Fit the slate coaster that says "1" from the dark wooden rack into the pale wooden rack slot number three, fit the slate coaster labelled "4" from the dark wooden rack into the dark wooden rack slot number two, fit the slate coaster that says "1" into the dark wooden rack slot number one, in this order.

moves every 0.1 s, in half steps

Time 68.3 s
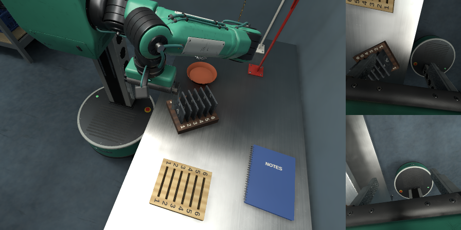C558 R375599292499600501404499527110e307556353 L490612329500600500404500528110e558598378

R499498504 L499498501
R499494504 L497492503
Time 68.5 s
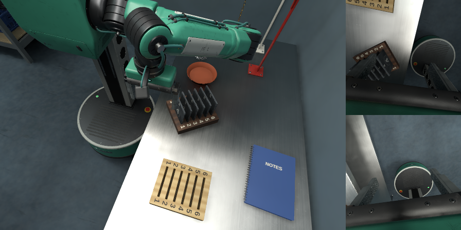C558 R376598292499600501404499527110e307556353 L490612329500600500404500528110e558598378

R499480501e503484497 L499480504e500480500
R499462501e503466497 L499464504e500464500
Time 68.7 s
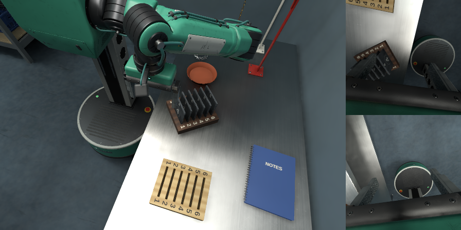C558 R376596291499600501404499527110e307555353 L490609329500600500404500528110e558597378

R499450504e503454497 L499450504e500452500
R499444504e504452499 L499444504e499448496
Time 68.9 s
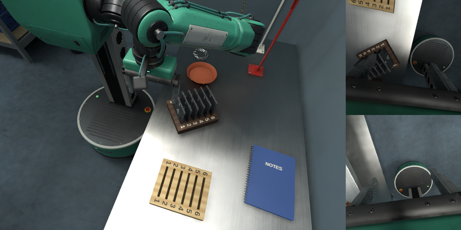C558 R376590292499600501404499527110e307550353 L490604329500600500404500528110e558592378

R497442503e506452500 L499442501e499446496
R497450503e504456499 L499448501e500452497
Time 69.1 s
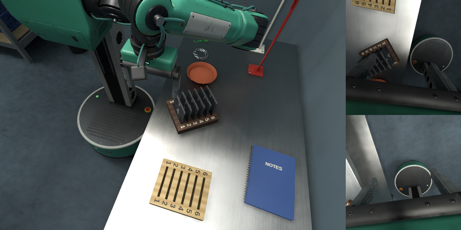C558 R375584292499600501404499527110e307544353 L490598329500600500404500528110e557586378

R497456503e503460497 L499454501e499454499
R500464503e501460496 L499462501e500458503
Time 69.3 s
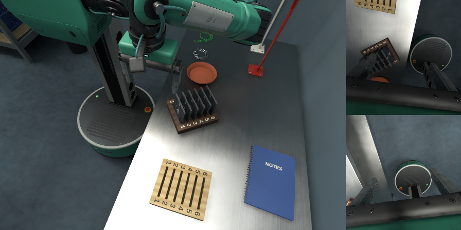C558 R375580291499600501404499527110e307540353 L490593329500600500404500528110e557581378

R500478503e501476496 L499478504e503472503
Re501492499
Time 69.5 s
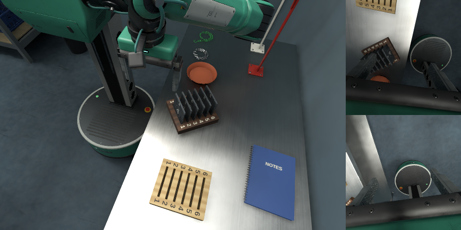C558 R376579292499600501404499527110e307537353 L490592329500600500404500528110e558578378

hold
hold
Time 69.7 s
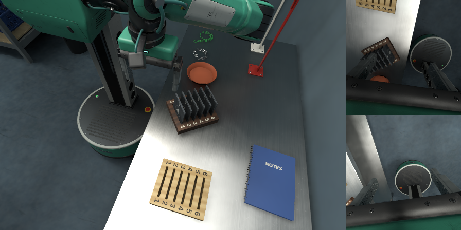C558 R376579291499600501404499527110e307537353 L490592329500600500404500528110e558578379

hold
L499498504500500500460
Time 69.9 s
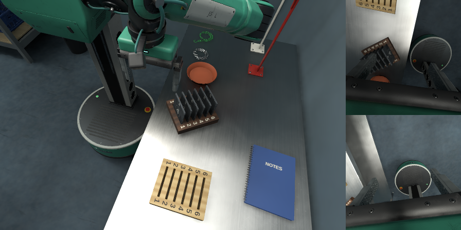C558 R376579291499600501404499527110e307536353 L490592329500600500404500528110e558578378

L504506507500496500460
L513516513499490501460e504518524
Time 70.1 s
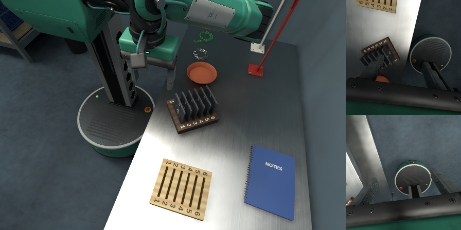C558 R376579291499600501404499527110e307536353 L491593330500600500404500526069e558579379

L527534524499482501460e507538547
R499498504 L540550534500474503460e508556571
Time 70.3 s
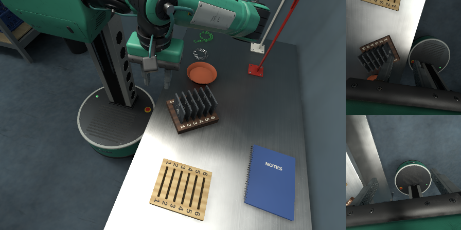C558 R376579291499600501404499527110e307536353 L494598332499600500402499519031e559583384

L549562541501468504474e504570589
L554568545500464506500e496574606
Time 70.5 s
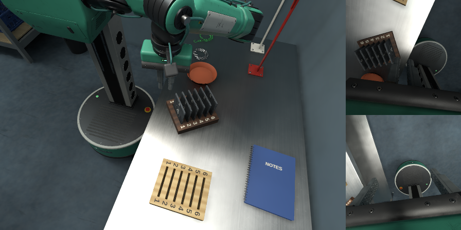C558 R376578292499600501404499527110e307537353 L500605336497600500400497507015e559591393

L555572547499464504500e487576612
L554572545500464503500e480572610
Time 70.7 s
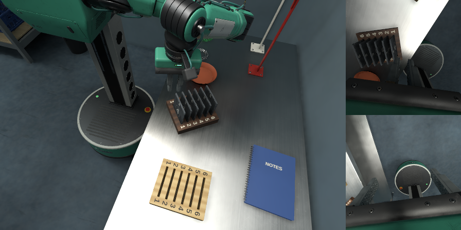C558 R376579292499600501404499527110e307536353 L506613341495600499400495494015e558599406

L552572544500464503500e470564606
L551570542500466503500e465556603
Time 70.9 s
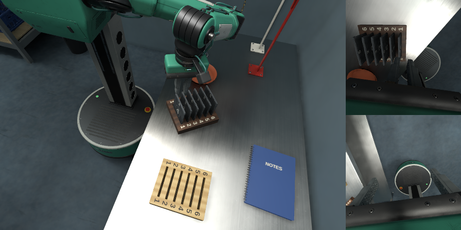C558 R376578292499600501404499527110e307536353 L511621345494600498402494480015e555606417

L542570537500472503500e465544592
L534566528500478503500
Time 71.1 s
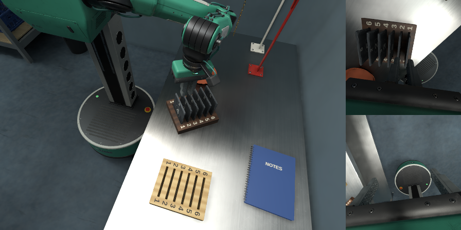C558 R376578292499600501404499527110e307536353 L516628348493600497405492471015e551611428

L517550517
L504532507500496500500
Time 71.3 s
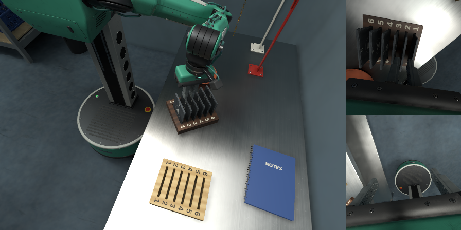C558 R376578292499600501404499527110e307536353 L517633350492600497406492468015e548614433

L499514501
hold
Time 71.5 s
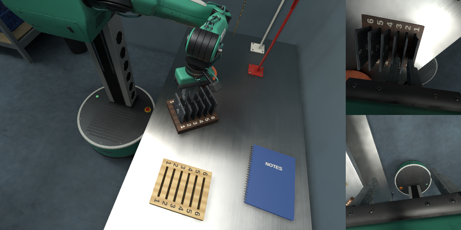C558 R376579291499600501404499527110e307536353 L517635349492600498406492468015e547614434

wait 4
L497496503
hold
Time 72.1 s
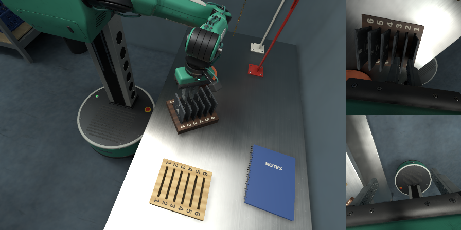C558 R376579291499600501404499527110e307536353 L517634350492600497406492468015e547614434

hold
hold
L497506503499498499500
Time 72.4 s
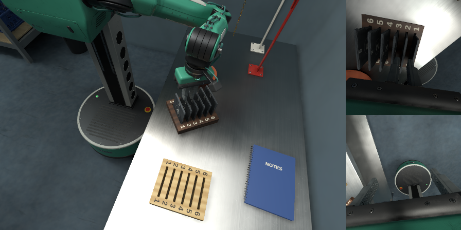C558 R376579292499600501404499527110e307536353 L517634350493600497406492468015e547614434

L496514501
L496522501499500499500
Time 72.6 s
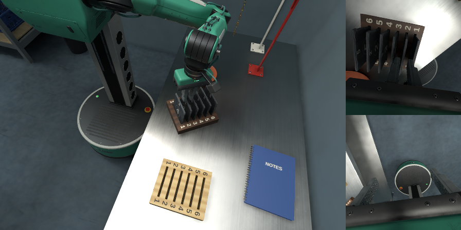C558 R376579292499600501404499527110e307536353 L517636349493600497406492467015e547615435

L496526501
L496530501
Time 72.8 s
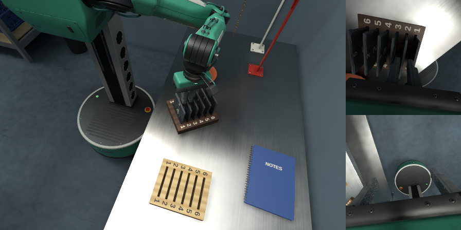C558 R376579292499600501404499527110e307536353 L517640349493600497406493467015e546615436

L496530501
L497526503
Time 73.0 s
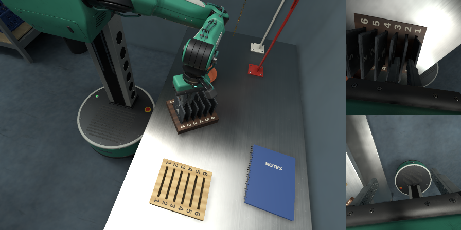C558 R376579292499600501404499527110e307536353 L516643349493600497406493467015e546616437

L497518503
L499508501
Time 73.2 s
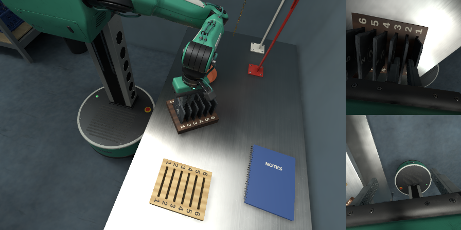C558 R376579292499600501404499527110e307536353 L516645349493600497406493467015e545616438

L499502501
hold
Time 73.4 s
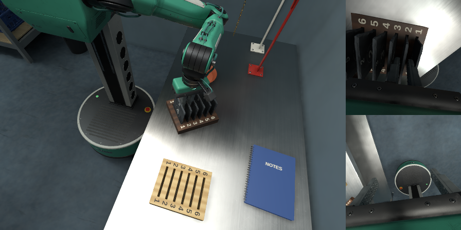C558 R376579291499600501404499527110e307536353 L516645349493600497406493467015e545616438

L500498503500500500485
hold
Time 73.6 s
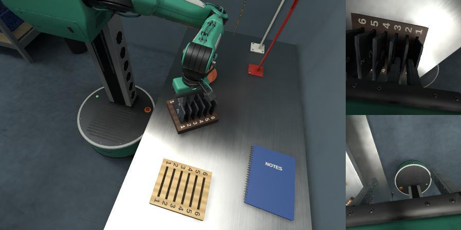C558 R376579292499600501404499527110e307536353 L516645349493600497406493467005e545616438

hold
hold
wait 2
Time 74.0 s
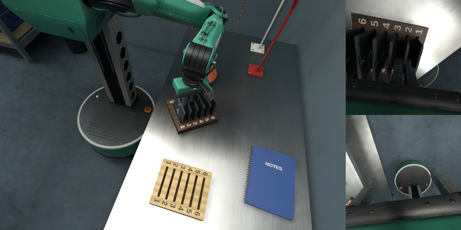C558 R376579292499600501404499527110e307536353 L516645349493600497406492467005e545616438

L497486503500500497500
L496472501501500493500
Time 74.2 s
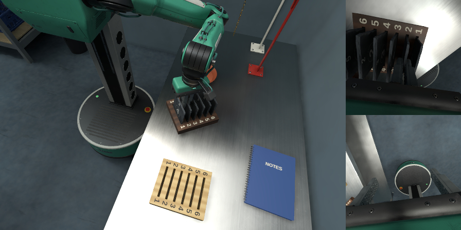C558 R376579292499600501404499527110e307536353 L516644349494600497406494467005e545616437

L493458501503500492500
L493450499503500492500
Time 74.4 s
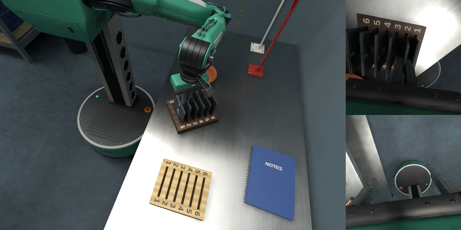C558 R376579291499600501404499527110e307536353 L516639349498600498406497467005e547614434

L496448493503500492500
L501446484501500493500
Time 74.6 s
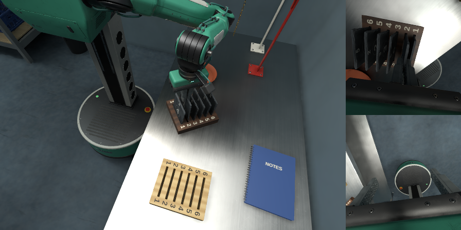C558 R376579292499600501404499527110e307536353 L515634348501600499406500467005e549613430

L509442469e528468441
L514436455
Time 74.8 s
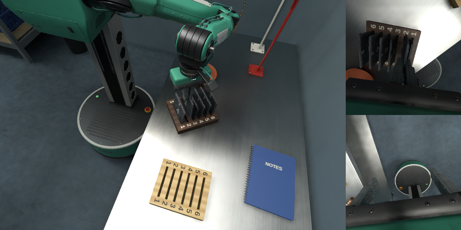C558 R376579292499600501404499527110e307537353 L517628344502600499406501467005e552610425

L520432443
L518432436500502500500
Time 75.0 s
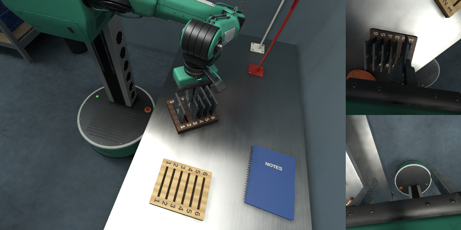C558 R376579291499600501404499527110e307537353 L519621337501600499406501467005e555606417

L510448434500508500500e521444422
L501470431500516500500
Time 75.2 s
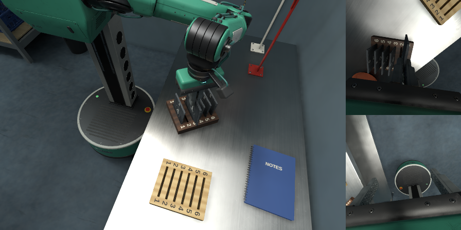C558 R376578291499600501404499527110e307536353 L520616330501600500404501471005e557601408

L492496424500524500500
L484516417499530499500
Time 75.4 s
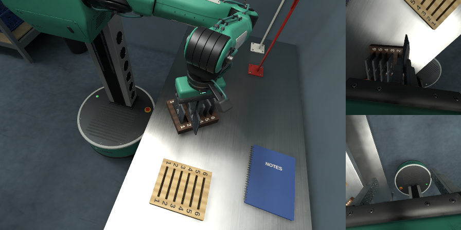C558 R376578292499600501404499527110e307536353 L518617321501600500402501480005e559595401

L479526411497536500500
L477528407499540501500
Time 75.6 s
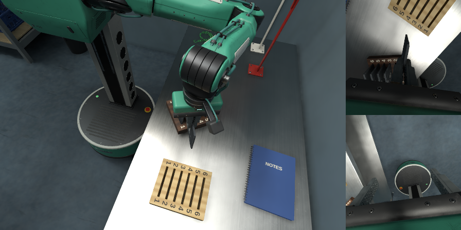C558 R376579291499600501404499527110e307536353 L516620312501600500400501494005e559590394

L476528405499540501500
L476530405499538501500
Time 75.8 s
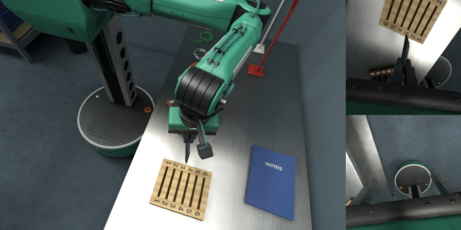C558 R376579291499600501404499527110e307536353 L514623301500600500400500508005e559583385

L477528412499536501500
L479528422499530501500
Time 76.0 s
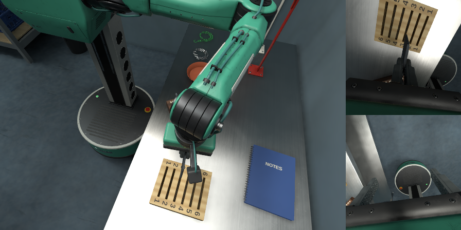C558 R376579291499600501404499527110e307536353 L511626292500600501402500520005e557576376

L483534435497520500500
L484542445497512500500e473448439
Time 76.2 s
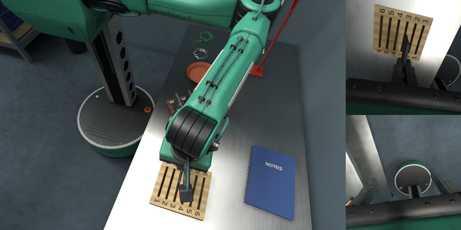C558 R376579291499600501404499527110e307536353 L510631285500600500404500526005e555570369

L489536460e476454450
L493524476e480464463
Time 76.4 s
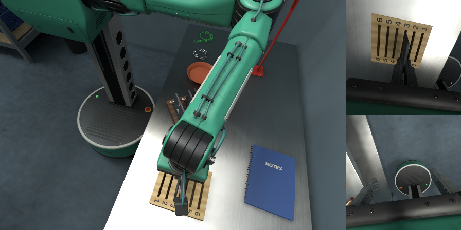C558 R376579291499600501404499527110e306536353 L509634281500600500404500528005e552565364

L496512493e490486482
L499502501500502500500e496492493
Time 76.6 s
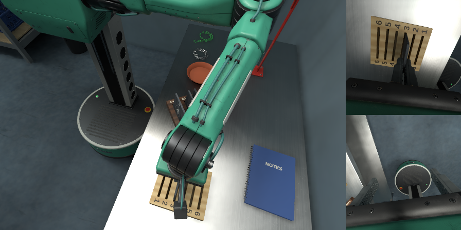C558 R376579291499600501404499527110e306536353 L508636280500600500404500528005e551563362

Le497498494
hold
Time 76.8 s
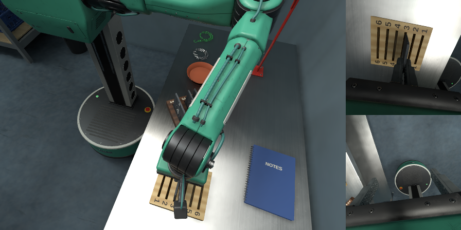C558 R376578292499600501404499527110e307536353 L509636280500600500404500529005e551563362

hold
hold
L497500503
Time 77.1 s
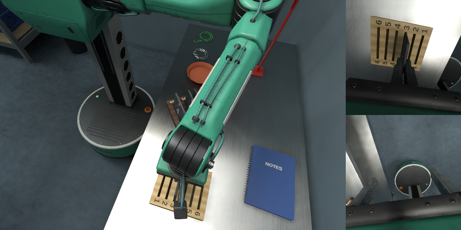C558 R376579291499600501404499527110e307536353 L509636280500600500404500528005e551563362

L499504504499500499500
L500508503
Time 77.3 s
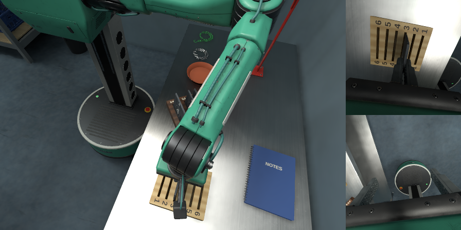C558 R376579291499600501404499527110e307536353 L508636280500600500404500528005e551563362

L501508504
L500508503
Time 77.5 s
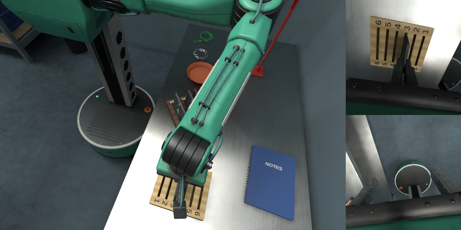C558 R376579291499600501404499527110e307536353 L509638280501600500404501528005e551564362

L500508503497500500500
L499508504
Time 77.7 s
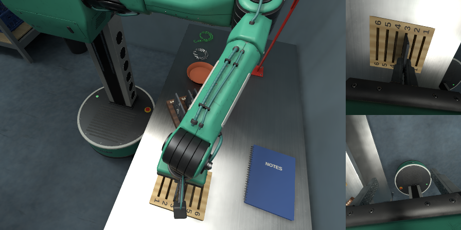C558 R376579291499600501404499527110e307536353 L509639280501600499404501528005e551564362

L499508504
L500508503501500501500e492486486
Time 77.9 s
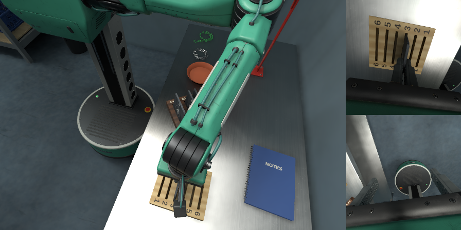C558 R376579292499600501404499527110e307536353 L509640280500600498404501528005e551564362

L499508501e492484486
L500506500500500503500e494490492
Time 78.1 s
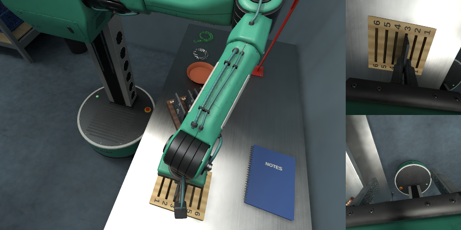C558 R376578291499600501404499527110e307536353 L509641280500600499404500528005e551563361

L503508503501500504500e496494493
L503506503500500506500
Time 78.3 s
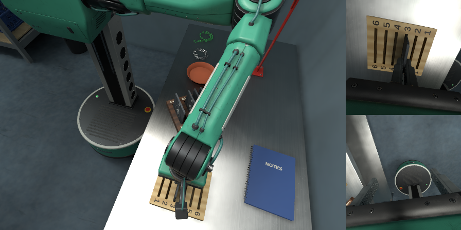C558 R376579291499600501404499527110e307537353 L509643280498600500404498528005e551563361

L501506504500500506500
L501508504501500504500
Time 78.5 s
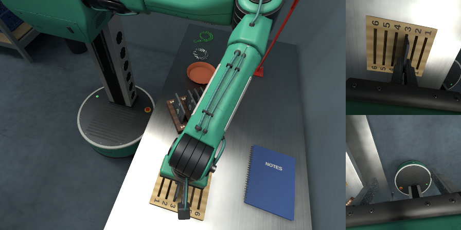C558 R376578291499600501404499527110e307536353 L509644280496600500404496529005e551563362

L501506501501500504500
hold
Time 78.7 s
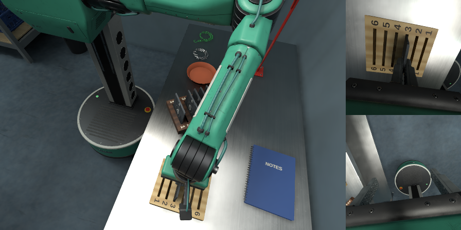C558 R376579292499600501404499527110e307536353 L510645280495600500404495528005e551563361

hold
hold
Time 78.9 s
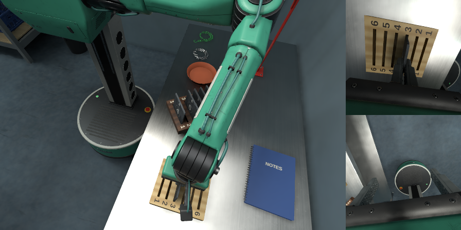C558 R376579291499600501404499527110e307536353 L510645280494600501404494529005e551563361

L499498504500500500510
hold
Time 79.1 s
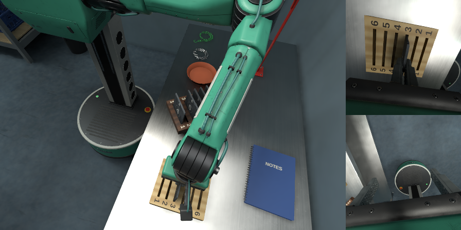C558 R376579292499600501404499527110e307536353 L510645280494600500404494528014e551563361

hold
hold
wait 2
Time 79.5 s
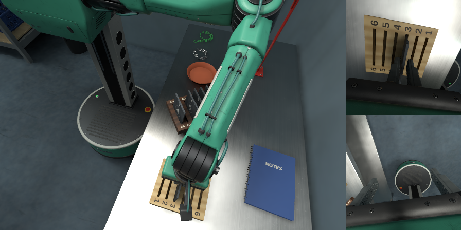C558 R376579291499600501404499527110e307536353 L510645280494600501404494529015e551563361

L500484503
L501466501
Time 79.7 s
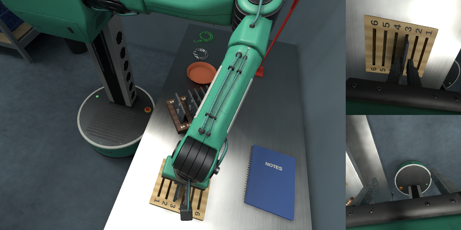C558 R376579291499600501404499527110e307536353 L510644280494600501404494528015e551563362

L501446504500498500500
L501434510500496500500
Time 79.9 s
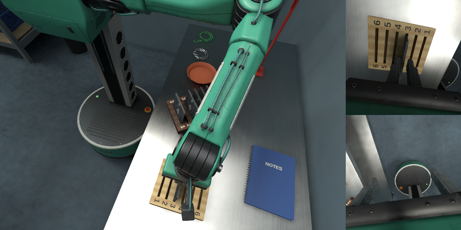C558 R376579291499600501404499527110e307536353 L510639280494600501404494528015e552563363

L500444534500492500500
L499462564500484500500
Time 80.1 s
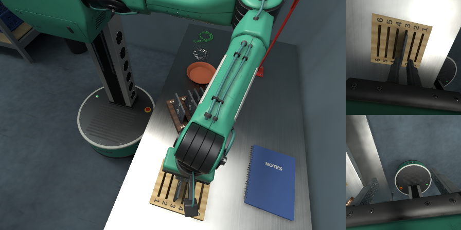C558 R376579291499600501404499527110e307536353 L510633282494600500403494525015e554566367

L499484592500478500500
L499494609501472501500e520616588
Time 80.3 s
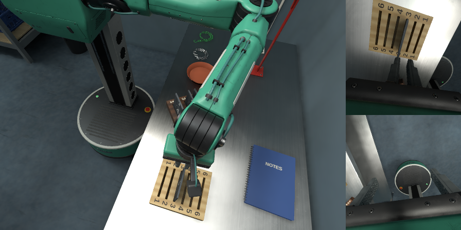C558 R376579291499600501404499527110e307536353 L511631291494600499402494518015e557577376

L499500615501470501500
L499500617501470499500
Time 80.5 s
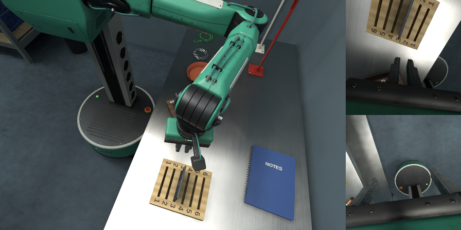C558 R376578292499600501404499527110e307536353 L511631303493600499400493507015e558590386

L497500616501470499500e490594592
L499502617503470500500e490562598
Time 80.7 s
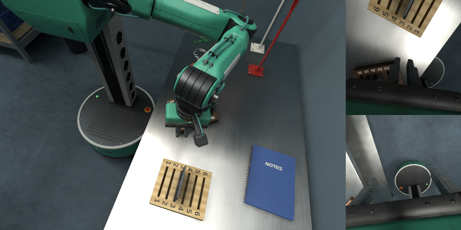C558 R376579292499600501404499527110e307537353 L511631315494600498400494496015e557601396

L499502617503470500500e486548599
L499500617501470501500e479546606
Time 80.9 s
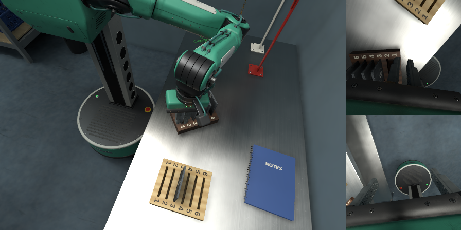C558 R376578291499600501404499527110e307536353 L511631327494600498401493485015e555607407

L499502609501472501500e480526607
L500504596503476500500e480514596
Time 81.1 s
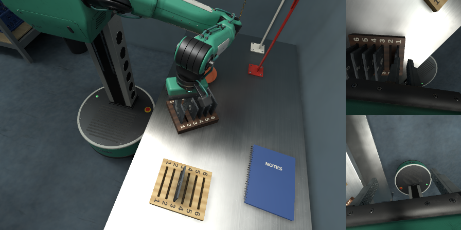C558 R376578292499600501404499527110e307536353 L511632338493600496403492475015e553611419

L499510566501484499500e482510566
L499516535501492499500
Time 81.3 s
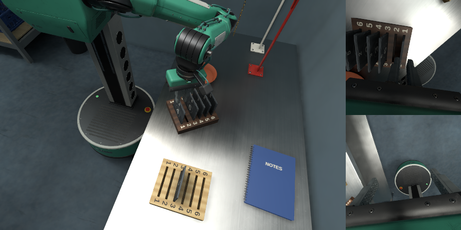C558 R376578292499600501404499527110e307537353 L511633346494600496405493469015e550612427

L499512513
L499504504
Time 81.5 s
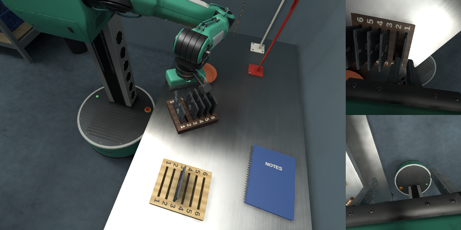C558 R376579292499600501404499527110e307537353 L511634347494600497406493468015e550613429

hold
L499498504
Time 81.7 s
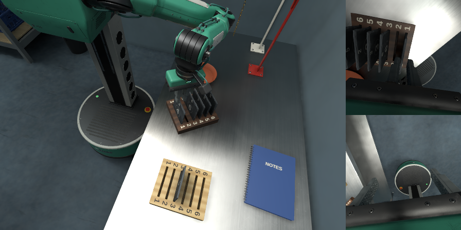C558 R376579291499600501404499527110e307537353 L511635347494600497406493468015e550613429

hold
hold
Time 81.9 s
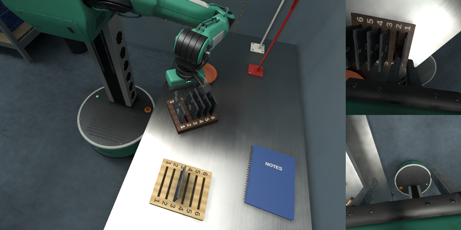C558 R376579292499600501404499527110e307537353 L511635347494600497406493468015e550613429

L499506501499498501500
L499514501
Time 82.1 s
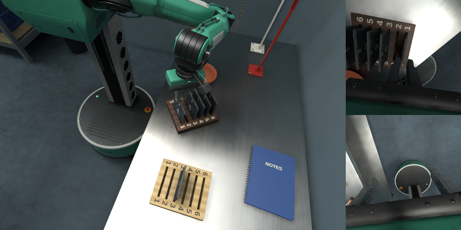C558 R376579291499600501404499527110e307537353 L511635347494600497406493467015e549613430

L497522503
L497526503
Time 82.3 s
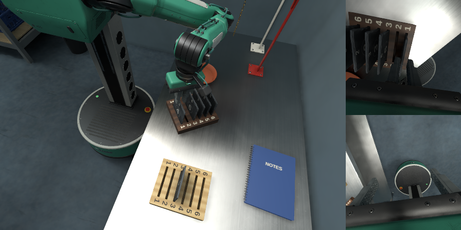C558 R376579292499600501404499527110e307537353 L511638347493600497406493467015e549614431

L497528503
L497528503
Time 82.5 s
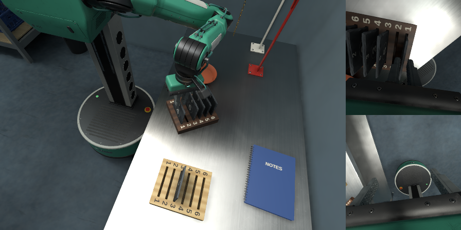C558 R376579292499600501404499527110e307537353 L511641347493600497406493467015e548614432

L497524503
L496518501
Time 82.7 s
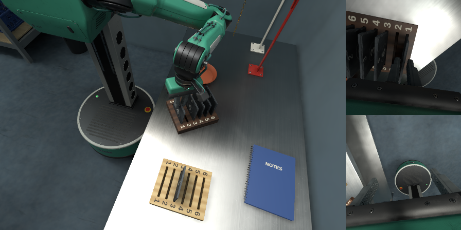C558 R376579292499600501404499527110e307537353 L511644347493600497406493467015e548615433

L499510501
hold
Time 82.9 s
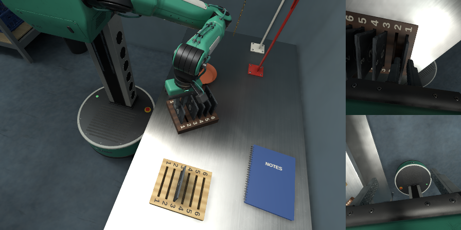C558 R376579292499600501404499527110e307537353 L510645347493600497406493467015e548615433

hold
L499496501500500500485
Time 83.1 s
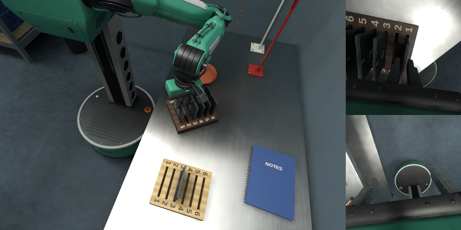C558 R376579291499600501404499527110e307537353 L511645347493600497406493467015e547615433

hold
hold
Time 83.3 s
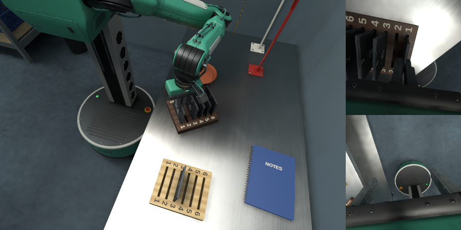C558 R376579292499600501404499527110e307537353 L511645347493600497406493467005e548615433

hold
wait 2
L497486503501500499500
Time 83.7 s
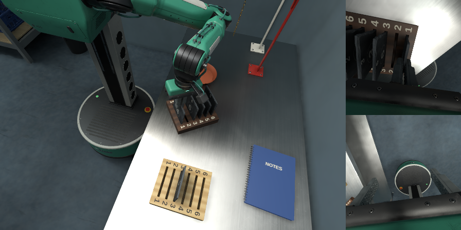C558 R376579292499600501404499527110e307537353 L510645347493600497406492467005e548615433

L496472501501500496500
L494460500503500492500
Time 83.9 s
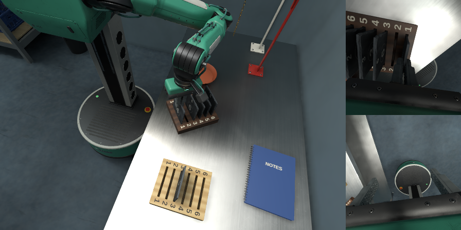C558 R376579292499600501404499527110e307537353 L510643347494600497406494467005e549614431

L496456501503502492500
L506464506503502492500
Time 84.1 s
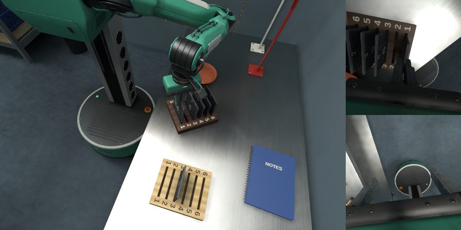C558 R376579291499600501404499527110e307537353 L510638347498600498406497467005e550612428

L518478510501500493500
L524494513
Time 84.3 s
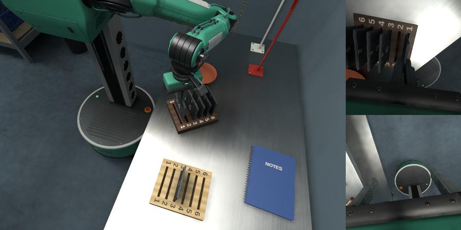C558 R376579291499600501404499527110e307537353 L512636348500600499405500467005e551612428

L524502513
L514504508
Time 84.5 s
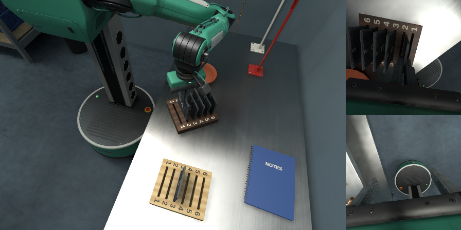C558 R376578292499600501404499527110e307537353 L514637349501600499405500467005e550612430

L504500504
hold
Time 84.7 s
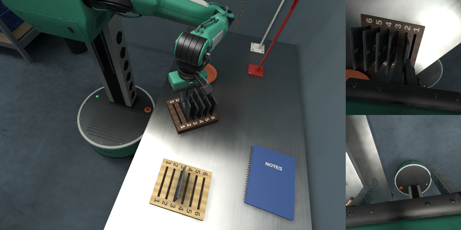C558 R376578292499600501404499527110e307537353 L515637349501600499406500467005e549613431

hold
hold
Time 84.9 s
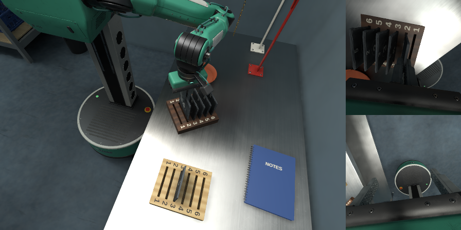C558 R376579291499600501404499527110e307537353 L515637349501600499406501467005e549612431

L500502503
L500506503
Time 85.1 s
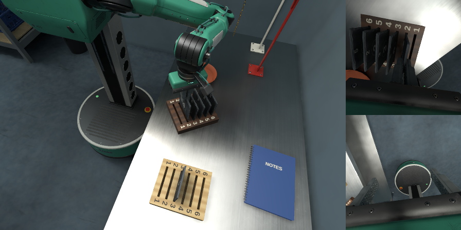C558 R376579292499600501404499527110e307537353 L515638349501600499406500467005e549613431

L499506504
L497506503
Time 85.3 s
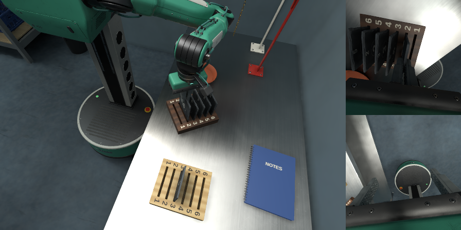C558 R376579291499600501404499527110e307537353 L515638349501600499406500467005e549613432

L499508501
L500508503
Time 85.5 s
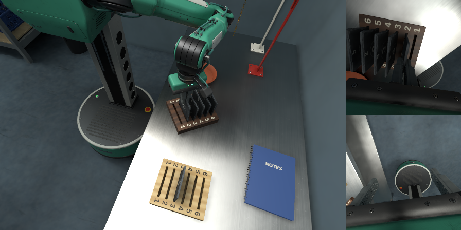C558 R376579291499600501404499527110e307537353 L515640349501600499405501467005e549613432

L500508503
L497508503
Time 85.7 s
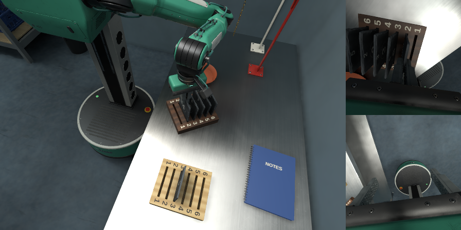C558 R376579292499600501404499527110e307537353 L515641349501600499405500467005e549613432

L500508503499500501500e500494506
L501506504499500504500e497498508
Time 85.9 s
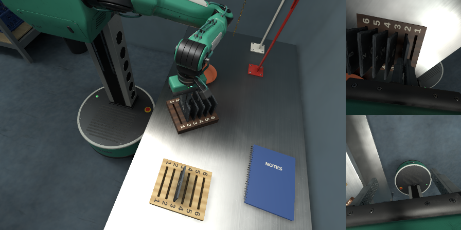C558 R376579291499600501404499527110e307537353 L515642349500600499405500467005e549613433

L501506504499500504500
L500506503499500504500
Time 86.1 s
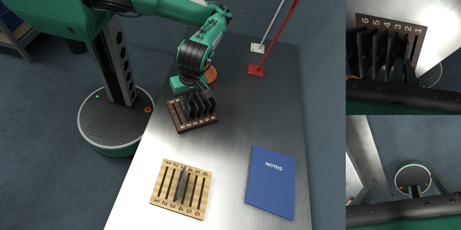C558 R376579292499600501404499527110e307537353 L516643349498600498405498467005e548613434

L501508501499500504500
L501508501499500504500
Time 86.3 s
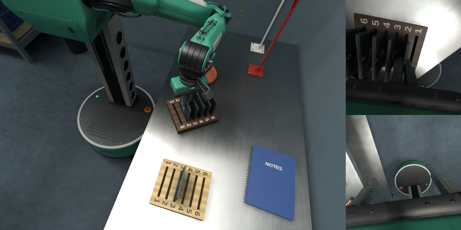C558 R376579291499600501404499527110e307537353 L516644349497600498406496467005e547614435

L501506504497500503500
L501504504497500503500
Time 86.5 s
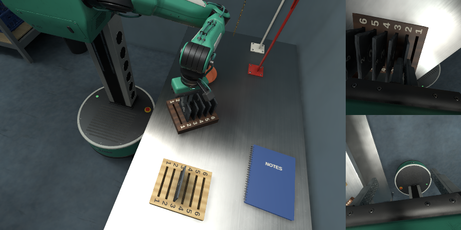C558 R376579291499600501404499527110e307537353 L516645349495600497406495467005e547615437

L500502503
hold
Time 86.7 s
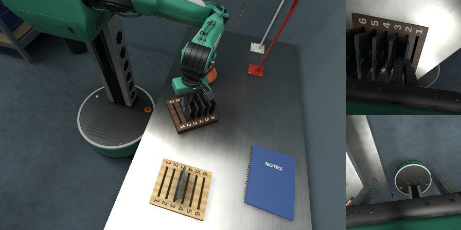C558 R376578292499600501404499527110e307537353 L516645349495600497406494467005e546615437

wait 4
L500498503
hold
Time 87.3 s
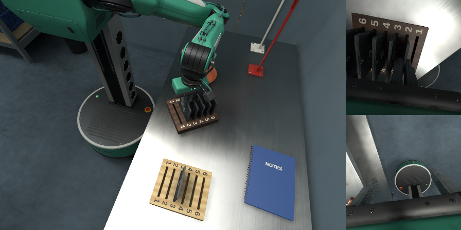C558 R376579291499600501404499527110e307537353 L516645349494600497406494467005e546615437

hold
L500500503500500500510
hold
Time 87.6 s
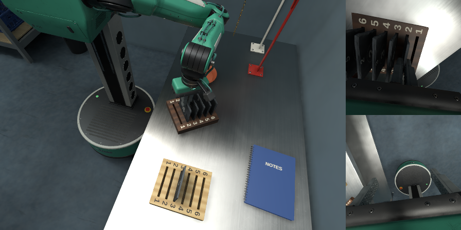C558 R376579292499600501404499527110e307537353 L516645349494600497406494467006e546615437

hold
hold
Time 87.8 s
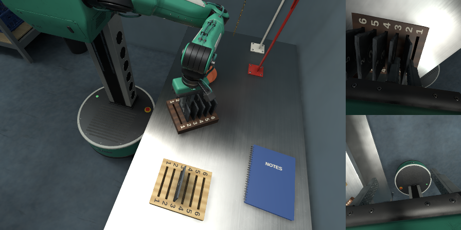C558 R376579292499600501404499527110e307537353 L516646349494600497406494467015e546615438

hold
hold
L500486503
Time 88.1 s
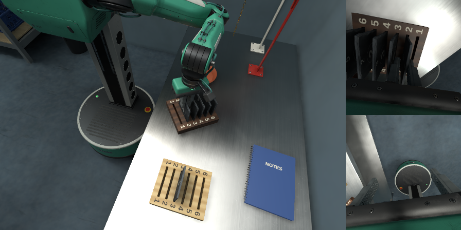C558 R376579292499600501404499527110e307537353 L516645349494600497406494467015e546615438

L500470503
L500450503
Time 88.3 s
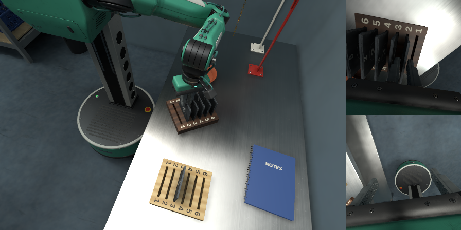C558 R376579292499600501404499527110e307537353 L517642349494600497406494467015e546615437

L501438499500502500500
L500442480500506500500
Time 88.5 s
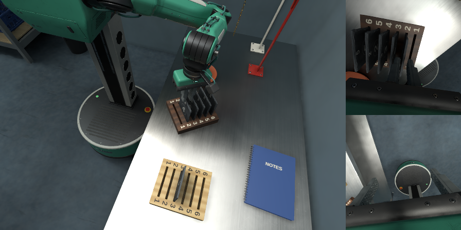C558 R376578292499600501404499527110e307537353 L517635349494600497405494468015e548614434

L499454459500512500500
L494474432500518500500
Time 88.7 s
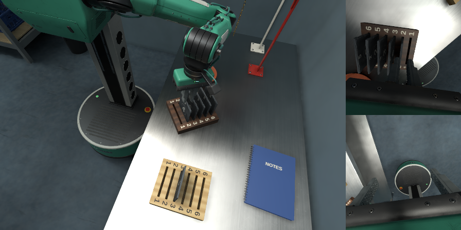C558 R376578292499600501404499527110e307537353 L517631343494600497404494473015e550612428

L492490415500522500500e537452407
L490498402500524500500e534444401
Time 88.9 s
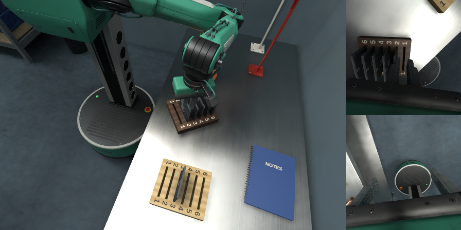C558 R376579291499600501404499527110e307537353 L516631333494600498402494481015e554607418

L490500400499526501500e526442398
L490500397499528501500e520436398
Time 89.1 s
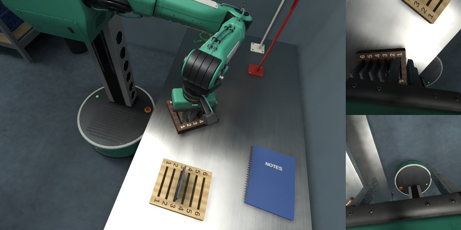C558 R376579291499600501404499527110e307536353 L515631322493600499401493491015e557601407

L490500397499528501500e514428398
L490500397499526501500e507422400
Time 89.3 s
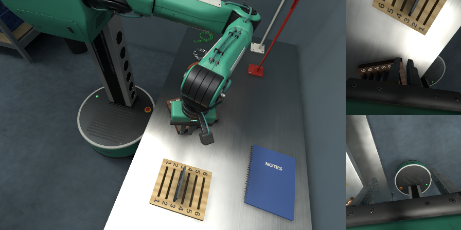C558 R376579291499600501404499527110e307536353 L514631311493600500400493501015e559593397

L490500397497526500500e499416400
L490498397497528500500
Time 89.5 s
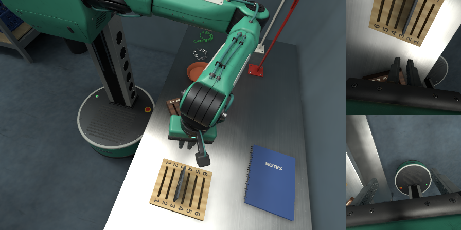C558 R376579291499600501404499527110e307537353 L512631300493600501401493511015e559585386

L489500398499528501500
L490502405499524501500
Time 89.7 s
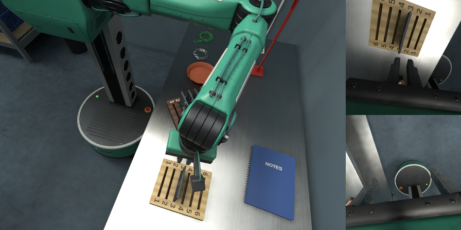C558 R376579291499600501404499527110e307536353 L511631289492600502402492521015e557576376

L493506419497520500500
L497510449497514500500
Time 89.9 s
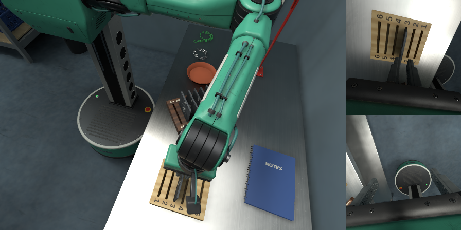C558 R376579291499600501404499527110e307536353 L511632281493600502404493527015e554568367

L500516477e486474472
Le493484487
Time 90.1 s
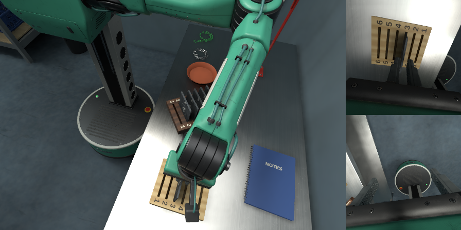C558 R376578291499600501404499527110e307536353 L511634279493600502404492528015e552565364

L499502501
hold
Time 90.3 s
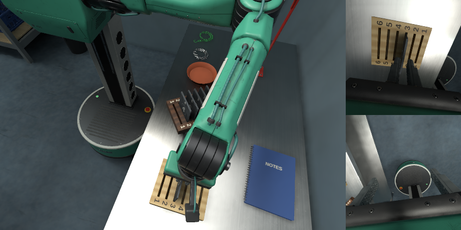C558 R376578292499600501404499527110e306536353 L511634279492600501404492528015e552565364

hold
L497506503500500497500
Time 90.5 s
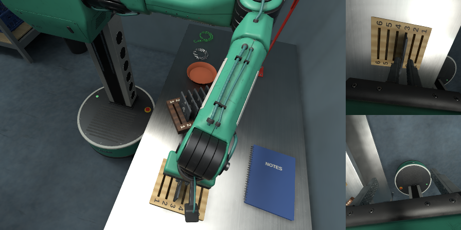C558 R375579291499600501404499527110e306536353 L511634279493600501404493528015e552565364

L497514503
L496520504500500497500e492484486
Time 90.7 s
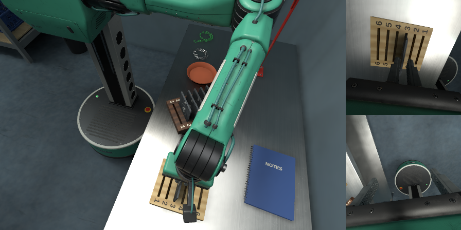C558 R376579291499600501404499527110e307536353 L510637279494600502404494528015e552564363

L497524503
L497526503
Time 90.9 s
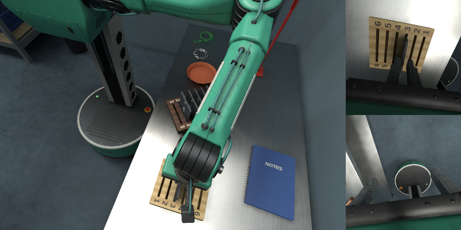C558 R376579291499600501404499527110e307536353 L510640279494600502404494529015e551563362

L499530504
L497524503
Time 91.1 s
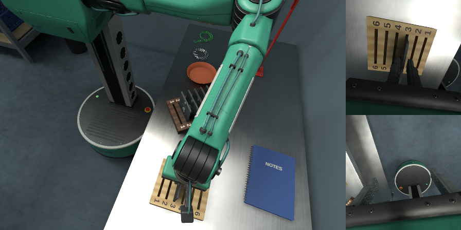C558 R376579291499600501404499527110e307536353 L510643279494600502404494528015e551563361

L497516503
L497506503
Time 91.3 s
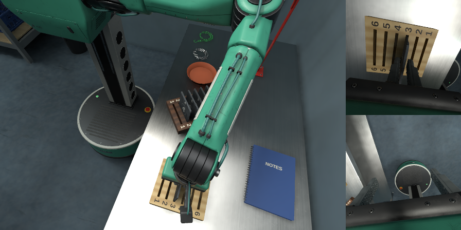C558 R376579291499600501404499527110e307536353 L510645279494600502404494528015e550563361

L497500503
hold
L500498503499500499485
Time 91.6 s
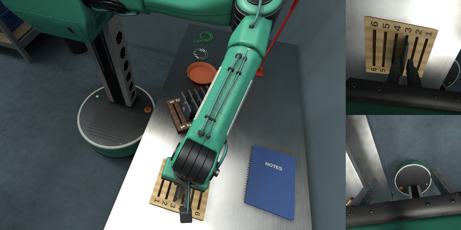C558 R376578292499600501404499527110e307536353 L510645279494600502404494528015e550563360

hold
hold
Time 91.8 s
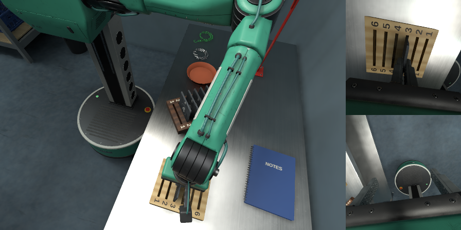C558 R376578292499600501404499527110e307536353 L510645279495600501404495528005e550563360

hold
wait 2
L499484504
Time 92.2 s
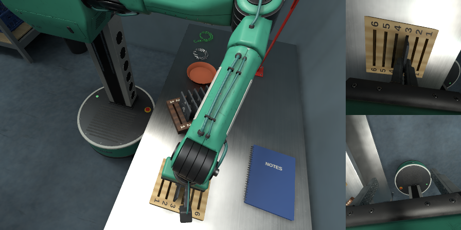C558 R376579291499600501404499527110e307536353 L510645279495600501404495528005e550563360

L497472503500500497500
L496458504499502496500
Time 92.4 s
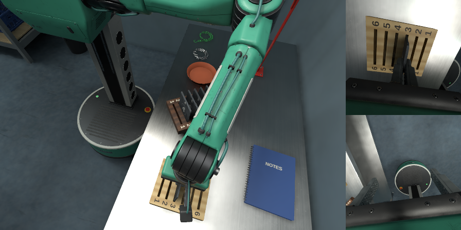C558 R376579291499600501404499527110e307536353 L510643279495600501404495528005e551563361

L494450506499500496500
L494440511497498494500
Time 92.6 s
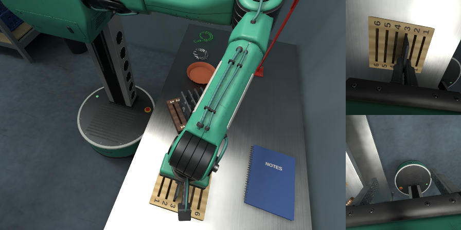C558 R376579291499600501404499527110e307536353 L509638280497600500404497529005e551562362

L496436524499494493500
L499442549500486494500
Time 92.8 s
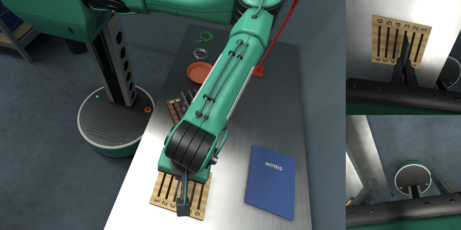C558 R376579291499600501404499527110e307536353 L509631282500600500404500527005e552563365

L500456574500478497500
L503468593500472500500
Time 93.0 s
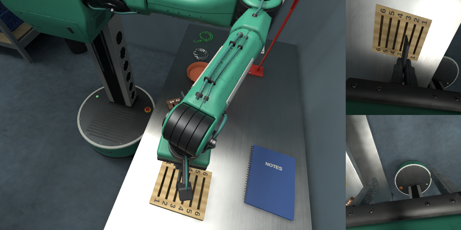C558 R375579291500600501404499527110e307536353 L509627289501600499402501519005e555570371

L504474603500470500500e517608574
L503476607501468501500e508600574
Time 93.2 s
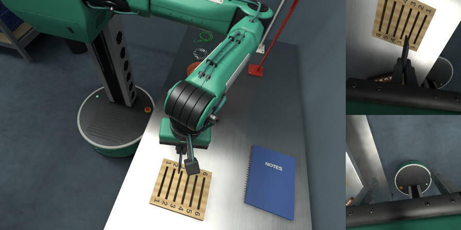C558 R376578292499600501404499527110e307536353 L510624299501600498400501509005e557583380

L503478610503468500500e501588572
L503478610501468499500e499566572
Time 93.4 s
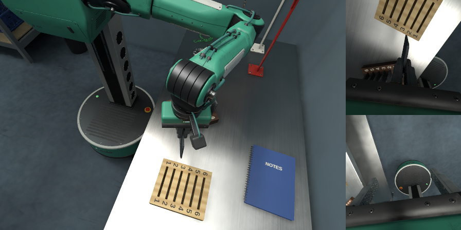C558 R376579292499600501404499527110e307537353 L511622310500600499400500497005e558593387

L504476609501468499500e501538578
L504476609503468500500e503518582
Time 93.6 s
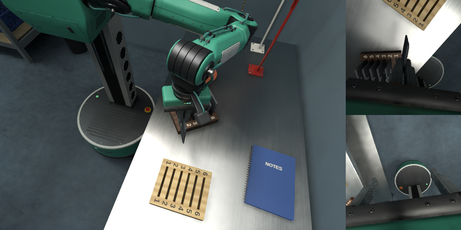C558 R376579291499600501404499527110e307537353 L511619321501600498401501485005e557599396

L501478609503470500500e497520579
L494486602501478499500e496516578
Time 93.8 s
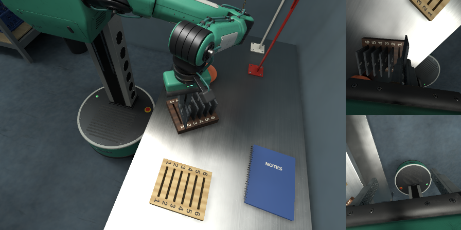C558 R376578292499600501404499527110e307536353 L512617332501600499403500474005e557601405

L487494589500486500500e494506574
L486500565501492501500e496500555
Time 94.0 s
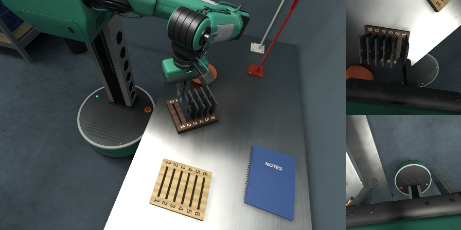C558 R376578292499600501404499527110e307537353 L511617342501600498405501469005e556602413

L489502542e496500533
L493502521
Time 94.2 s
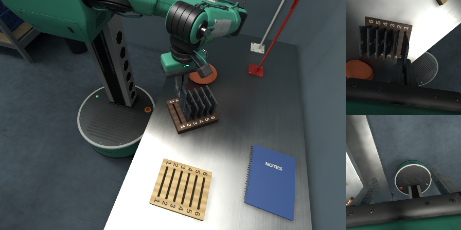C558 R376578292499600501404499527110e307537353 L509617346501600499405500468005e556603417

hold
L497498503
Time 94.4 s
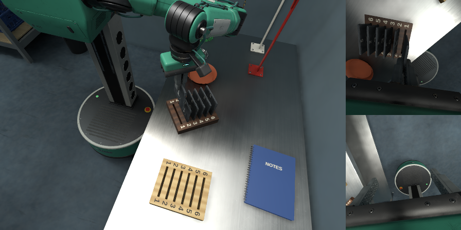C558 R376579291499600501404499527110e307537353 L509618347501600499405500468005e556603418

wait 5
L497496503
hold
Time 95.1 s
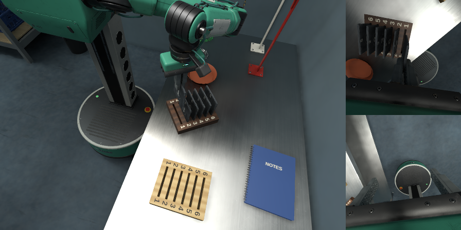C558 R376579291499600501404499527110e307537353 L509618347501600499405500468005e556603418

hold
hold
L499508501
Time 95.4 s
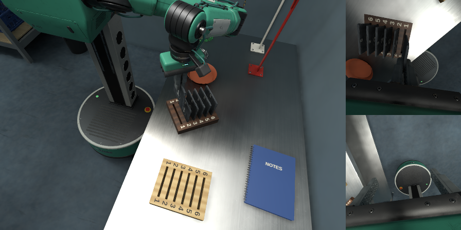C558 R376579292499600501404499527110e307537353 L509617347501600499405500468005e556603418

L500520503
L499540504
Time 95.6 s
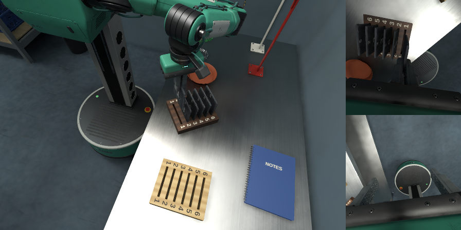C558 R376579291499600501404499527110e307537353 L509620347501600499405500468005e556603419

L499556504
L499564501499500499500
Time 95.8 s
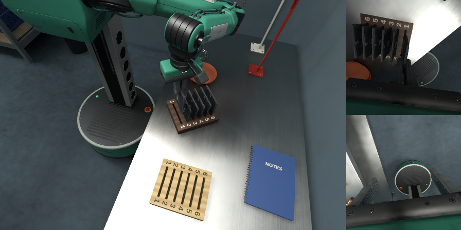C558 R376579292499600501404499527110e307537353 L509626347501600499405500468005e555604422

L499562501e496498527
L499546501e499494518
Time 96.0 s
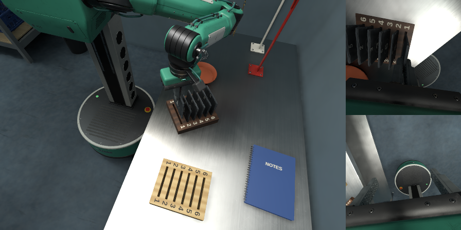C558 R376578292499600501404499527110e307537353 L509633347501600499405501468005e554605425

L499528504e497498508
L499510504
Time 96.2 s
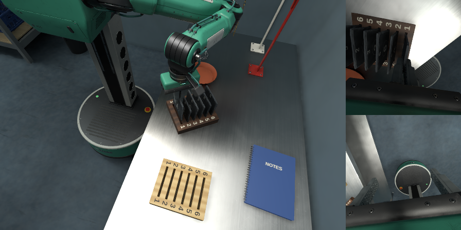C558 R376579292499600501404499527110e307537353 L509637347501600499405501468005e554604426

hold
L499496501
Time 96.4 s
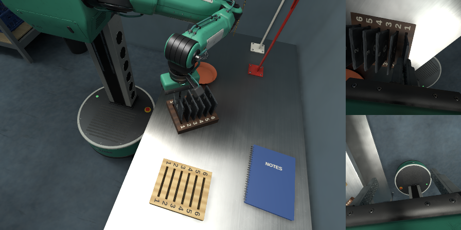C558 R376579292499600501404499527110e307537353 L509637347501600499405501468005e554605427

hold
L499498501
hold
L499500501
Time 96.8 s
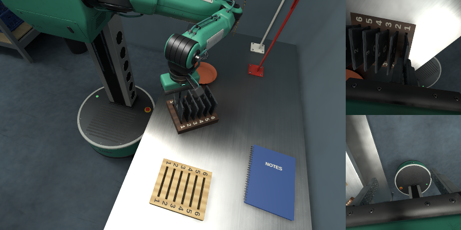C558 R376579291499600501404499527110e307537353 L509637347501600499405501468005e554605427

L499502501501498499500
L500504500
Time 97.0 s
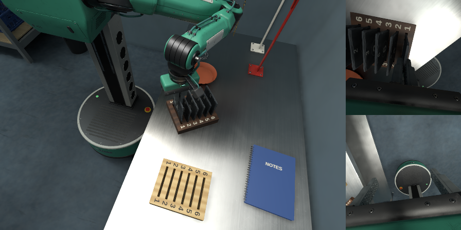C558 R376578292499600501404499527110e307537353 L509638347502600499406501467005e554604426

L501506501501500501500
L500508503
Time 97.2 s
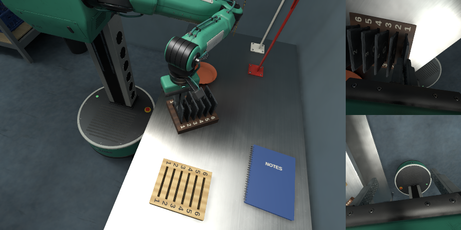C558 R376579291499600501404499527110e307537353 L509639347501600500406501467005e554604426

L500508503
L499508501
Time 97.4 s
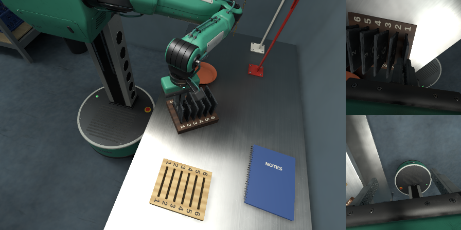C558 R376578292499600501404499527110e307537353 L509640347501600500406501467005e554605427

L499508501
L500508503
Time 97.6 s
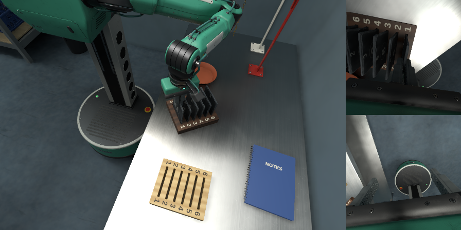C558 R376579291499600501404499527110e307537353 L509641346501600500406501467005e554605427

L500506503499500501500
L500506503499500504500
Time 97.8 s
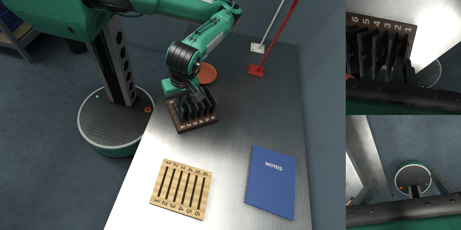C558 R376579291499600501404499527110e307537353 L509642346500600500406500467005e553605427

L501506504499500504500e490520510
L501508504499500504500e487528513
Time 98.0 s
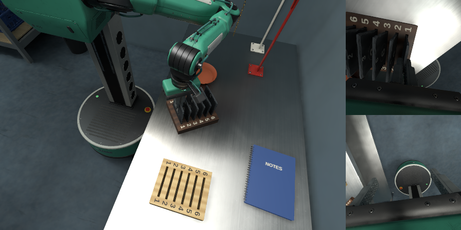C558 R376578292499600501404499527110e307537353 L510643347498600499406498467005e552607429

L500508503499500504500e487530510
L500508503499500504500e489524508
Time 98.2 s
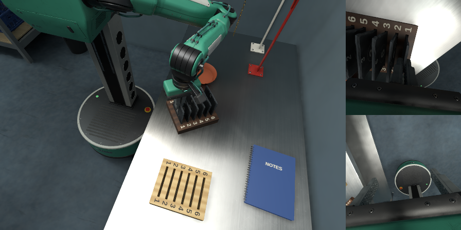C558 R376579292499600501404499527110e307537353 L510644347496600499406496467005e551610430

L500506503499500504500
L500504503497500503500
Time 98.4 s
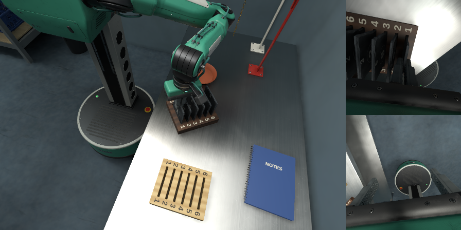C558 R376579291499600501404499527110e307537353 L510645347495600498406495467005e550612431

hold
L499496501500500500500
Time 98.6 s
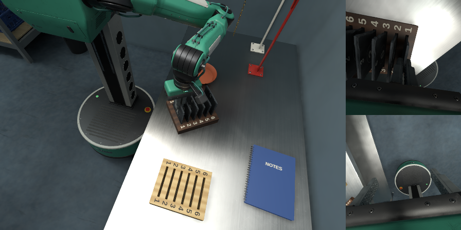C558 R376578292499600501404499527110e307537353 L510645347495600498406494467005e549612432

hold
hold
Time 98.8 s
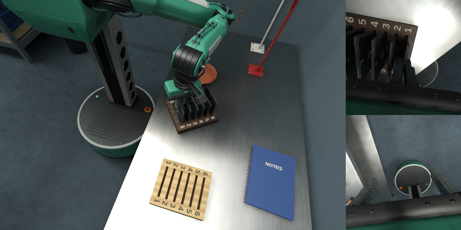C558 R376579291499600501404499527110e307537353 L510645347495600498406494467005e549612431

L499498504
hold
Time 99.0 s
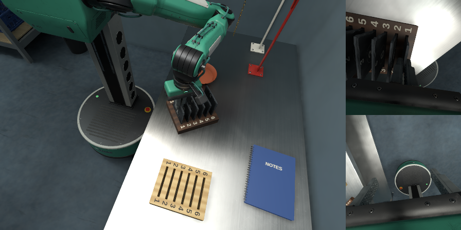C558 R376579291499600501404499527110e307537353 L510645347495600498406494467005e549612432

hold
L499498501500500500510
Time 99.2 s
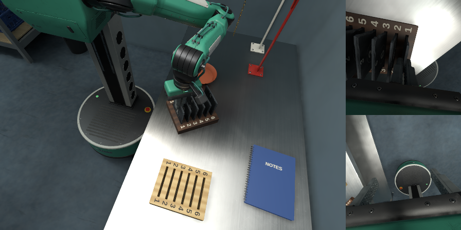C558 R376579292499600501404499527110e307537353 L510645347495600498406494467005e549612432

hold
hold
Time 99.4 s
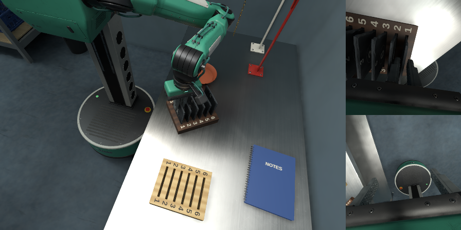C558 R376579292499600501404499527110e307537353 L510645347495600498406494467015e549612432

hold
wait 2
L500488503
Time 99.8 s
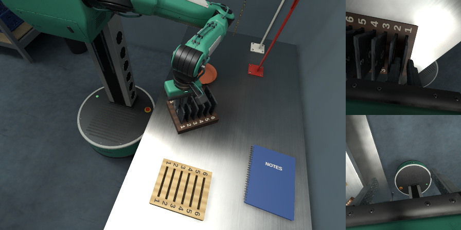C558 R376579292499600501404499527110e307537353 L510645347495600498406494467015e549612432

L501474504
L501458504
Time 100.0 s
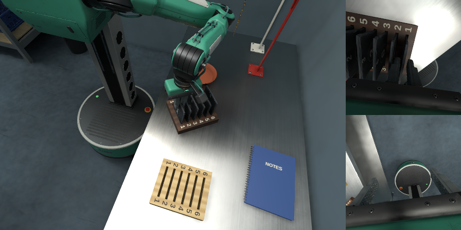C558 R376579291499600501404499527110e307537353 L510643347495600498406494467015e549612431

L500446503
L497442500
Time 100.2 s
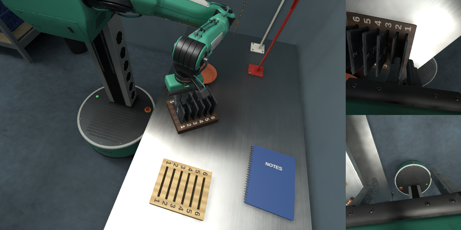C558 R376579292499600501404499527110e307537353 L511638347495600498406494467015e550612430

L494442497500500500540
L489440492500500500540
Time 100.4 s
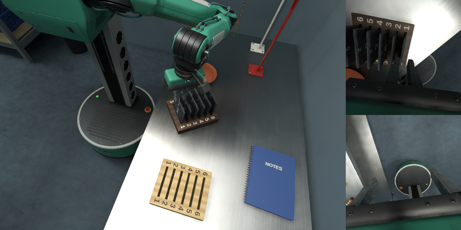C558 R376579292499600501404499527110e307537353 L510632347495600498406494467027e551611426

L484436487500500500540
L479432484500500500540
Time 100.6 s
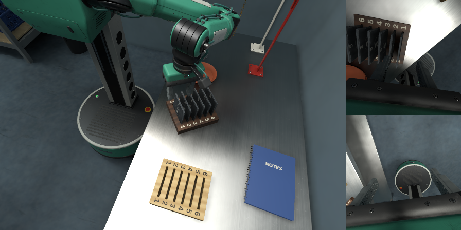C558 R376579292499600501404499527110e307537353 L509625345495600498406494467065e553609421

L479434484500500500540
L483450489500500500523
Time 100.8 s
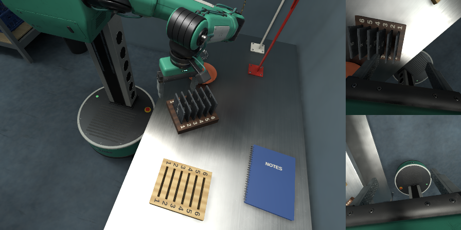C558 R376579291499600501404499527110e307537353 L506618343495600498406494467105e555606414

L490468496
L494484500
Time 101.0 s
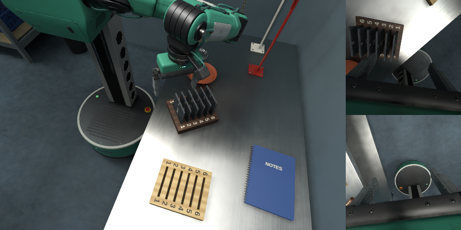C558 R376579291499600501404499527110e307537353 L505615342495600498406494467110e556604411

hold
hold
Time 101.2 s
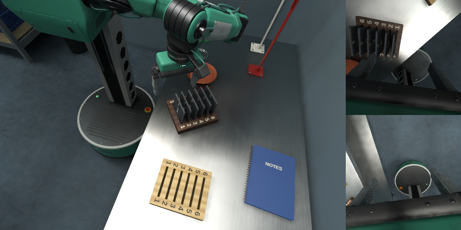C558 R376578292499600501404499527110e307536353 L505614342495600498406494467110e556604410

hold
hold
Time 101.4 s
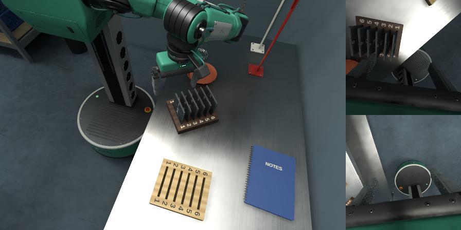C558 R376578292499600501404499527110e307536353 L505614342495600498406494467110e556604410

hold
hold
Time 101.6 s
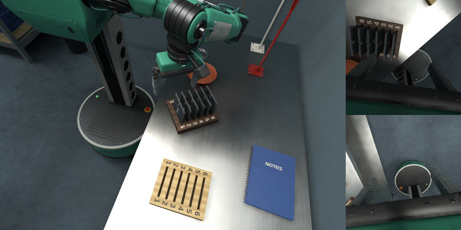C558 R376579291499600501404499527110e307536353 L505614342495600498406494467110e556604410

hold
hold
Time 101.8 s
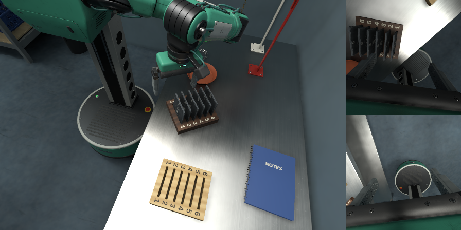C558 R376579292499600501404499527110e307536353 L505614342495600498406494467110e556604410

done
